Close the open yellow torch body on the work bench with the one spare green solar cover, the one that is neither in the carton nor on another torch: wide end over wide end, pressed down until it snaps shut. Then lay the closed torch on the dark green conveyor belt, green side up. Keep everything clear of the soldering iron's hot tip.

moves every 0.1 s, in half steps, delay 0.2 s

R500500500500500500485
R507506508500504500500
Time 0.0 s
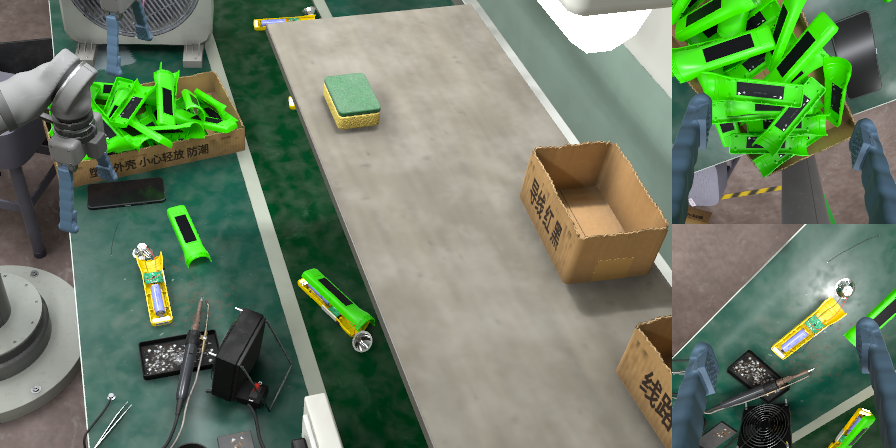C545 R406770527500600500529500596124e330718493 L406765633500600500470500404124e391710715

R518516522502508501470
R536532541501518503500
R551544560503528504460
R561554571505536504460
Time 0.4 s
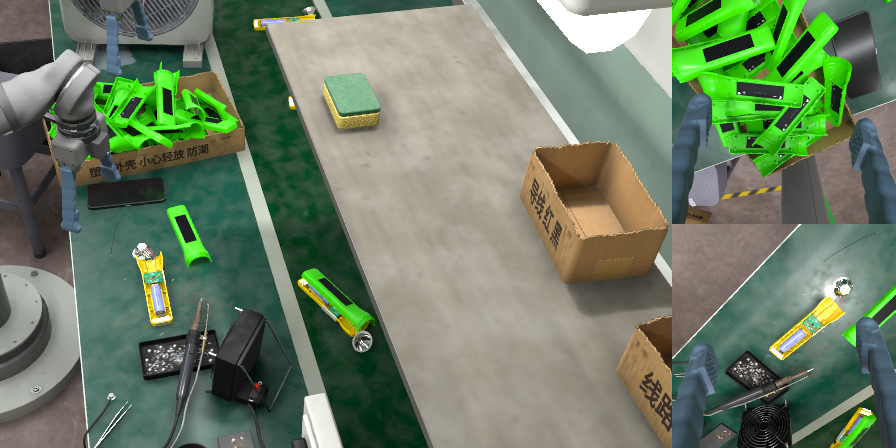C545 R407771528500600500531500595124e331718494 L406765633500600500471500404124e391710715

R565556577505542504466
R563558577505544504500
R563556577505546504500
R562554574505546504500
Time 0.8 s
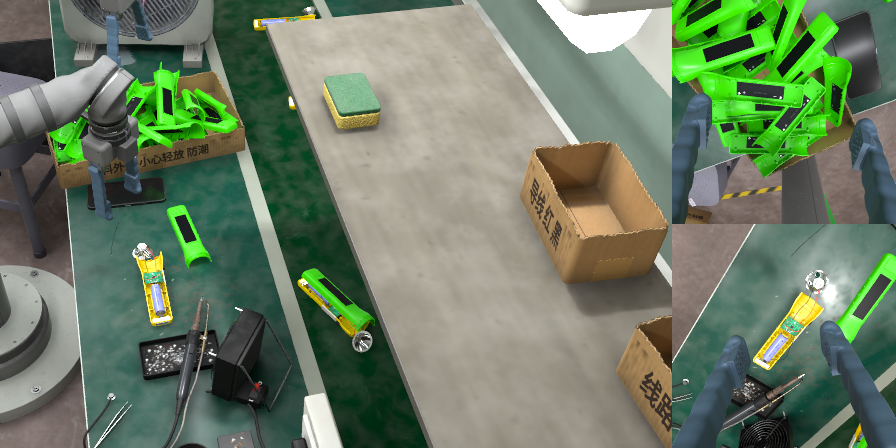C545 R417779540497600503550499587064e342721502 L406765633500600500470500404124e391710715

R562554574505546504500
R562554574505546504500
R562558574505546504500
R563564572505546503500
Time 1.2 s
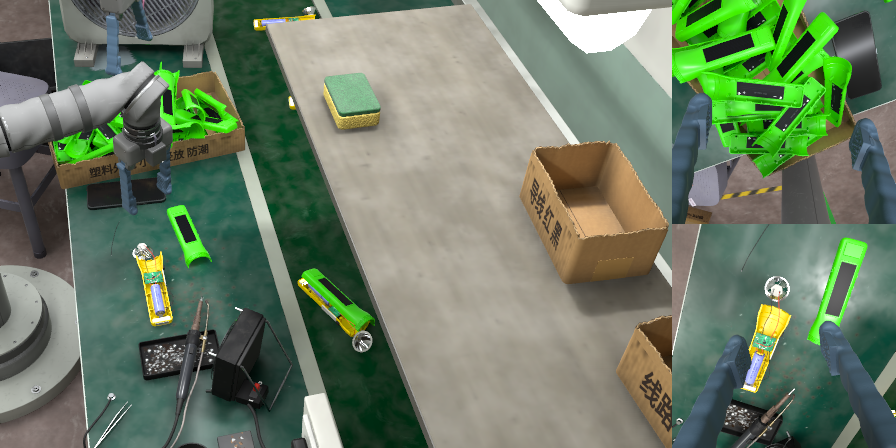C545 R426787550495600506568499573064e352724513 L406765633500600500470500404124e391710715

R560572569505544503500
R549576554504538502500
R533574533504530502500
R517558515502520501500
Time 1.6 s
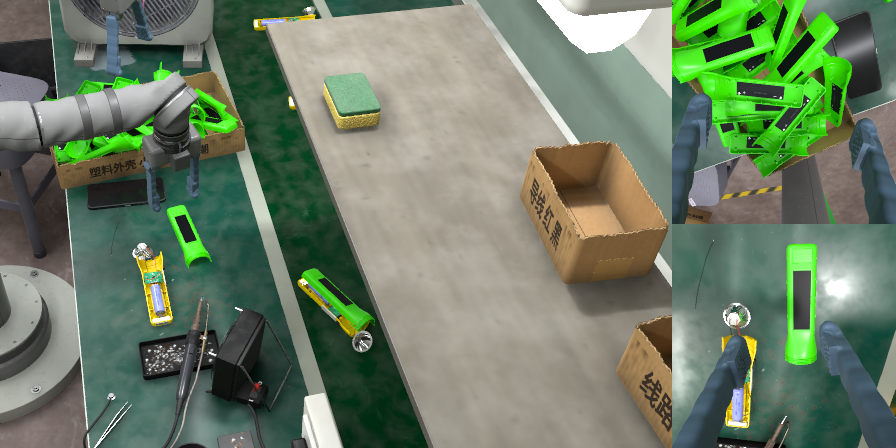C545 R436797562494599510584500554064e361728527 L406765633500600500470500404124e391710715

R507536503
hold
hold
hold
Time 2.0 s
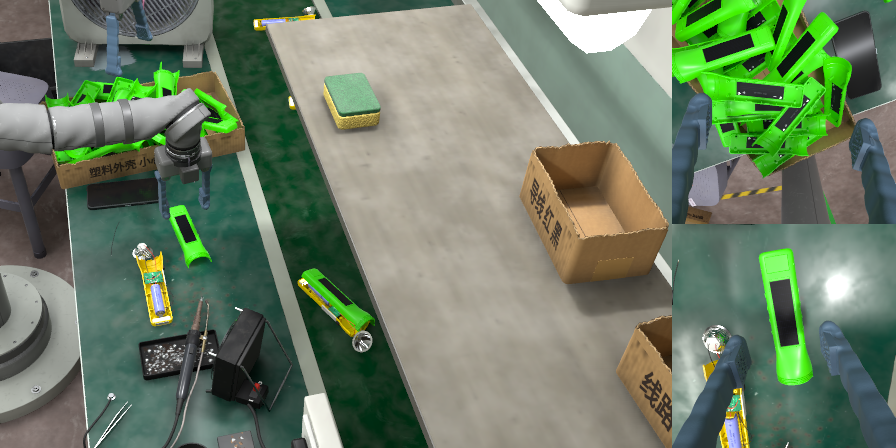C545 R440807566494599513591500541064e364733534 L406765633500600500470500404124e391710715

R500502500
R501520498
R503540495
R505564494
R506576492
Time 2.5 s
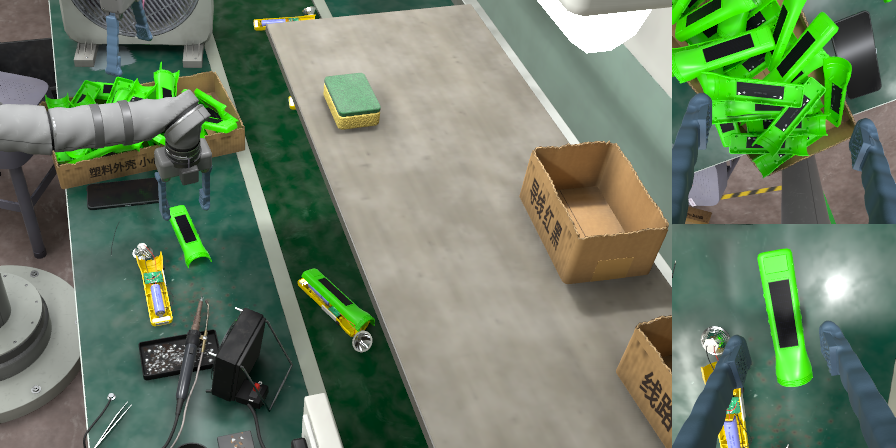C545 R440808566494599513591500541064e364734535 L406765633500600500470500404124e391710715

R504576491
R503568493
R503554495
R502538496
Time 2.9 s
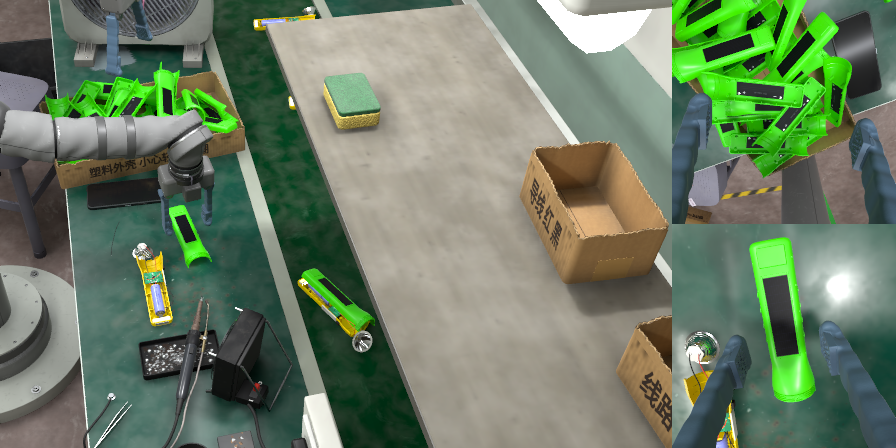C545 R441819565494599513591500541064e365739539 L406765633500600500471500404124e391710715

R502524496
hold
hold
R500500500500502500460
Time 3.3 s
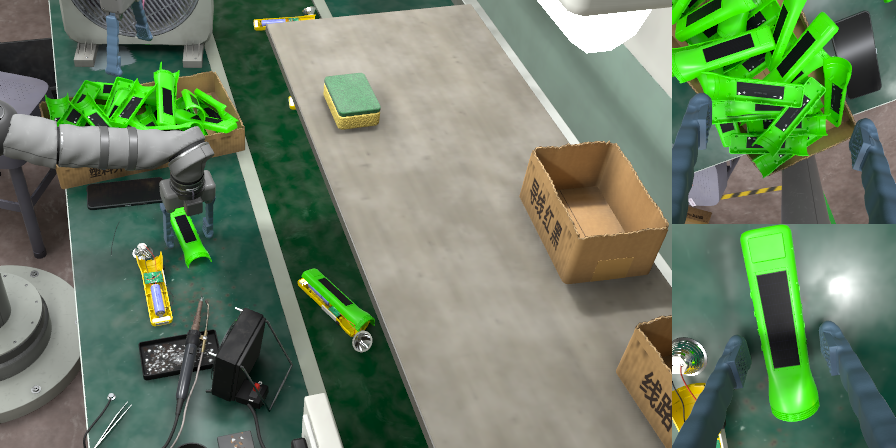C545 R441826564494599513591500541064e365742543 L406765633500600500470500404124e391710715

R500500500500502500460
R500500500500500500460
hold
R500500500500500500460
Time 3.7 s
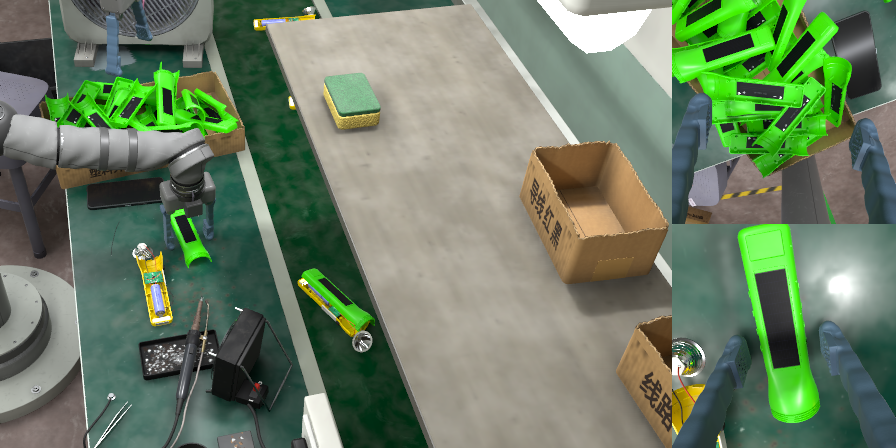C545 R441827564494599513591500541064e365742543 L406765633500600500470500404124e391710715

R499500502500500500490
R499500502500500500490
R500500500500500500490
hold
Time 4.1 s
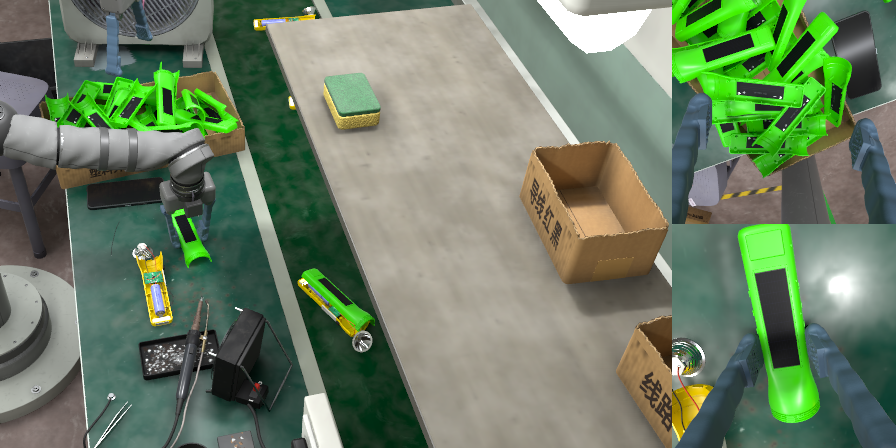C545 R441827564494599513591500541039e365742543 L406765633500600500470500404124e391710715

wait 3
R500478500
R500456500500494500500
R502442496501468498500
R501442494501438498500
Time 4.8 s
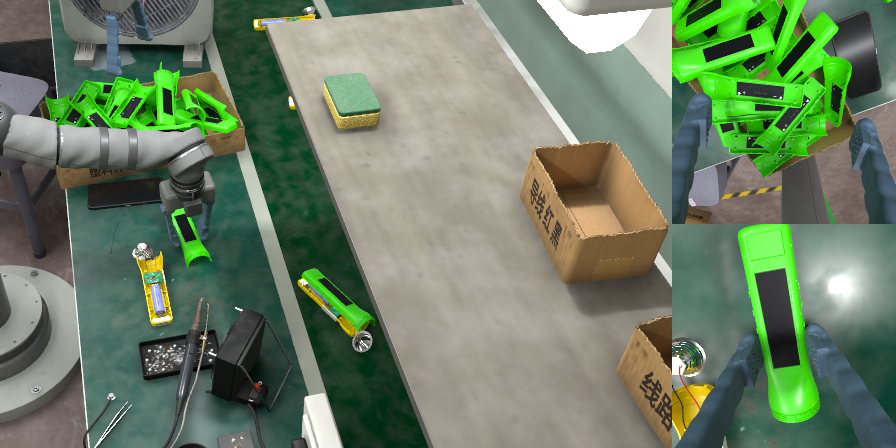C545 R441826564494599513591500541039e365742543 L406765633500600500470500404124e391710715

R502450492501416498500
R502454490501406498500
R503458488501402498500
R505462485501402498500
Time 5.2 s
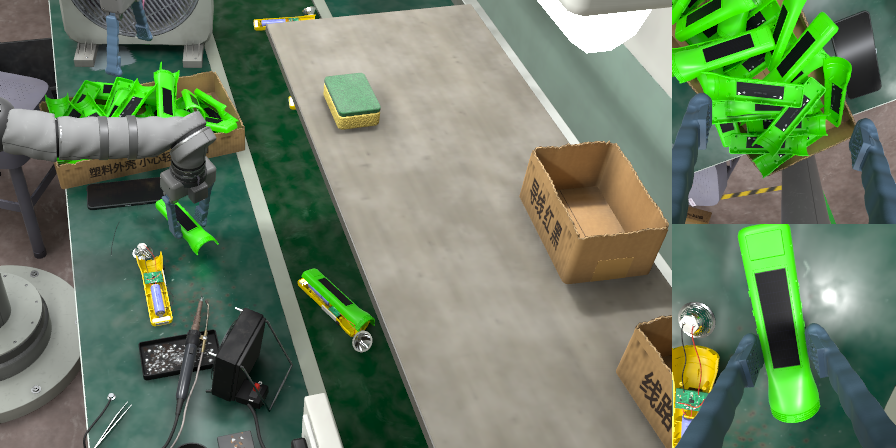C545 R441818563493599511578499563039e365738541 L406765633500600500470500404124e391710715

R506464483501402498500
R507468481499402497500
R508470479500402496500
R508472479500402496500
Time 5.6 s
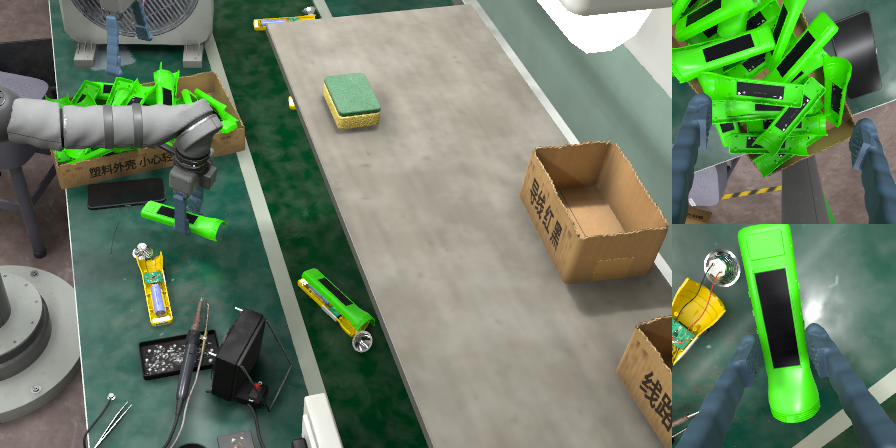C545 R442810561489599506528497596039e367736544 L406765633500600500470500404124e391710715

R508474477501402498500
R509476476501402498500e504484497
R510478474499402497500
R511480472499402497500
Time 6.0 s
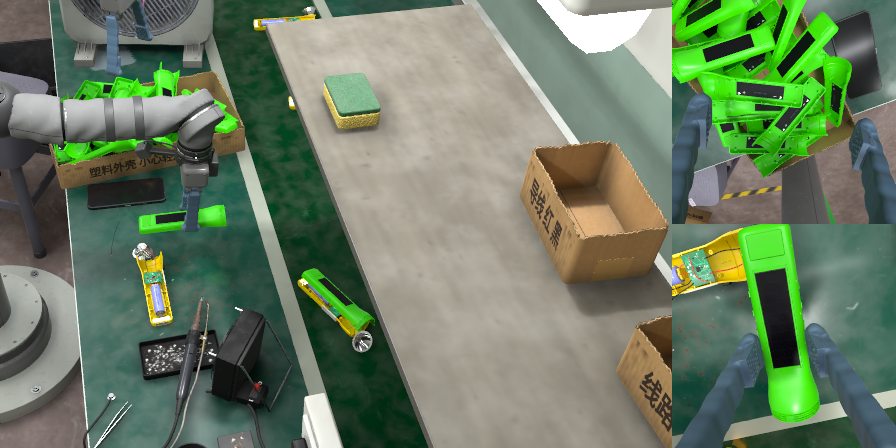C545 R443806557489599500474497596039e368734545 L406765633500600500470500404124e391710715

R512482470501402498500
R513486468501400498500
R514488467502400496500
R514492465500400496500
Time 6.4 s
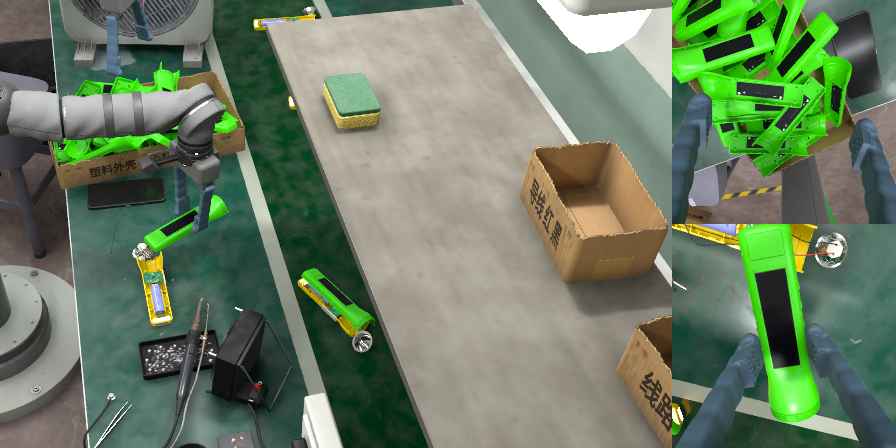C545 R445803553492600495427497569039e368732544 L406765633500600500470500404124e391710715

R517494464502402496500
R518496462500402496500
R518498458499404497500
R518498458500408496500
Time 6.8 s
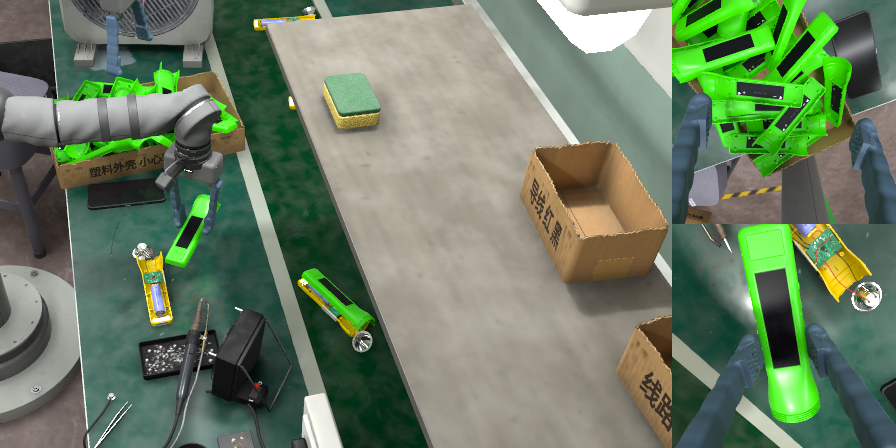C545 R448801547497600493402499520039e367732540 L406765633500600500470500404124e391710715

R514500467501434498500
R509500480501462498500
R503500493
hold
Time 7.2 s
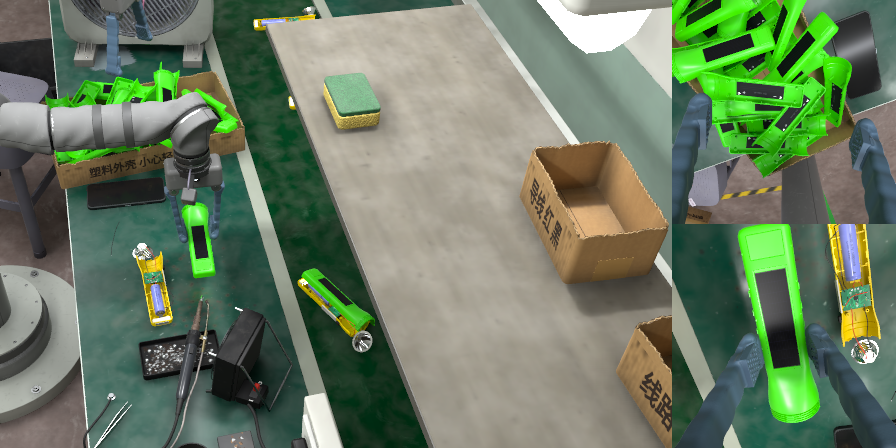C545 R450801541502600493403500475039e366733538 L406765633500600500470500404124e391710715

hold
hold
R484510492500500504500
R467522482498500510500e490506480
R446536470497500516500
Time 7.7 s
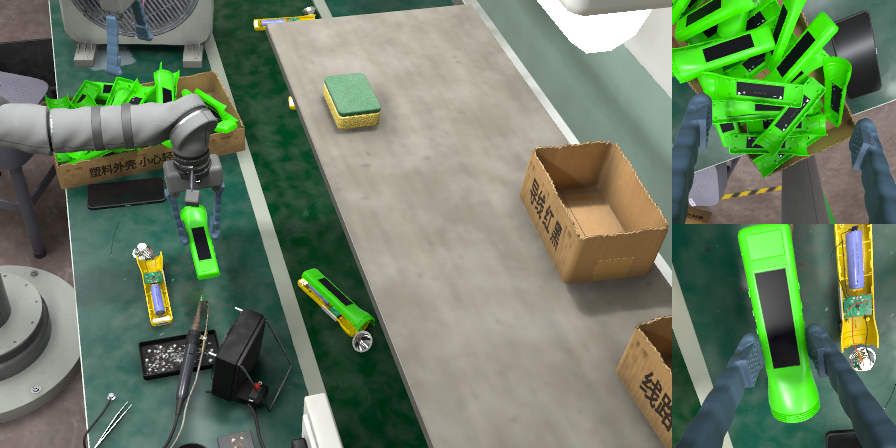C545 R450801541503600493404501471039e365733537 L406765633500600500470500404124e391710715

R431542463494498522500
R429546462494498526500
R433546464494498526500
R447548472496498522500
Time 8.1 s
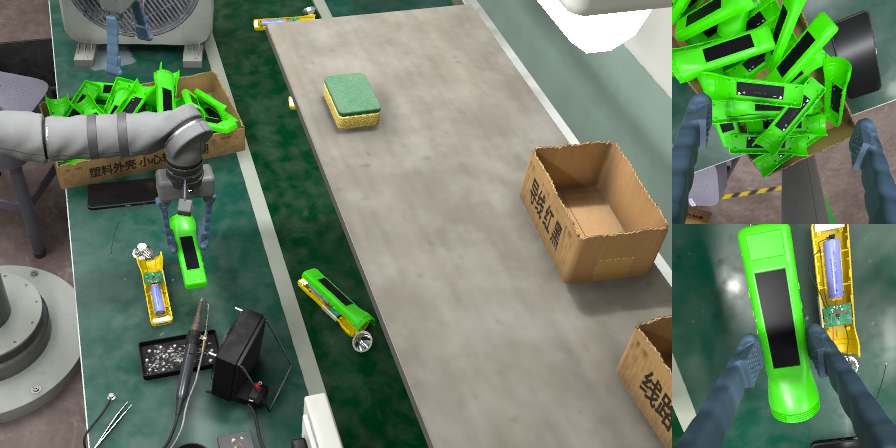C545 R443806537496600491404494471039e363735533 L406765633500600500470500404124e391710715

R460550481496498518500
R476548491496500514500
R486544496498500510500
R494536499
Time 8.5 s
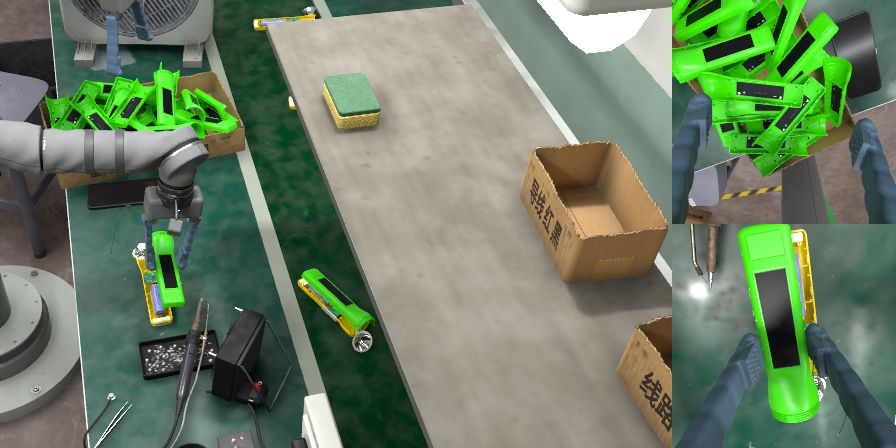C545 R434813532484598489406481470039e362738534 L406765633500600500470500404124e391710715

R496528500498500504500
R497518501
R496510498
R495504497
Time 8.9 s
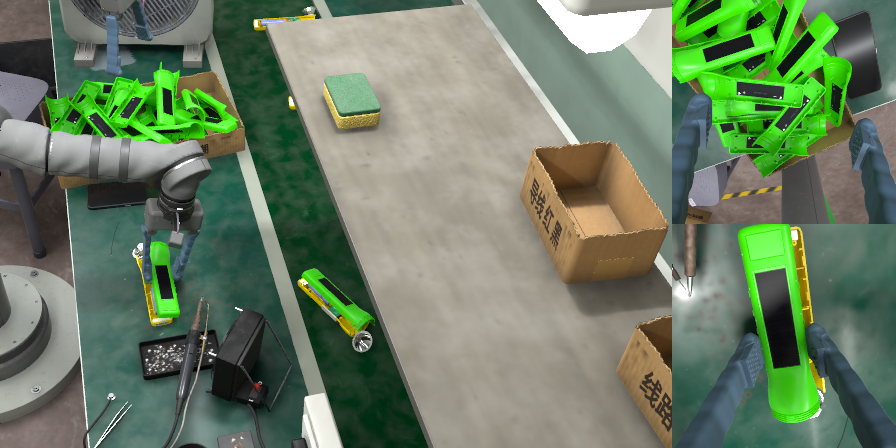C545 R432820532479597488407476471039e364740539 L406765633500600500470500404124e391710715

R490500498
R488498497502500496500
R486498496501500494500
R486502496502500490500
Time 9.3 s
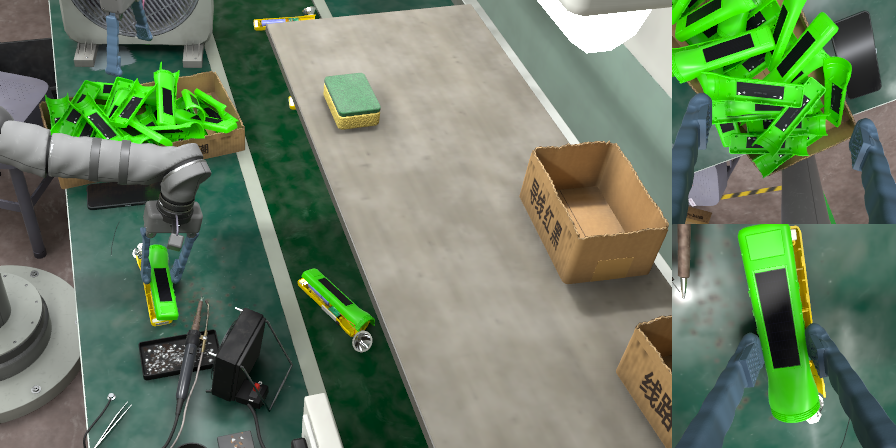C545 R431821531479597487408476471039e363741538 L406765633500600500470500404124e391710715

R488504497504500486500
R490504498506502478500
R494504499508502475500
R494506499507502472500
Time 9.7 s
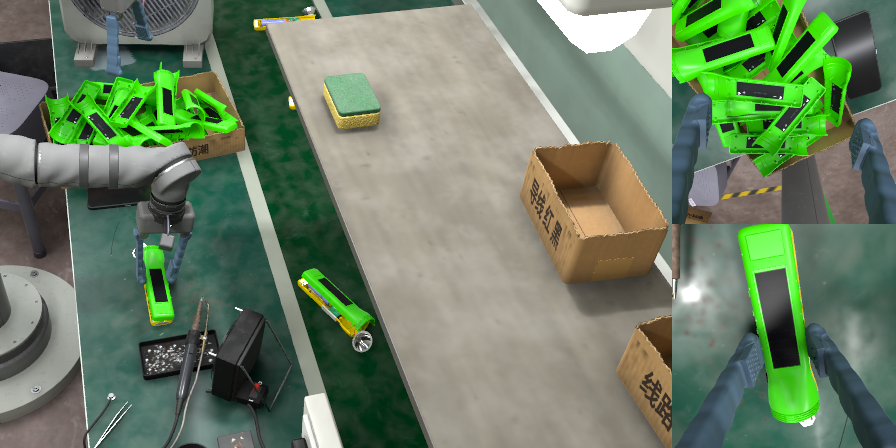C545 R430821531484598487407481470039e358743530 L406765633500600500470500404124e391710715

R496508500508502475500
R497506501505502480500
hold
hold
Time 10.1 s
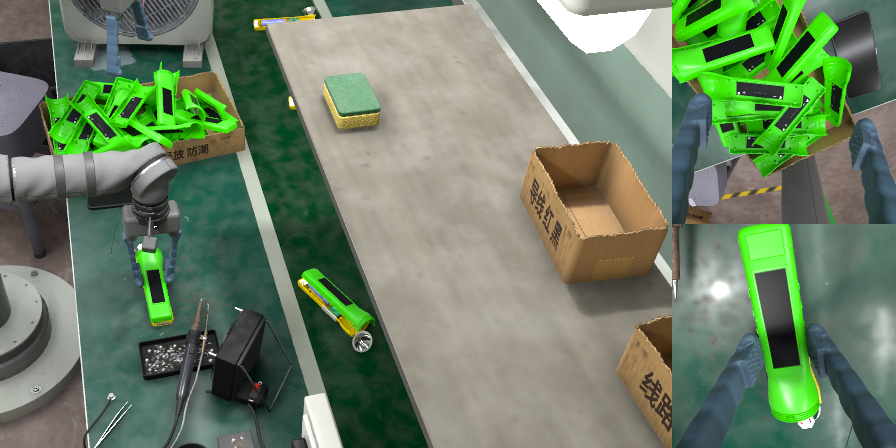C545 R429822531498600491404495471039e349746518 L406765633500600500470500404124e391710715

hold
hold
hold
R502502501
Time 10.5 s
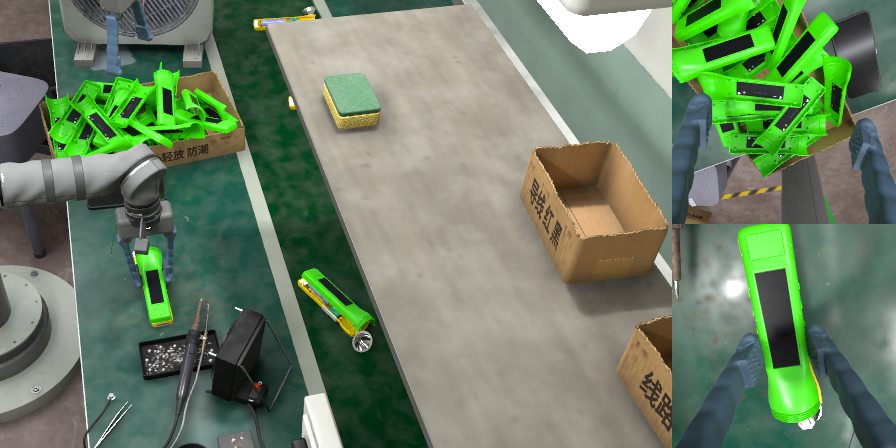C545 R428822531503600493404500471039e346747515 L406765633500600500470500404124e391710715

R502500501500498500500
R500500500500496500500
R500500500500492500500
R500502500
R500504500
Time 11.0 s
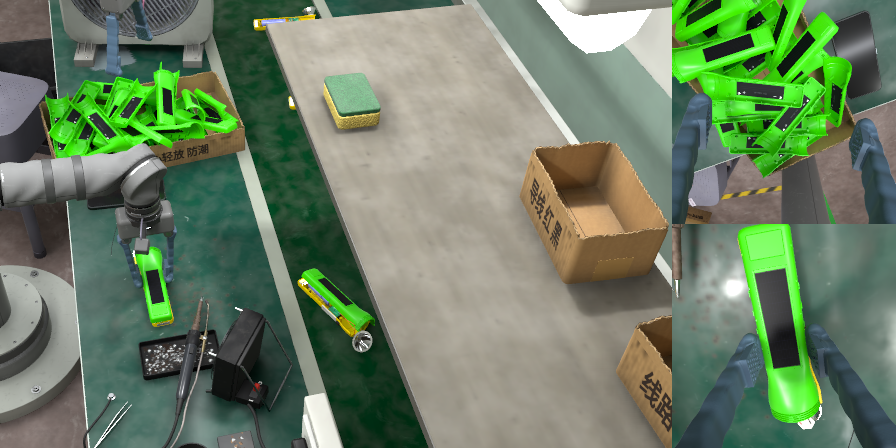C545 R428822531503600493404500471039e346746515 L406765633500600500471500404124e391710715

hold
R500504500
hold
hold
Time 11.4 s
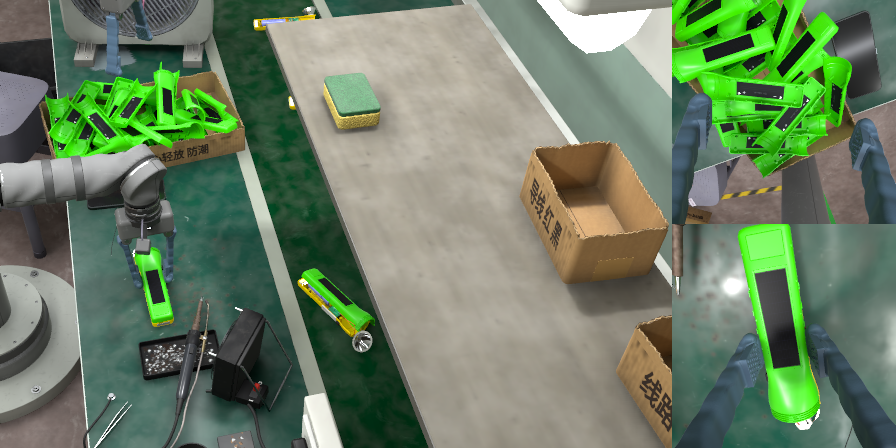C545 R428822531503600493405500468039e346747515 L406765633500600500470500404124e391710715

R500504500498500499514
hold
hold
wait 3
R504492486
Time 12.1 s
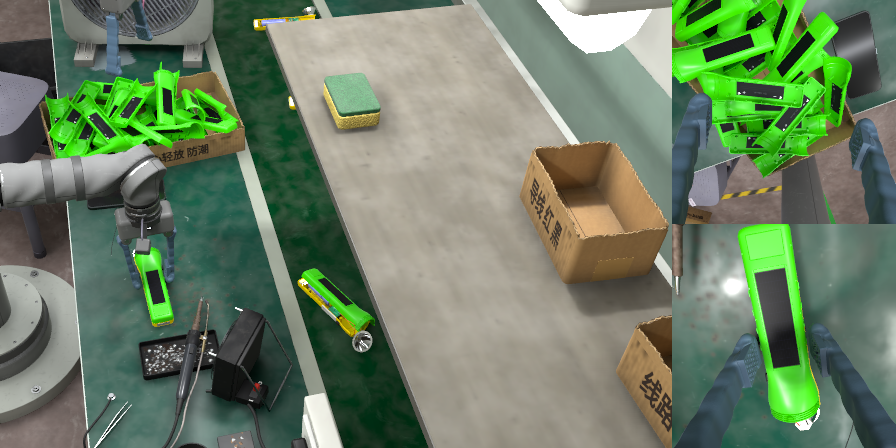C545 R428822531503600493405500468053e346747515 L406765633500600500470500404124e391710715

R512474466
R516468457502500501460
R512474466502500501460
R506486483502500501460
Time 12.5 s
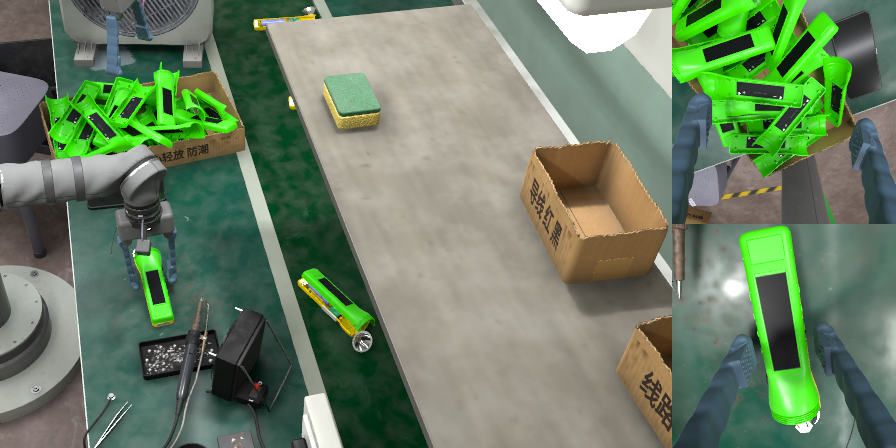C545 R429822530503600492405500468054e346746515 L406765633500600500470500404124e391710715

hold
R501498498
R500500500499500502462
hold
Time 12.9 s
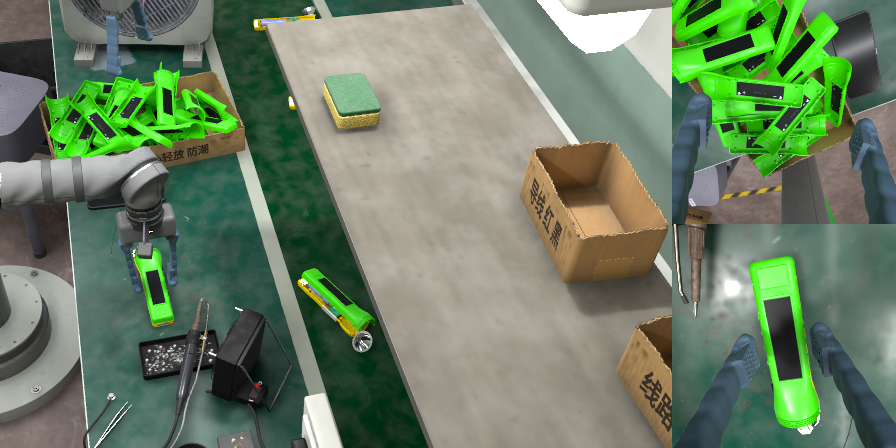C545 R430818525503600493405500468038e347744514 L406765633500600500470500404124e391710715

hold
hold
hold
R500506500
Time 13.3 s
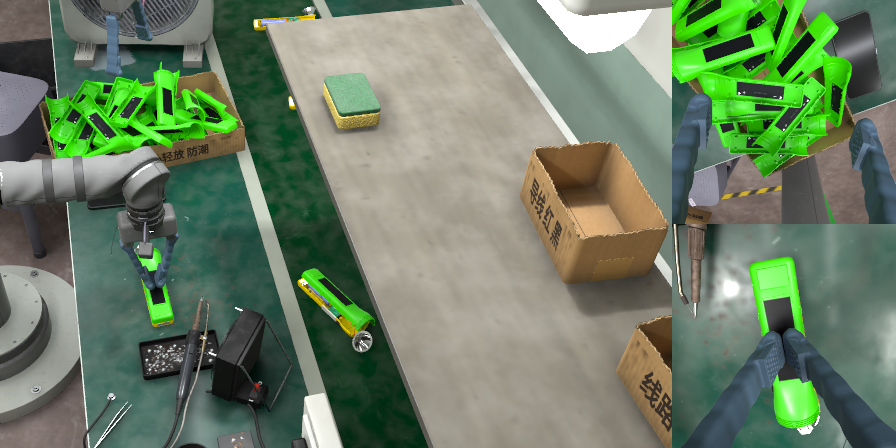C545 R430818525502600493405499468000e347744515 L406765633500600500471500404124e391710715

R500516500
R499522502
R497520501
R497514501
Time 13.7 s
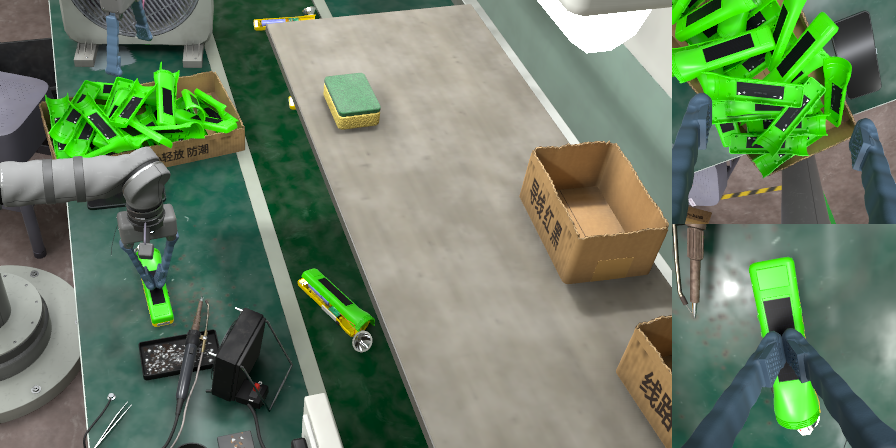C545 R430819525502600493405499468000e347745515 L406765633500600500470500404124e391710715

hold
hold
R497510501
hold
hold
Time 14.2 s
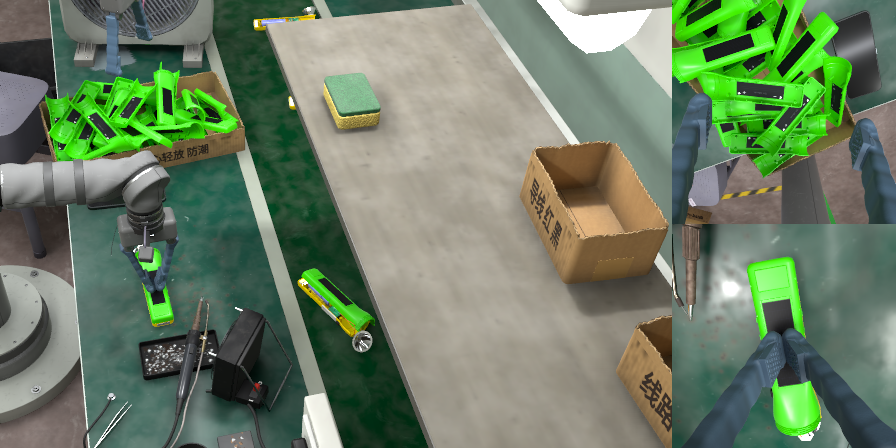C545 R430820525502600493405500468000e347745515 L406765633500600500470500404124e391710715

R497514501
R495516502
R495520502
R495524502
R492528503
R492530503
R490534502
R490536502
R489540504
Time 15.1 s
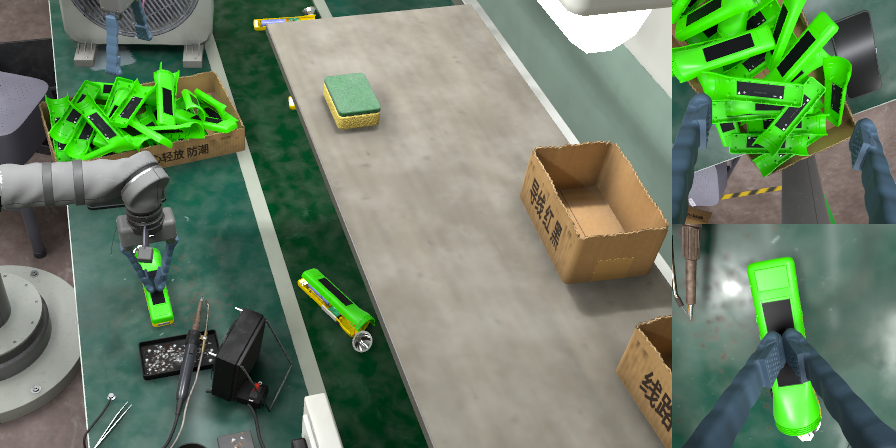C545 R430820525503600493405500468000e347746515 L406765633500600500470500404124e391710715

R489542504
hold
hold
hold
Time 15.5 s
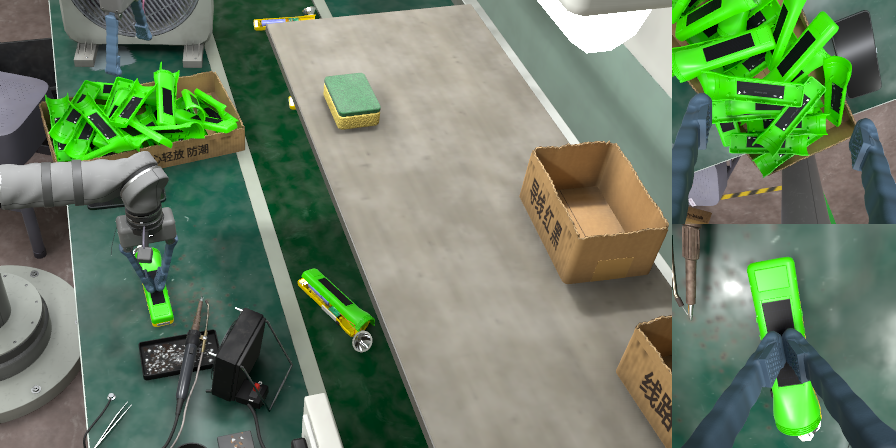C545 R430820525503600493405501468000e347746515 L406765633500600500470500404124e391710715

hold
R488546503
R488548503
hold
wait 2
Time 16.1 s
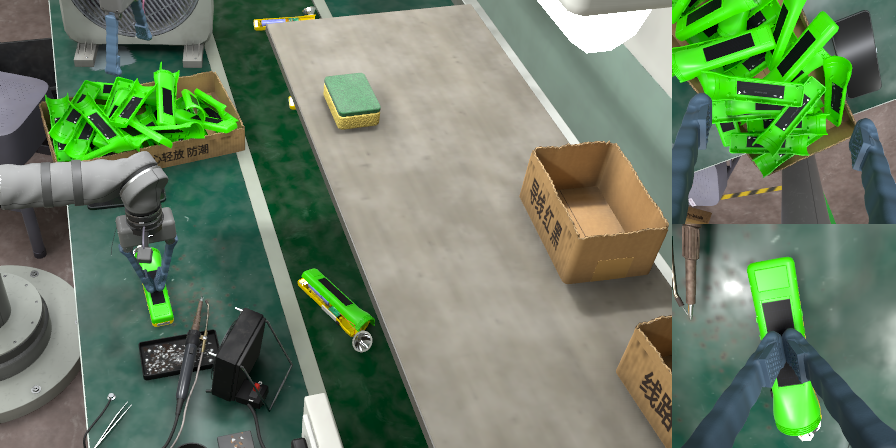C545 R430820525503600494405501468000e347746515 L406765634500600500471500404124e391710715

R490532502e497506501
R496516500e502498501
R498502499
R500488504499500502540
R493480523498500499540
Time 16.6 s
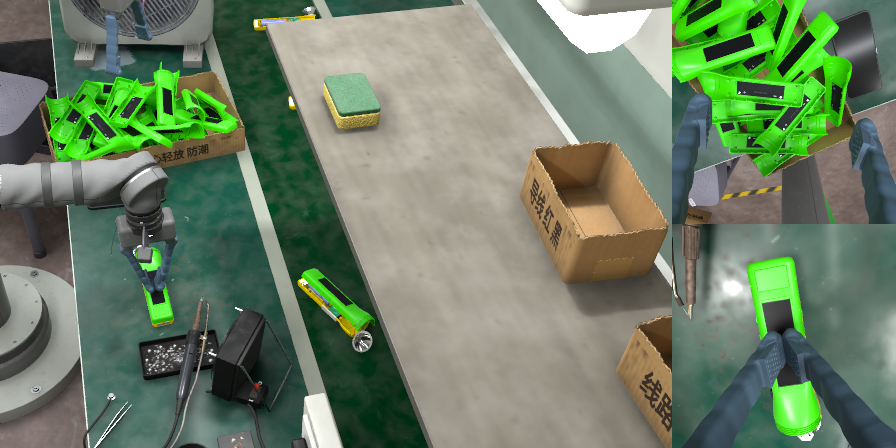C545 R430820525503600493405501468000e347745515 L406765633500600500471500404124e391710715

R488474545498500499540
R487478542498500499540
R492488527500500500536
hold
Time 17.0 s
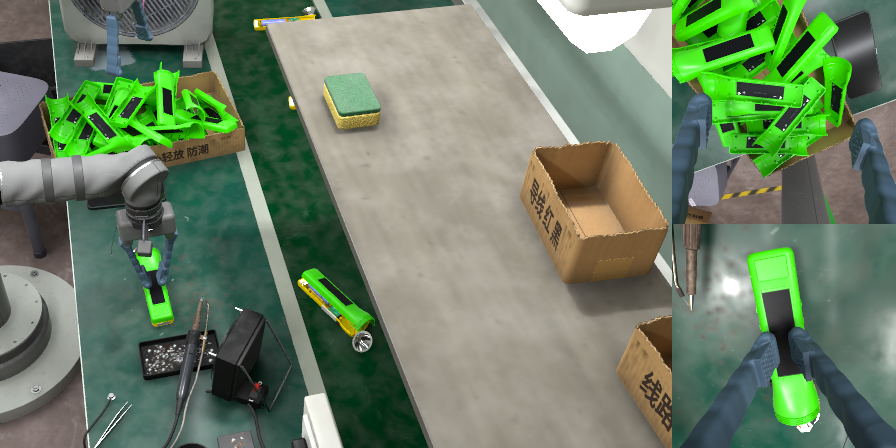C545 R429818528503600493405500468023e347744514 L406765633500600500470500404124e391710715

hold
hold
R500500500
hold
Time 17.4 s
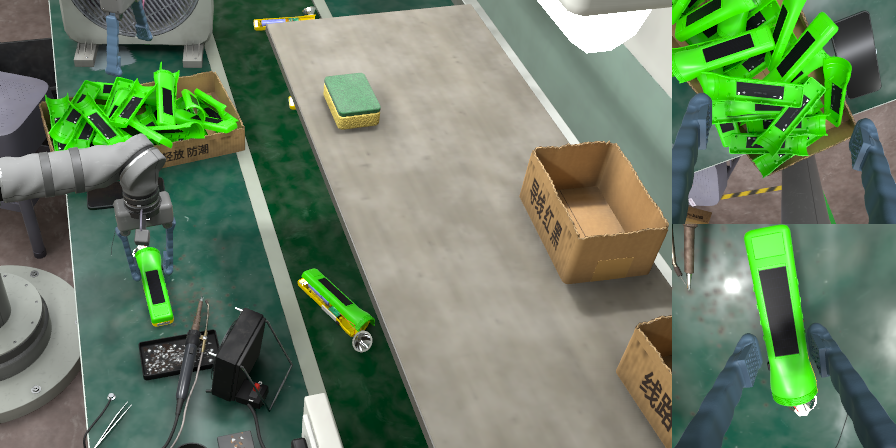C545 R428817531503600492405500468042e346744514 L406765633500600500470500404124e391710715

hold
hold
hold
R500514500
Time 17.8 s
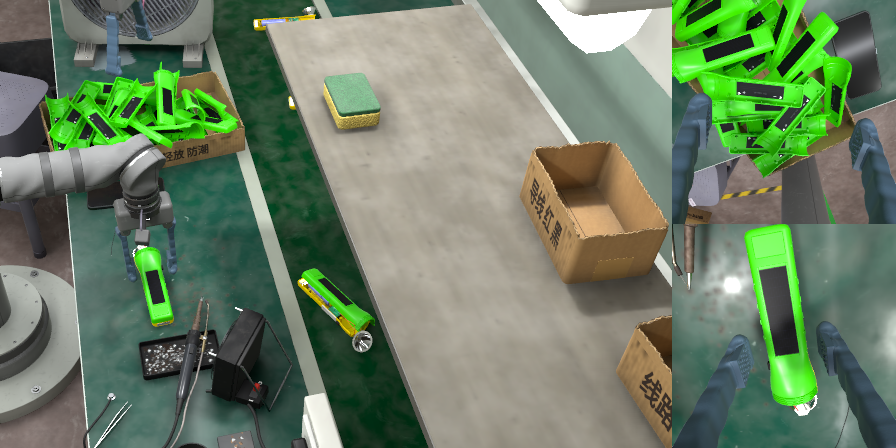C545 R428817531503600493405500468059e346744514 L406765633500600500470500404124e391710715

R497526501501500498500
R497534501
R497530501
hold
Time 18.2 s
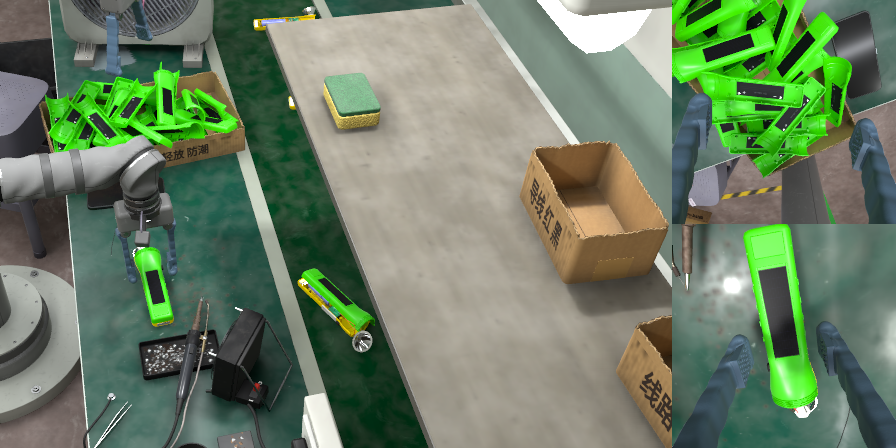C545 R428818531503600493405500468059e346745514 L406765633500600500470500404124e391710715

R499510502
hold
R500502500500500500460
R500500500500500500460
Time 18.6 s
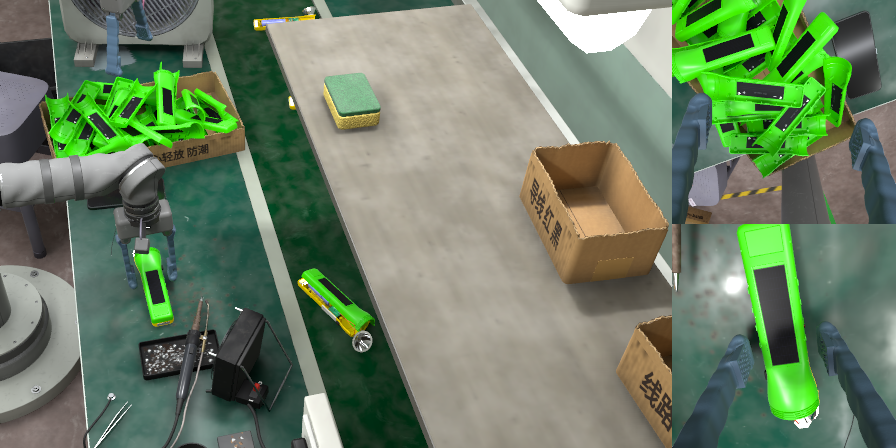C545 R428822531503600493405501468059e346746514 L406765633500600500470500404124e391710715

R500500500500500500460
hold
hold
R501500498500500500460
R501500498500500500490
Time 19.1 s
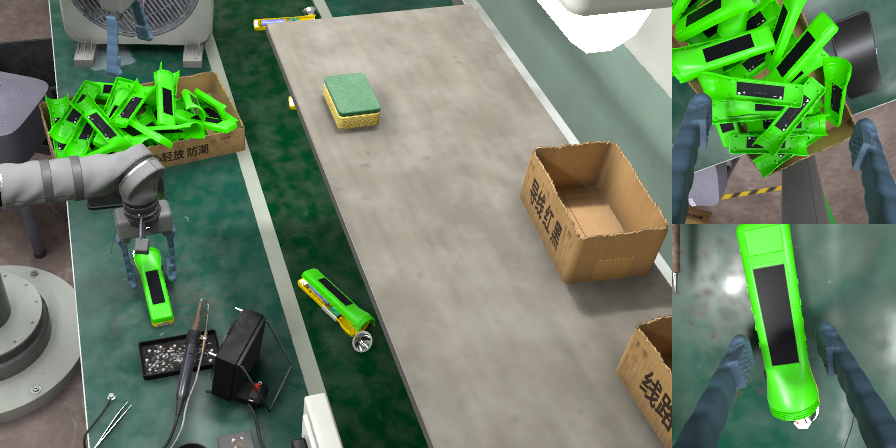C545 R428822531503600493405501468058e346746514 L406765633500600500470500404124e391710715

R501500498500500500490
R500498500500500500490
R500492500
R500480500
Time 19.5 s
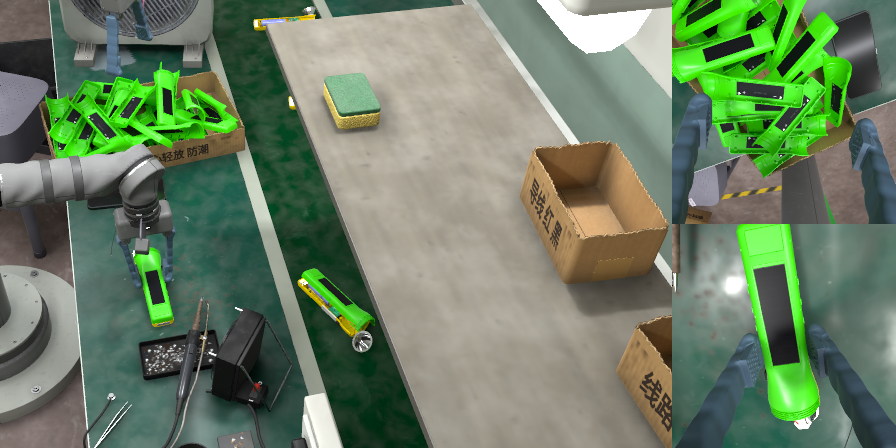C545 R428822531503600493405501468039e346746514 L406765633500600500470500404124e391710715

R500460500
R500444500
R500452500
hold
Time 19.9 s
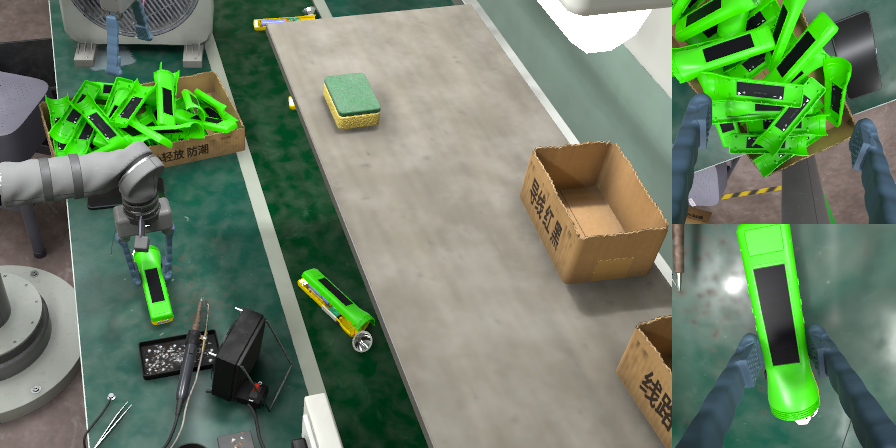C545 R428820531503600493405501468039e346745514 L406765633500600500470500404124e391710715

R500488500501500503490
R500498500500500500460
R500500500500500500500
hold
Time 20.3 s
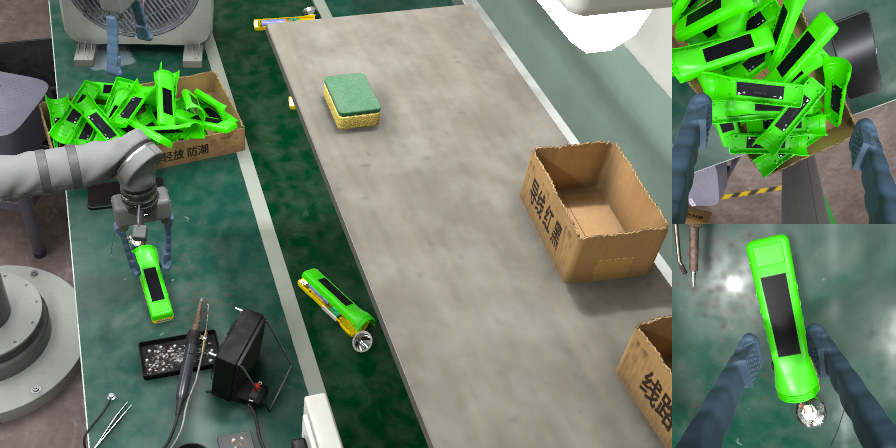C545 R428814531503600493405501468041e346743512 L406765633500600500470500404124e391710715

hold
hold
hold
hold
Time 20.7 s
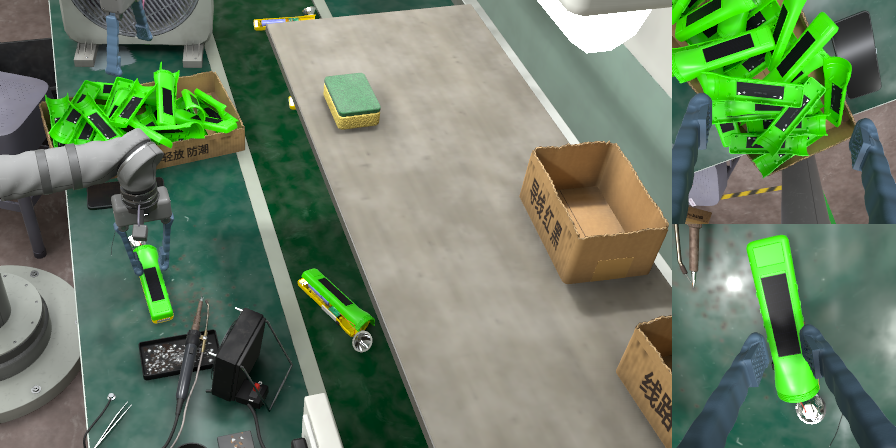C545 R428814531503600493405501468022e346743512 L406765633500600500470500404124e391710715

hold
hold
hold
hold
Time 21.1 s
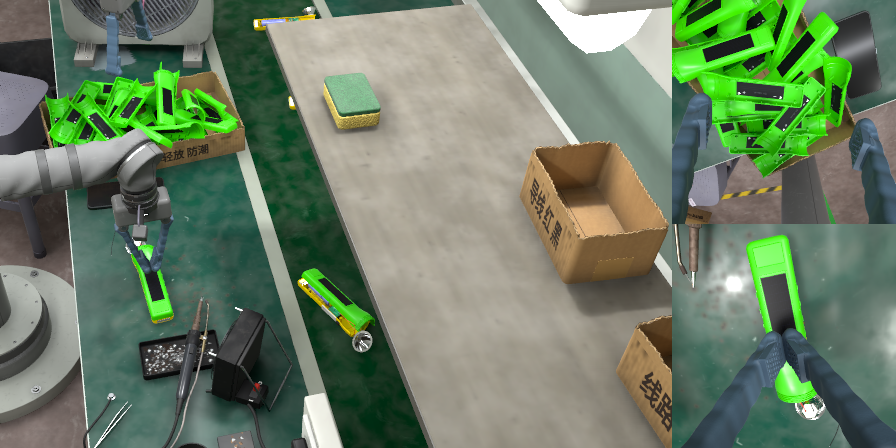C545 R428814531503600493405501468000e346743512 L406765633500600500470500404124e391710715

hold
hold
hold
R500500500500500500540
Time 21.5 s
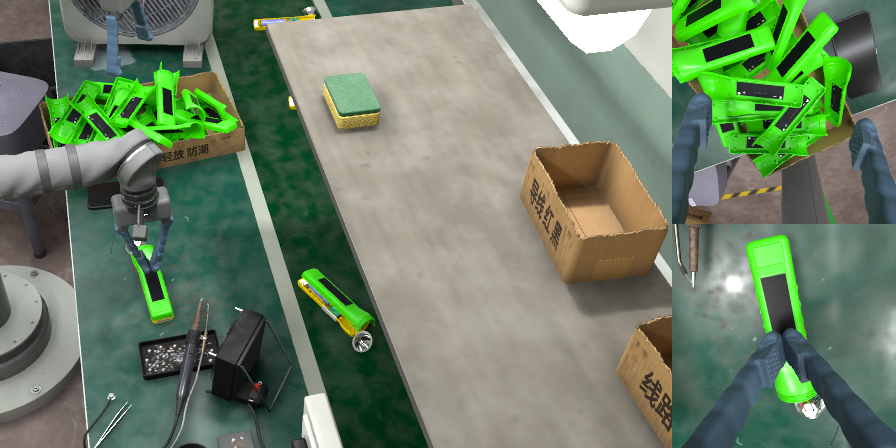C545 R428814531503600493405501468000e346743512 L406765633500600500470500404124e391710715

R500500500500500500540
R500500500500500500540
R500500500500500500540
R500500500500500500540
R500500500500500500522
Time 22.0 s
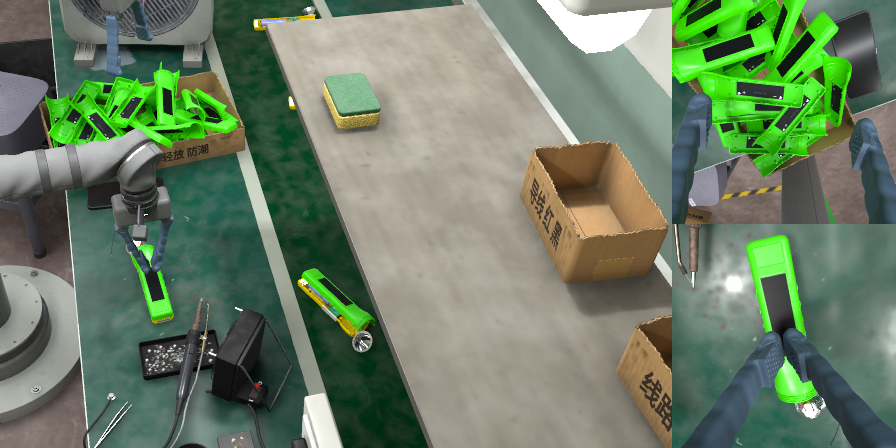C545 R428814531503600493405501468011e346743512 L406765633500600500470500404124e391710715

hold
hold
R500502500
R498514504500498500500
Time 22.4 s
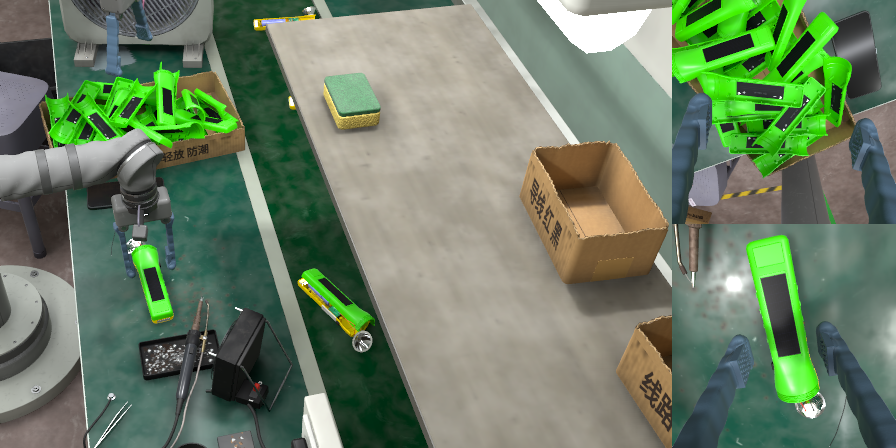C545 R428814531503600493405501468059e346743512 L406765633500600500470500404124e391710715

R497528507500494500500
R494538508
R494538508500494500500
R495534506
R497526505
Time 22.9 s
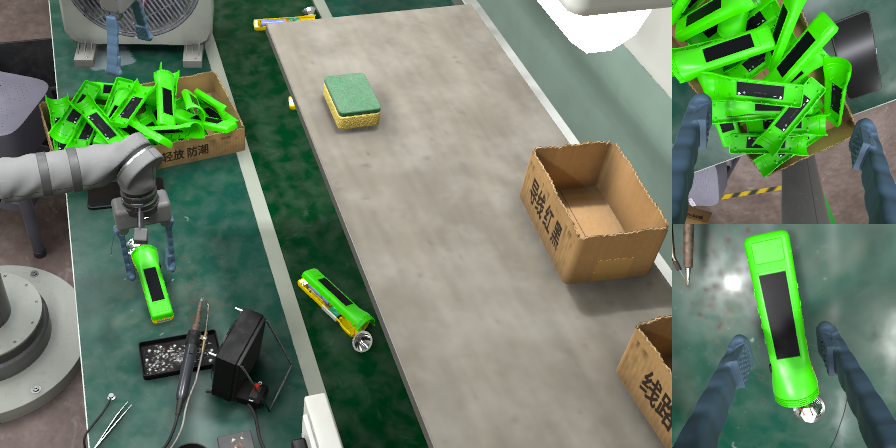C545 R428817532503600493406501466059e345744513 L406765633500600500470500404124e391710715

R498516504500500500500
hold
hold
R500502500500500500460
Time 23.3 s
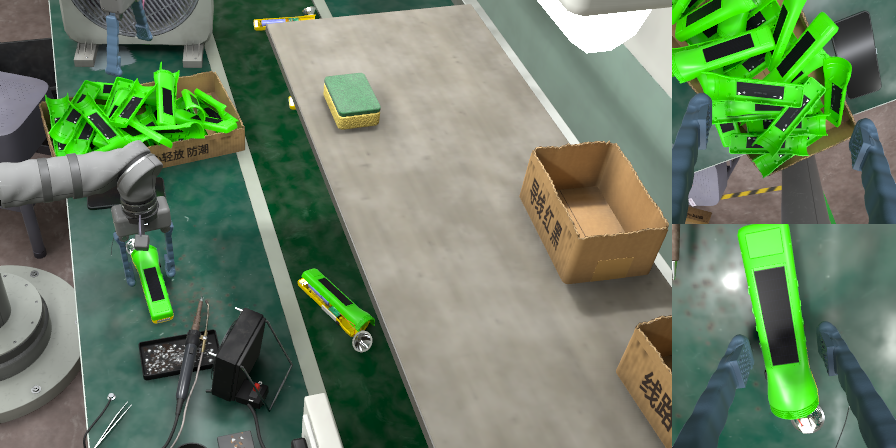C545 R427822533503600493406501465059e345747514 L406765633500600500470500404124e391710715

R500500500500500500460
R500500500500500500460
R500500500500500500460
R500500500500500500460
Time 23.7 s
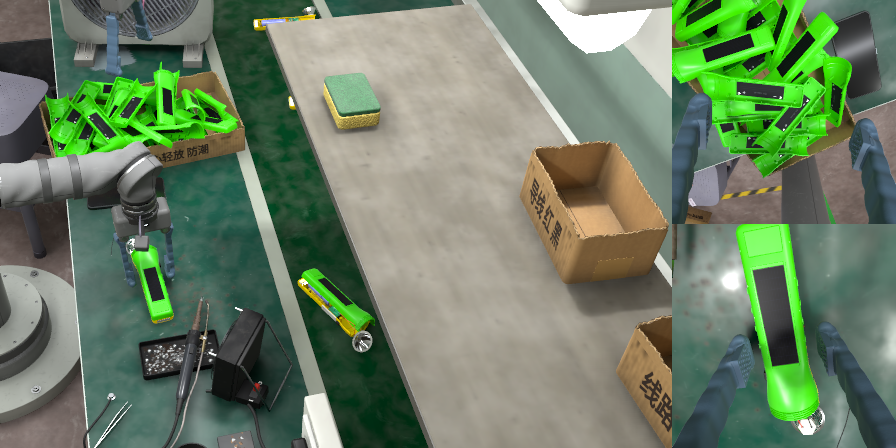C545 R427822533503600493406501465050e345747514 L406765633500600500470500404124e391710715

hold
R500498500
R500492500
R500480500
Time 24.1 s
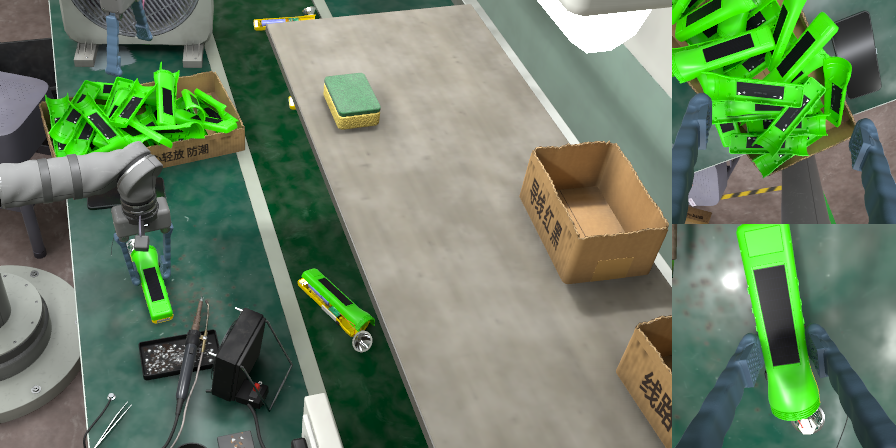C545 R427822533503600493406501465039e345747514 L406765633500600500470500404124e391710715

R500460500
R500444500
R500452500
R500470500
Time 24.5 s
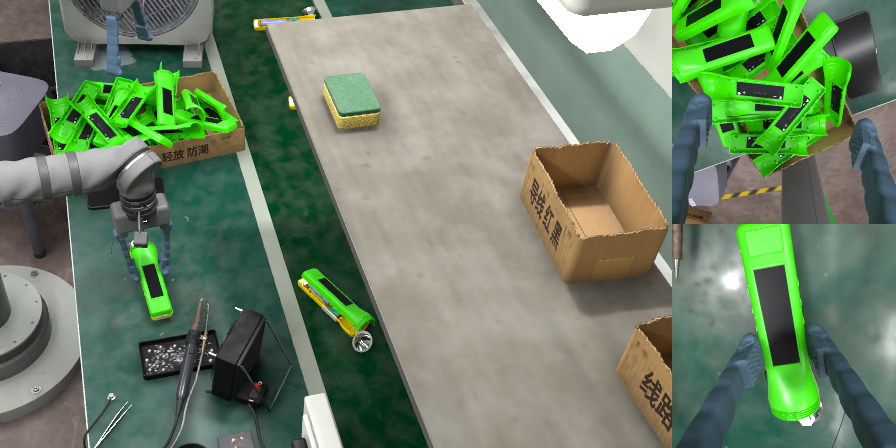C545 R427819533503600493406501465039e345746513 L406765633500600500470500404124e391710715

hold
hold
hold
hold
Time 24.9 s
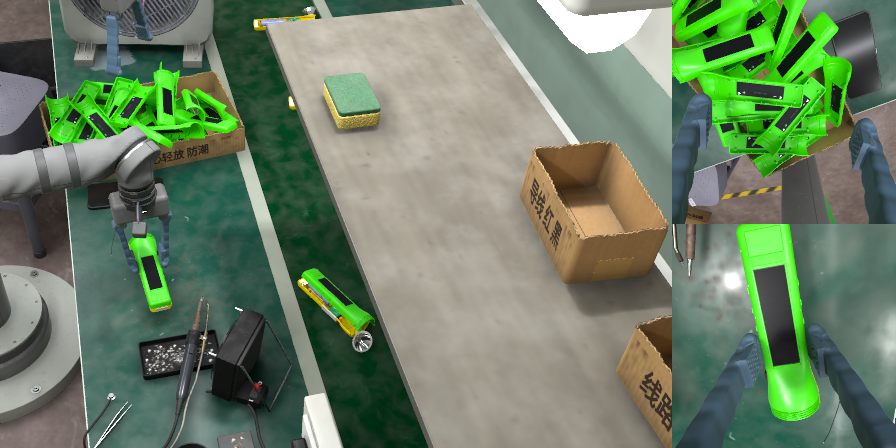C545 R427814533503600493406501465039e345743512 L406765633500600500470500404124e391710715

hold
R502478501500496500500
R505458509500490500500
R515444534500478500500
R525448560499468502500
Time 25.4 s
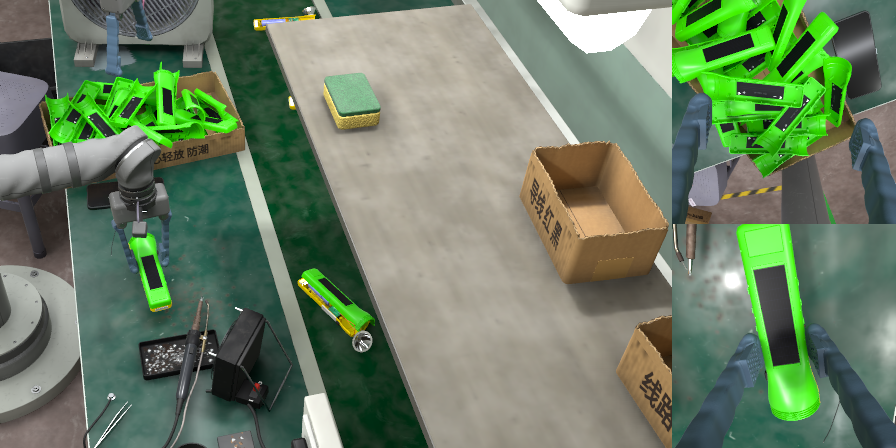C545 R427813533503600493406501465039e345743512 L406765633500600500470500404124e391710715

R534464582499458502500
R538480593497454501500
R539494596498452499500
R540498597499452497500
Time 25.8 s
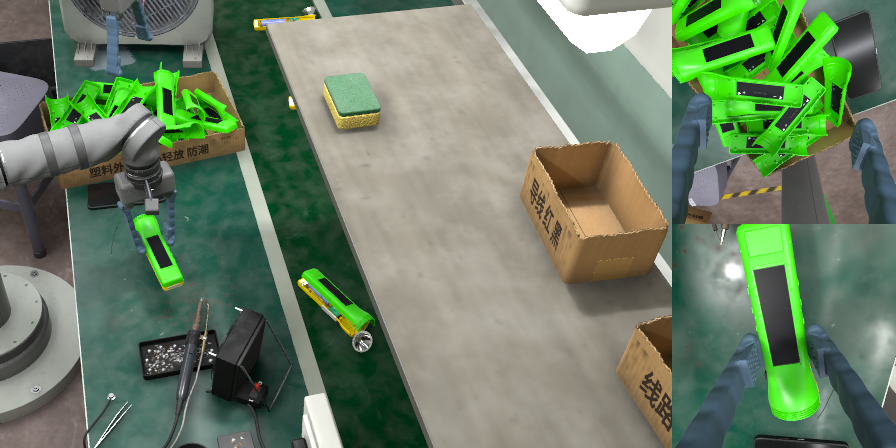C545 R430805540504600494413500451039e349740515 L406765633500600500470500404124e391710715

R542504598501452498500
R543510596500452500500
R548528585500454500500
R552546567498460499500
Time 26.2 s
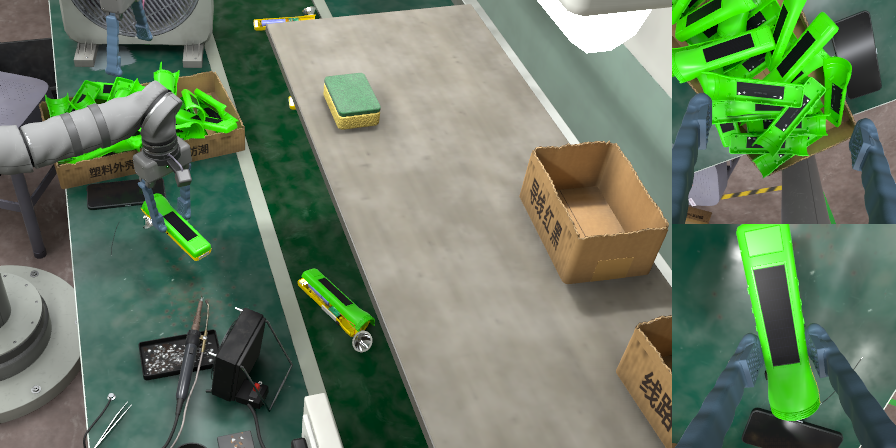C545 R436804556506600495429500430039e357741525 L406765633500600500470500404124e391710715

R551562537499472497500
R547568513499484497500
R538564494
R530556488
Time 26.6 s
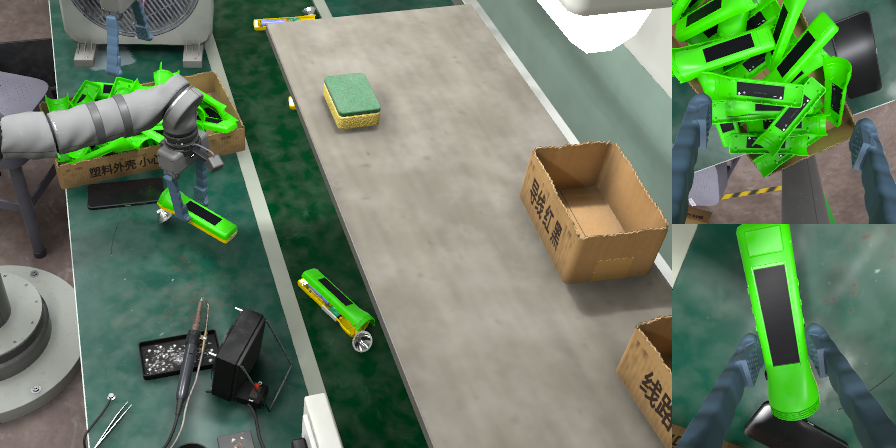C545 R445810567506600496447499415039e363743539 L406765633500600500470500404124e391710715

R524544487
R517532488
R511518492
hold
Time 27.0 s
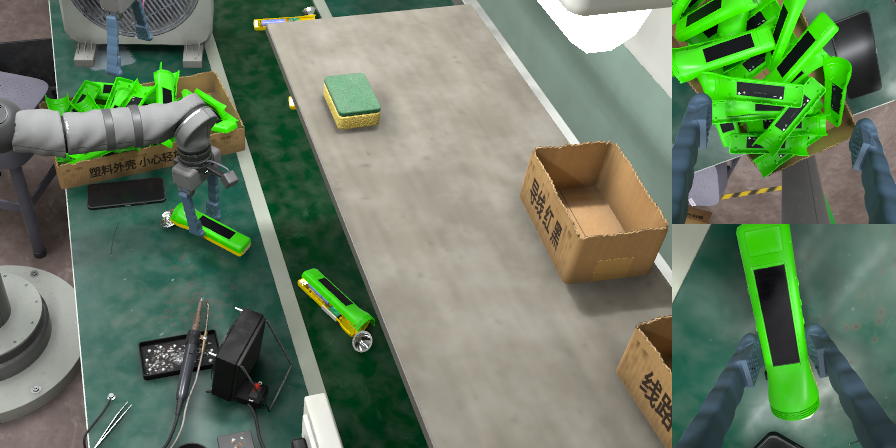C545 R450820567506600496450500414039e366744548 L406765633500600500470500404124e391710715

hold
R501502498
hold
hold
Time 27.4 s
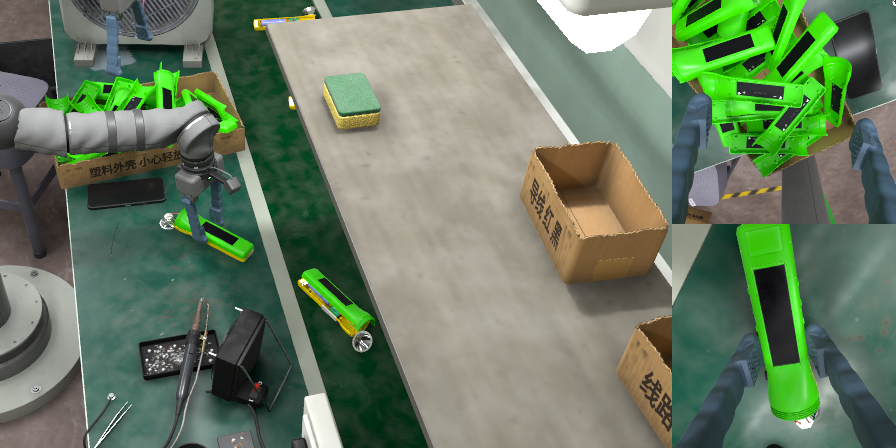C545 R451822566507600496450500414039e366744550 L406765633500600500470500404124e391710715

R501502498500500500520
hold
hold
hold
hold
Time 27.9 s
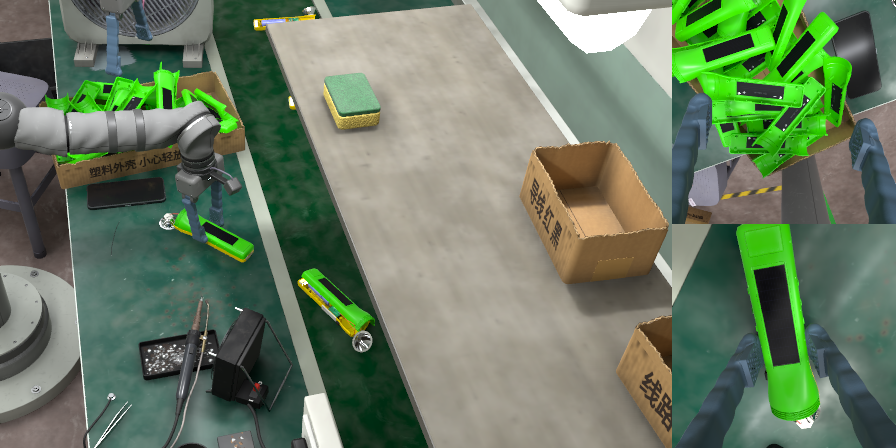C545 R451822566506600496450500414039e366744550 L406765633500600500470500404124e391710715

hold
hold
hold
hold
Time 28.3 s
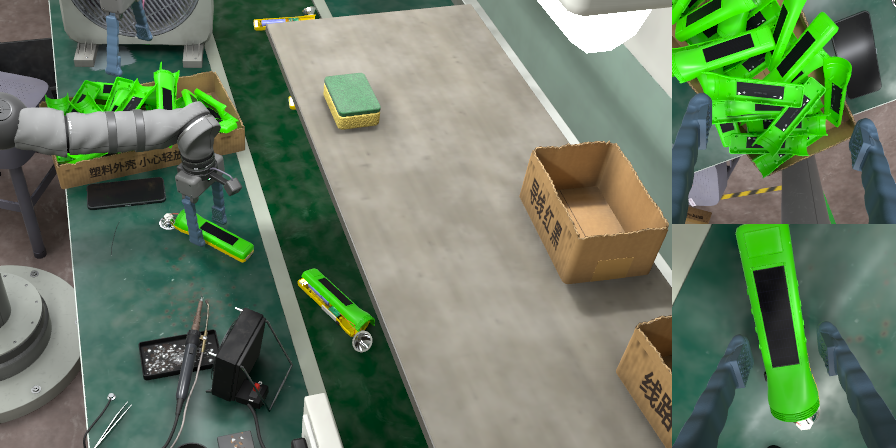C545 R451822566507600496450500414060e366744550 L406765633500600500470500404124e391710715

R500478500 L517508488505516498485
R500454500 L535516472512536494470
R501420494 L559526455520564492500
R498400481 L578532444528586487460e518536387
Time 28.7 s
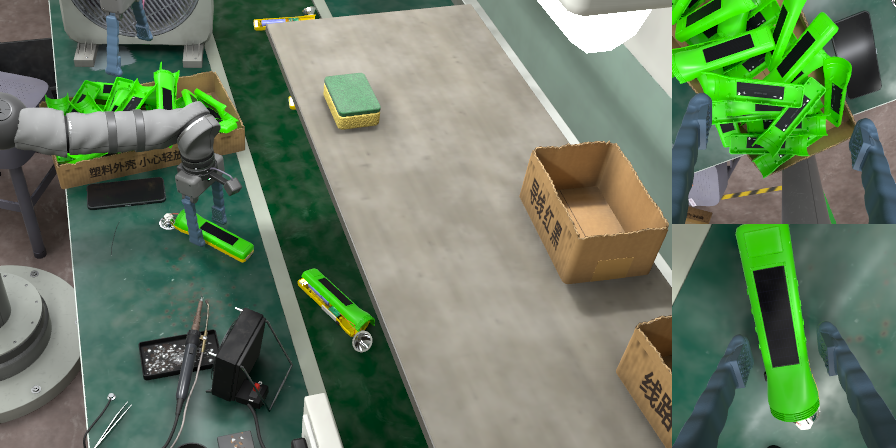C545 R451822566507600496450500414060e366744550 L406765633500600500470500405124e391710715

R493394455 L585534438534602485460e512548377
R487404425 L588536436536612484466e504560380
R483426397 L584534436537614482500e496570392
R480450380 L579534436537616482500e487582405
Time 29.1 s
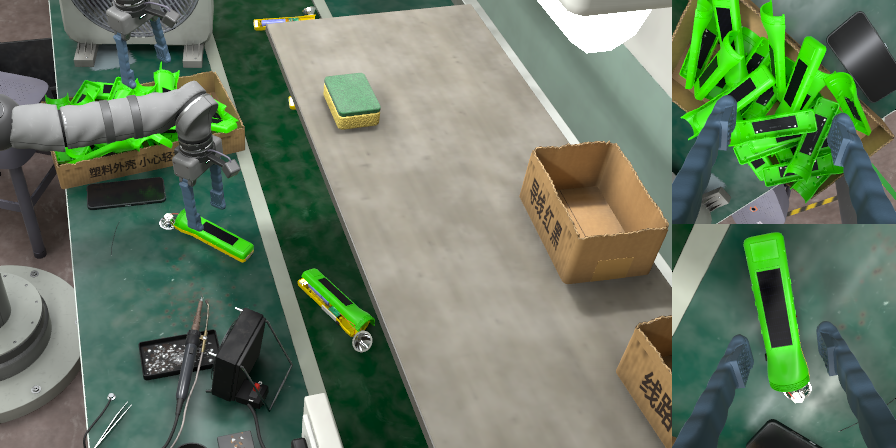C545 R451808563507600496450500414060e366740543 L417770625508599512434514426081e394715699

R480466373 L572534432535616481500
R480474375 L565534429536618480500
R483480392e475482446 L555536426536618480500
R485484411 L546536422538616480500
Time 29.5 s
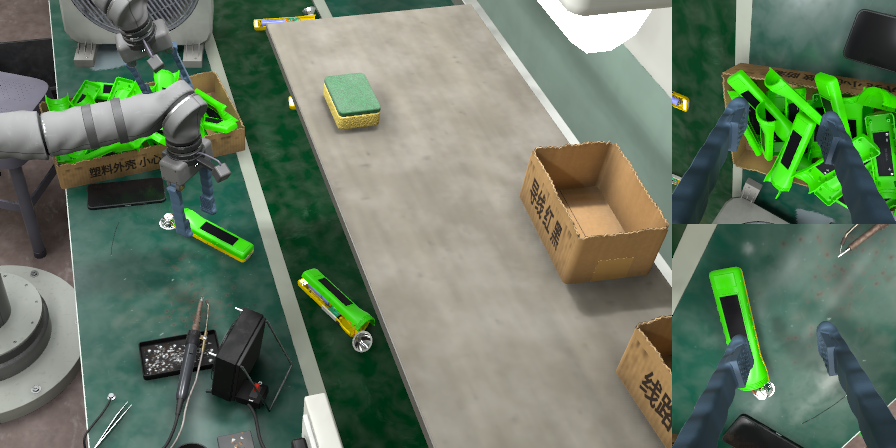C545 R449798548507600496450500414060e362736531 L428775616524595520407529475064e393727682

R492490443 L537536418538616480500
R494496471 L532536413536616480500
R498498490 L526538408535618481500
L521540404535618481500
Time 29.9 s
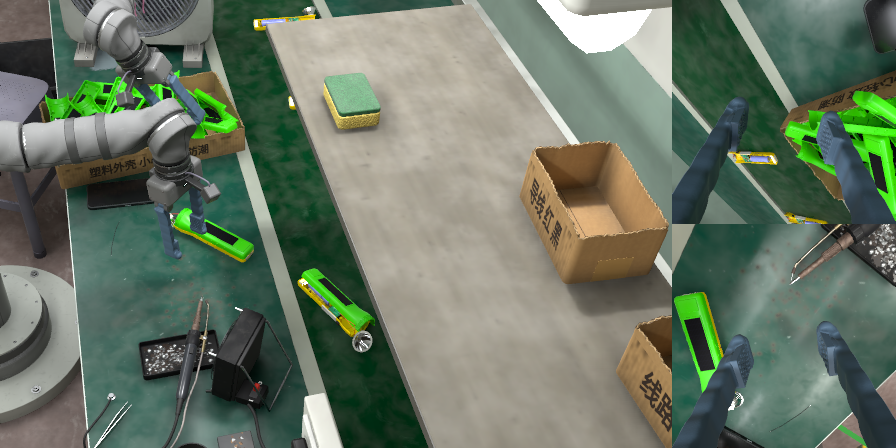C545 R446795530507600496450500414060e358734524 L438781603547587514420535548064e388740673

L518542400535620481500
L517546399535620481500
L519554399535618483500
L519562403533612482500
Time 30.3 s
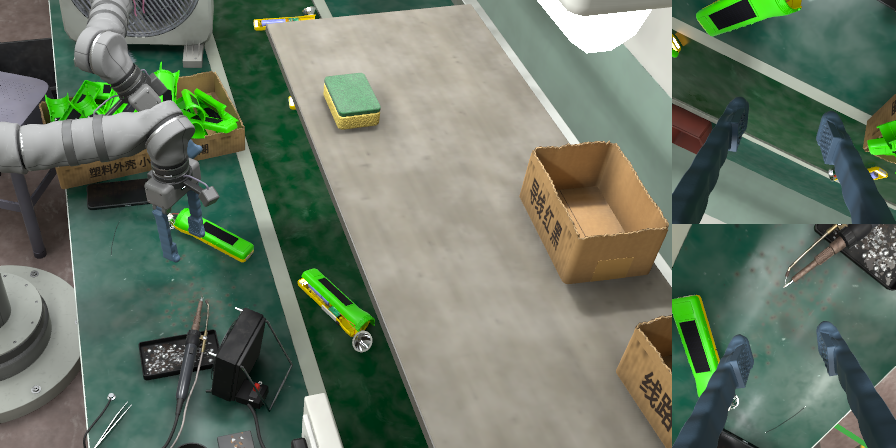C545 R445795529507600496450500414060e358734523 L441788588558581497469525592064e387743671

L522566422527598484500
L519564447521578488500
L514544471512550493500
hold
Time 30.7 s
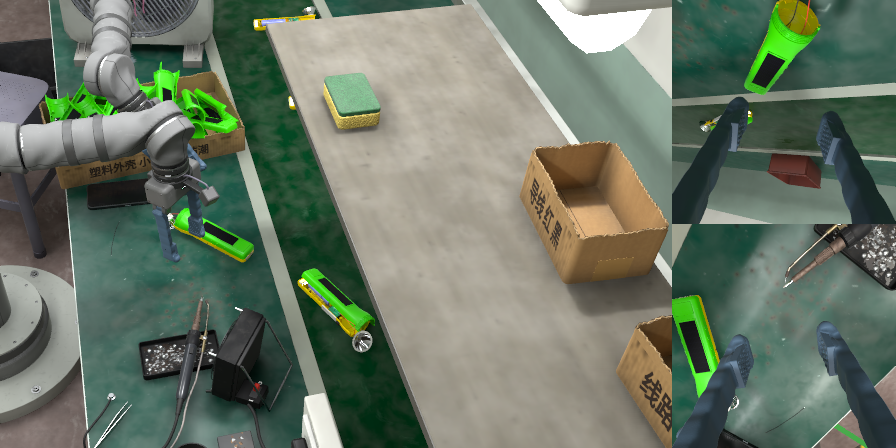C545 R445795529507600496450500414060e358733523 L444797573557579477530506595064e386742669

L503508495
hold
L502502501
hold
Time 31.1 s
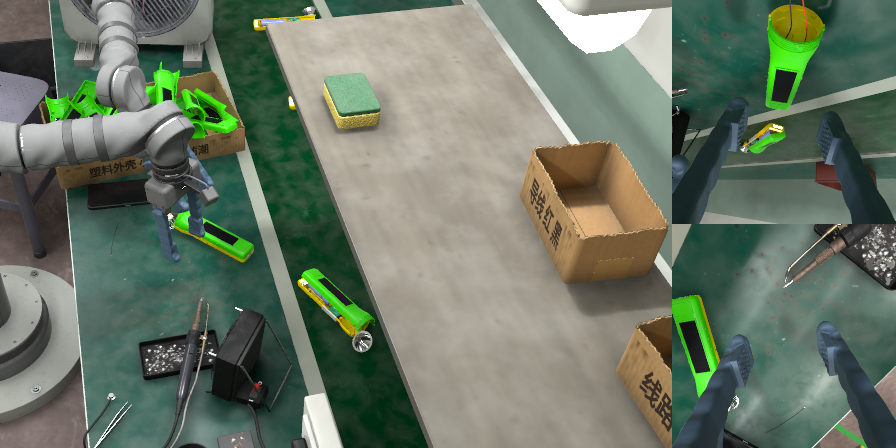C545 R445795529507600496450500414060e358733523 L446803569554579469550500587064e386743669

L505510498
L511528492
L518548486
L525564481
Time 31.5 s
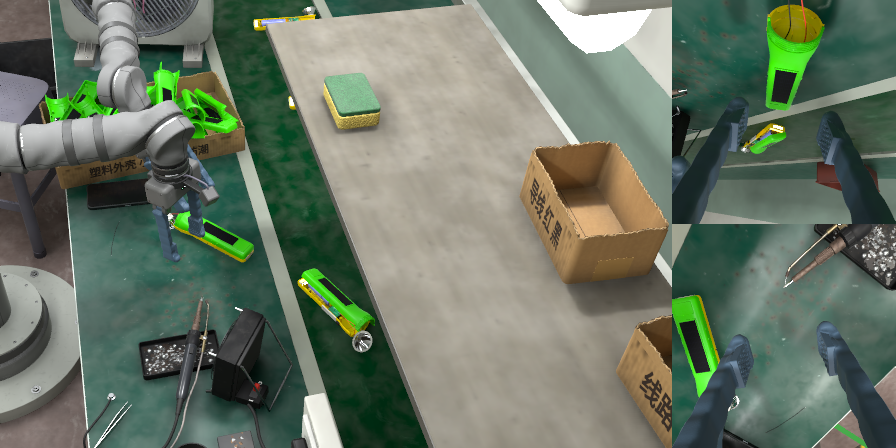C545 R445795529507600496450500414060e358733523 L446803569554578469550500587064e386743669

L526570482
L526566483
L519556487
L513544491
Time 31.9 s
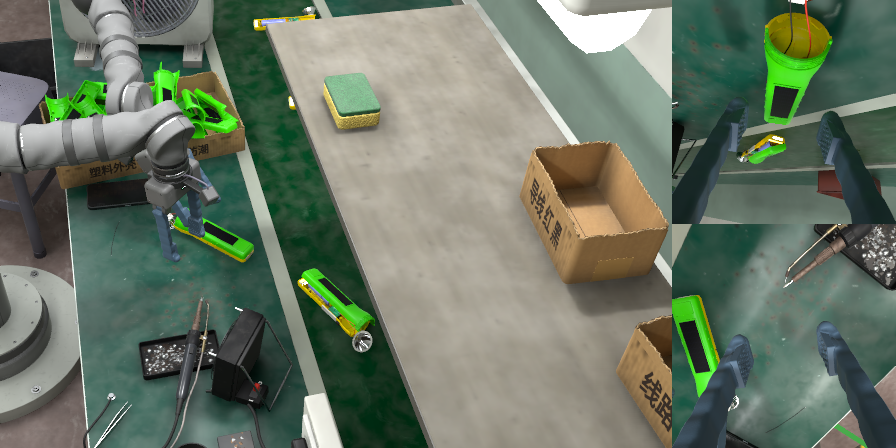C545 R445795529507600496450500414060e358733523 L449811567553579469550500587064e383746663

L509530495
hold
hold
hold
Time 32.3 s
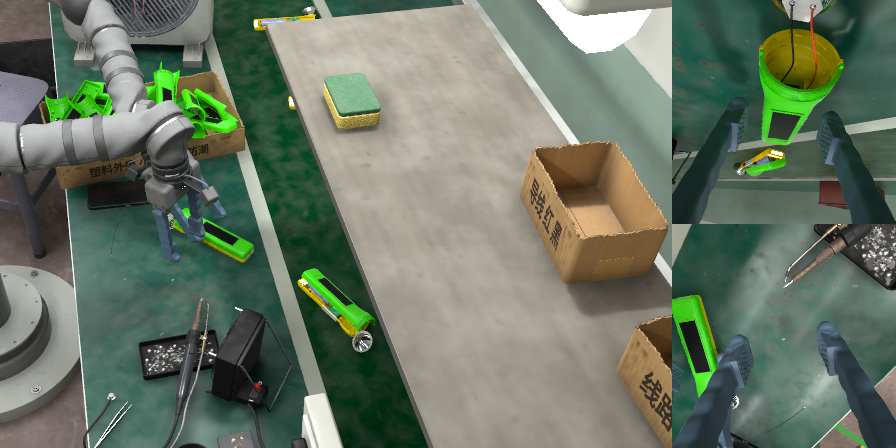C545 R445795529507600496450500414060e358733523 L452820565553579469550500586064e380748657

L498500499500500500460
L500500500500500500460
L500500500500500500460
hold
L500500500500500500460
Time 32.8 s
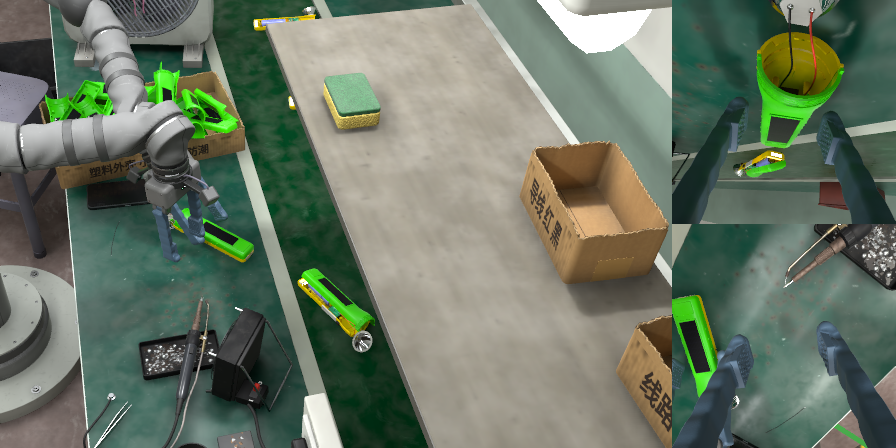C545 R445795529507600496450500414060e358733523 L452821565554578469550500586064e379749656

L500500500500500500490
L500496500500500500490
L500488500500500500490
L500470500
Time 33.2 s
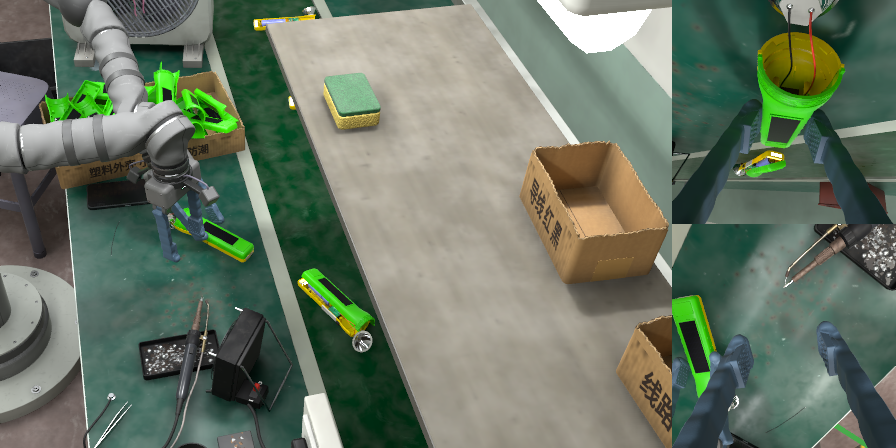C545 R445795529507600496450500414060e358734523 L452821565554578469550500586039e379749656

L501450498
L500446500
L500460500
hold
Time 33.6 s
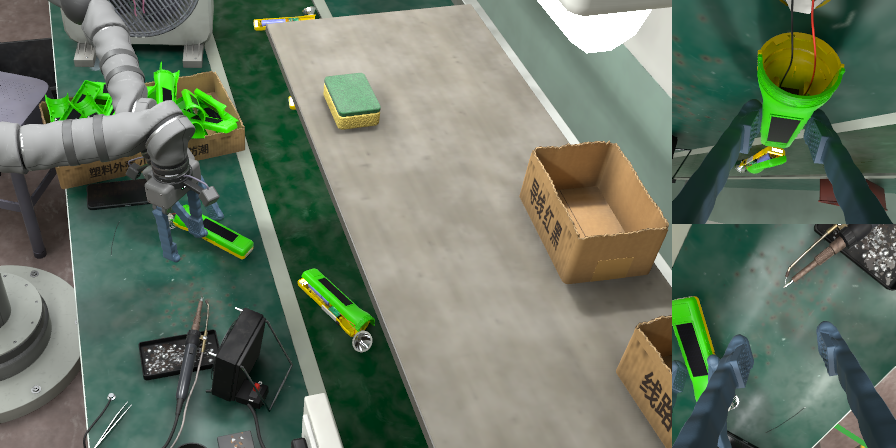C545 R445795529507600496450500414060e358734523 L452817565554578469550500587039e380747658

hold
hold
hold
hold
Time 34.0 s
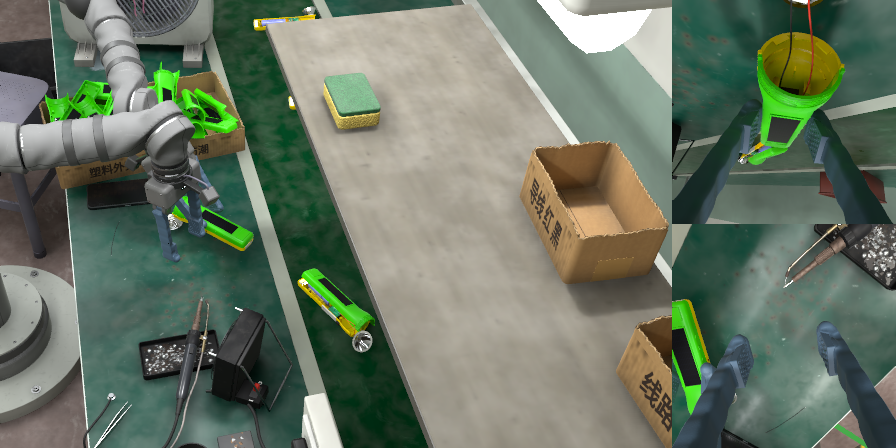C545 R445795529507600496450500414060e358734523 L452813565554579469550500586039e382746659

hold
L504476502
L507450508500498500500e517472515
L527428531500496500500
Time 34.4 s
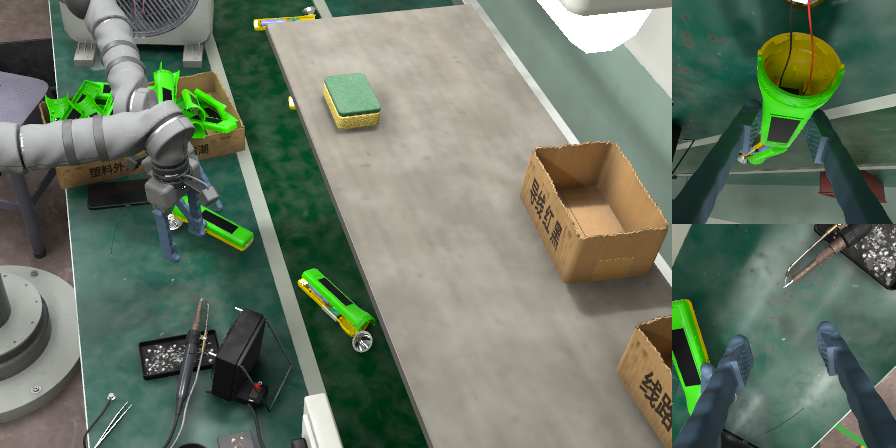C545 R445795529507600496450500414060e358734523 L452812565554579469550500586039e382746659

L550420557500492500500
L574426582500490500500
L585436596500488500500
L593442604500488500500
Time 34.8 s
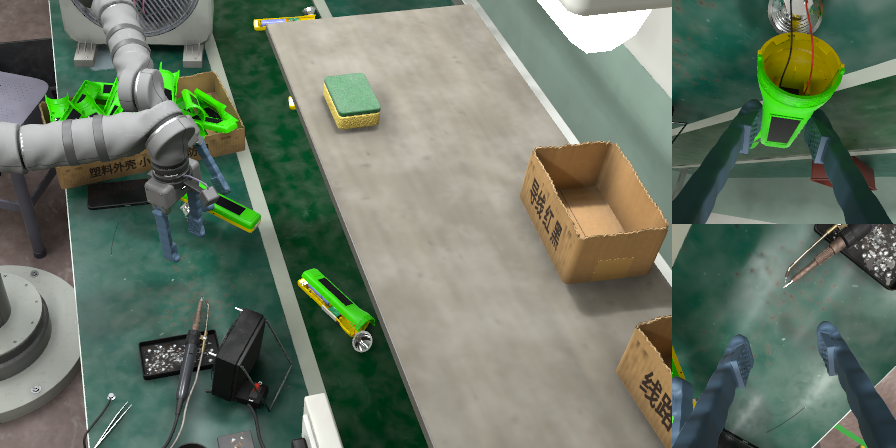C545 R445795529507600496450500414060e358734523 L457802570555578470548500588039e385741663

L595450607500486500500
L599452609500486500500
L598458611500484500500
L600462612501484498500
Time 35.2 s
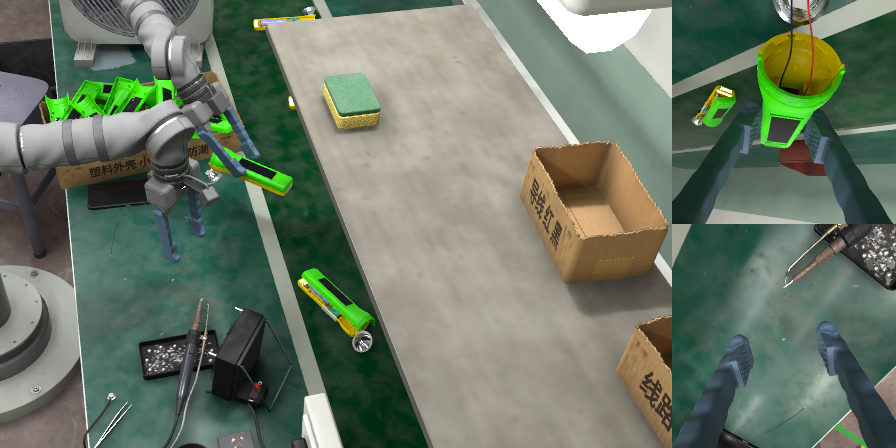C545 R445795529507600496450500414060e358734523 L470793584556579474543500590039e389735672

L602470612501484498500
L602478612501484498500
L600488616500484500500
L588500622500484500500
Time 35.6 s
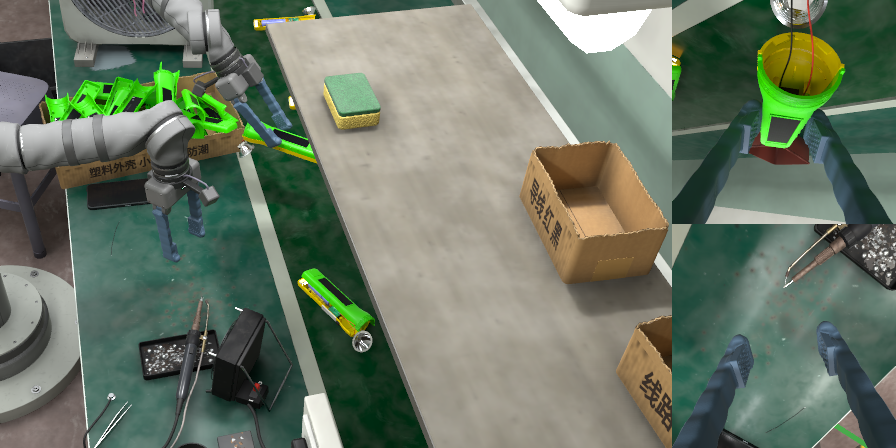C545 R445795529507600496450500414060e358734523 L488787604558579479534500594039e391731677

L572514629500484500500
L539534633501484498500
L508550637503484499500e505526611
L479564632503486499500
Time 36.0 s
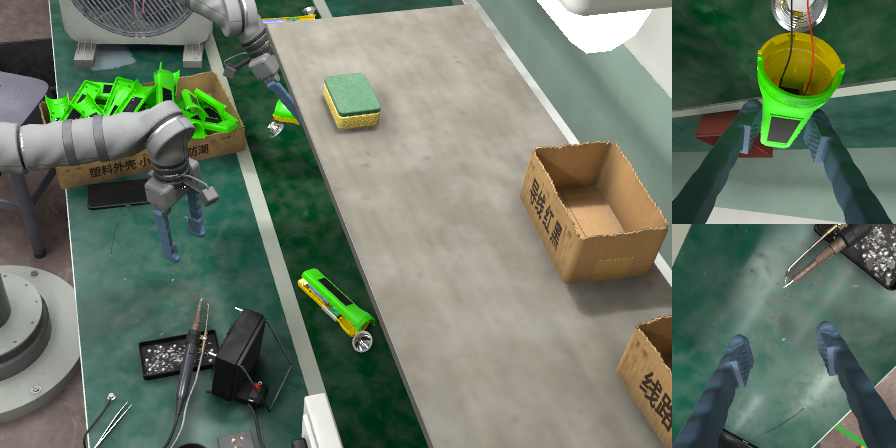C545 R445795529507600496450500414060e358734523 L502787623559579484526500597039e391729676

L464572627500488500500
L463584611499488502500
L474592596499490502500
L492596567
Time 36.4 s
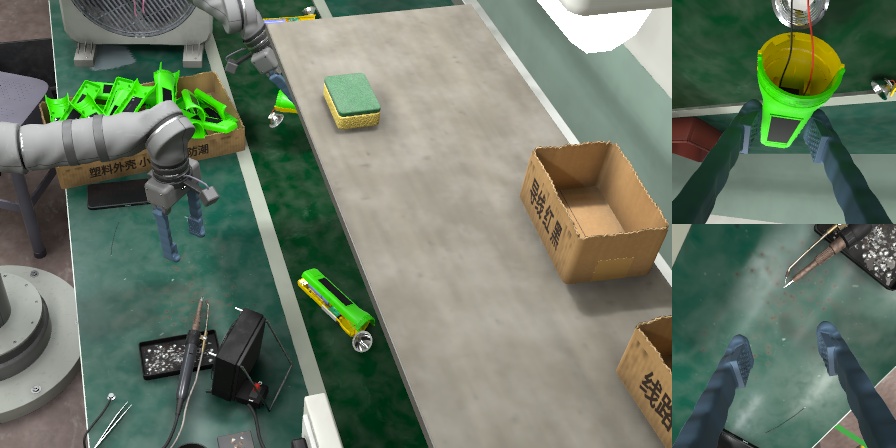C545 R445795529507600496450500414060e358734523 L500797644561579490518499598039e392734695

L508594544500496500500
L518582522
L523570507
L522552500
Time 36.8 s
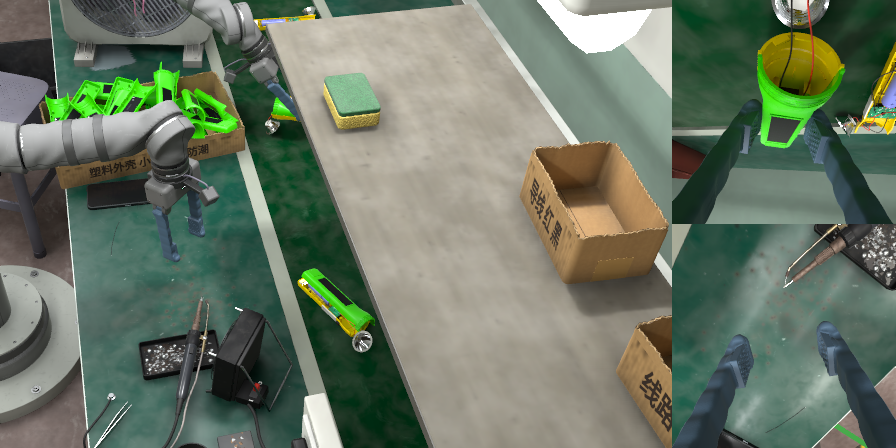C545 R445795529507600496450500414060e358734523 L498810655561579491514500599039e389741703

L516538499
L512522499
hold
hold
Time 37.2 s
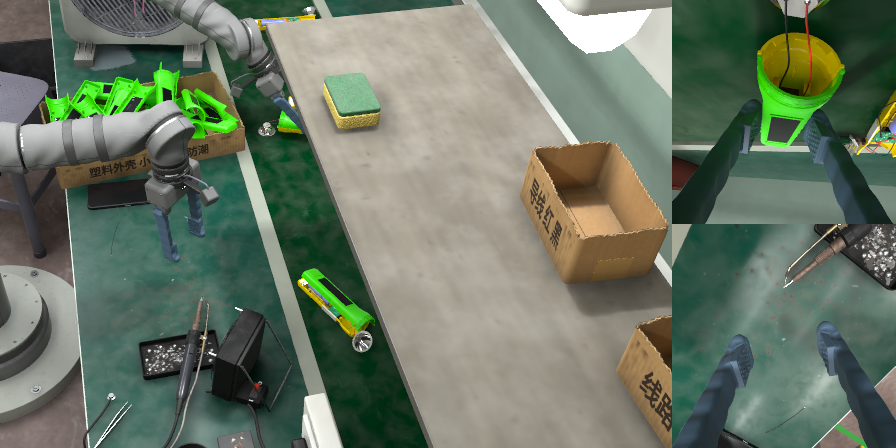C545 R445795529507600496450500414060e358734523 L502821656561579492514500599039e388745693

hold
hold
hold
L500502500501500503520
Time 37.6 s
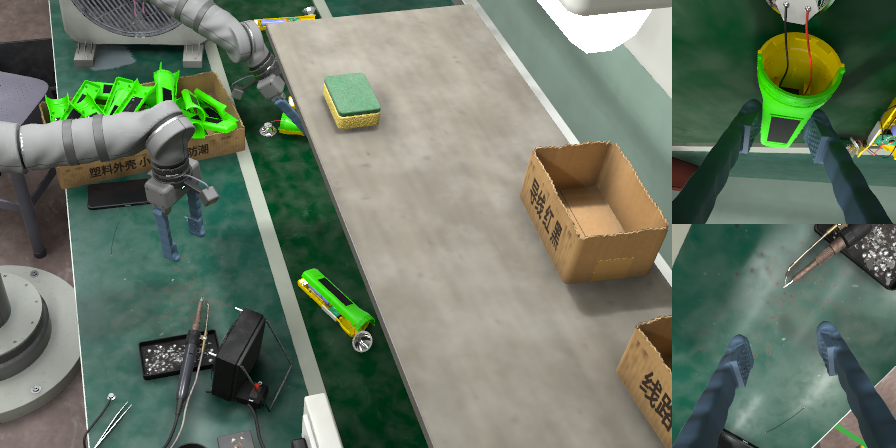C545 R445795529507600496450500414060e358733523 L502821656561579492514500599039e388745690

hold
hold
L500502500500500500500
hold
hold
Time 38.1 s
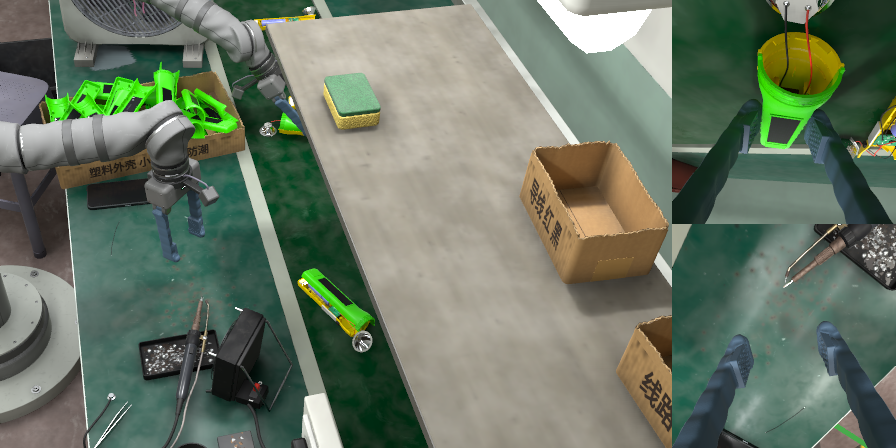C545 R445795529507600496450500414060e358733523 L502822656560579492514499599048e388745689

L499490502
L500470500
L500442500
L500414500
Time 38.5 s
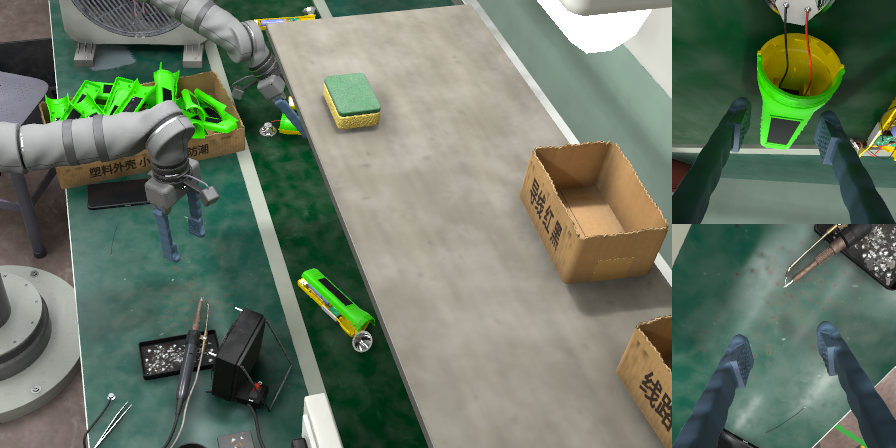C545 R445795529507600496450500414060e358734523 L502822656561579492514499599060e388745690

L500394500
L500384500e513446553
L500388500
L498404499
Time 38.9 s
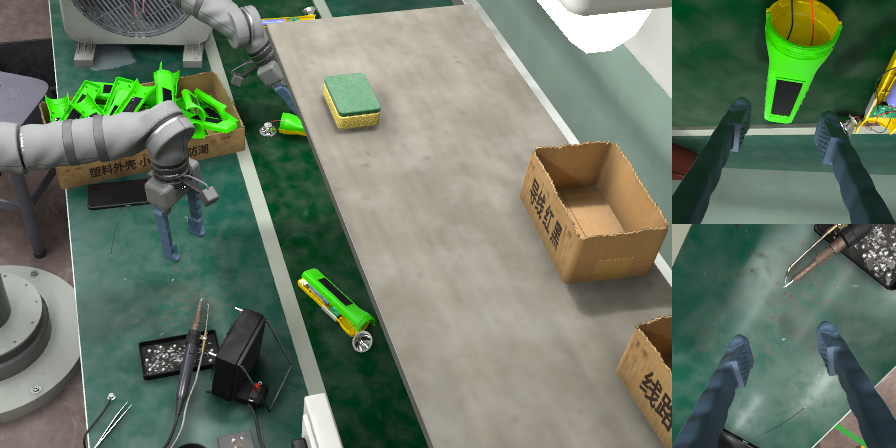C545 R445795529507600496450500414060e358734523 L502810656561579492514499599060e389741697

L497432501
L500460500
L500482500
hold
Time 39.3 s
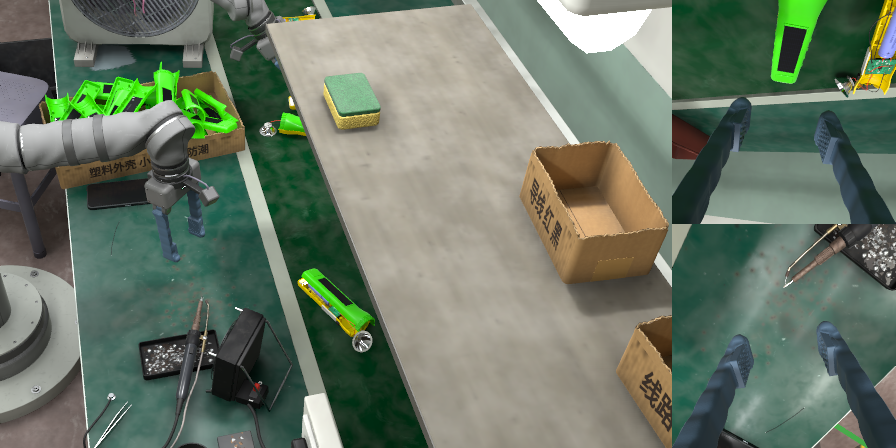C545 R445795529507600496450500414060e358734523 L502794656561579492514499599060e391733703

hold
hold
hold
hold
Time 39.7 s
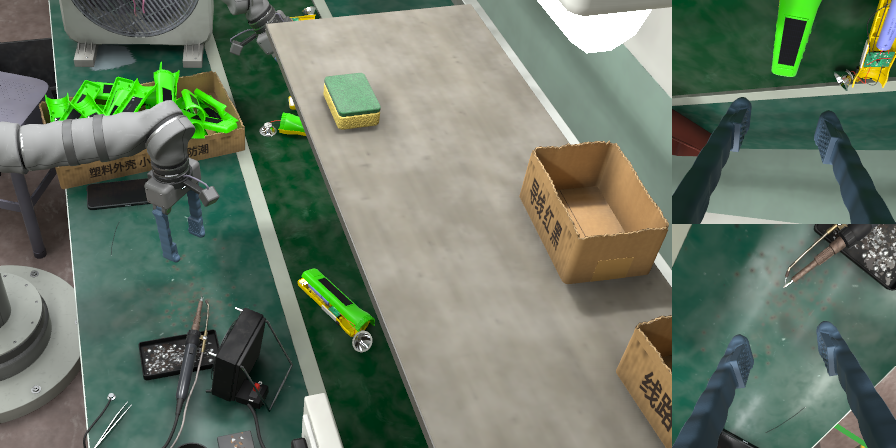C545 R445795529507600496450500414060e358734523 L502792656561579492514499599060e391732704

hold
hold
hold
hold
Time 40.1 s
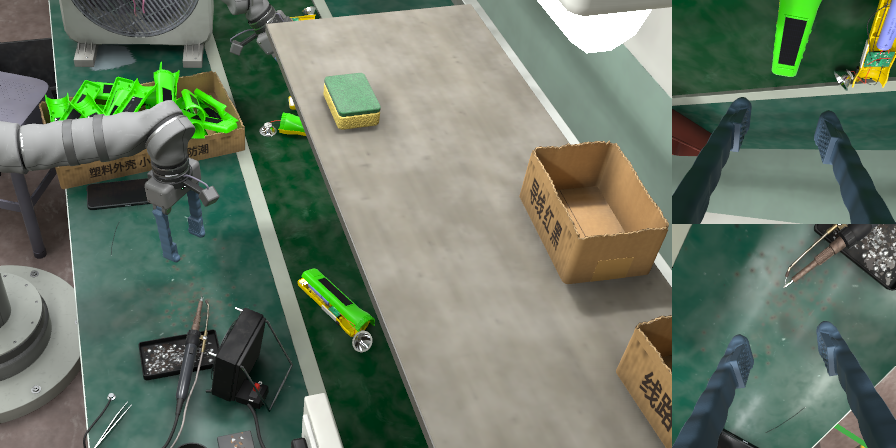C545 R445795529507600496450500414060e358734523 L502792656561579492514499599060e391732704

hold
hold
hold
hold
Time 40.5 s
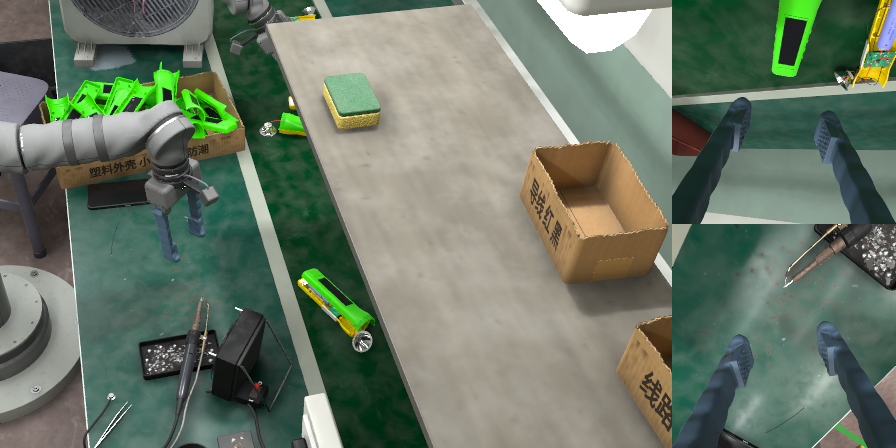C545 R445795529507600496450500414060e358734523 L502792656561579492514499599060e391732704

done
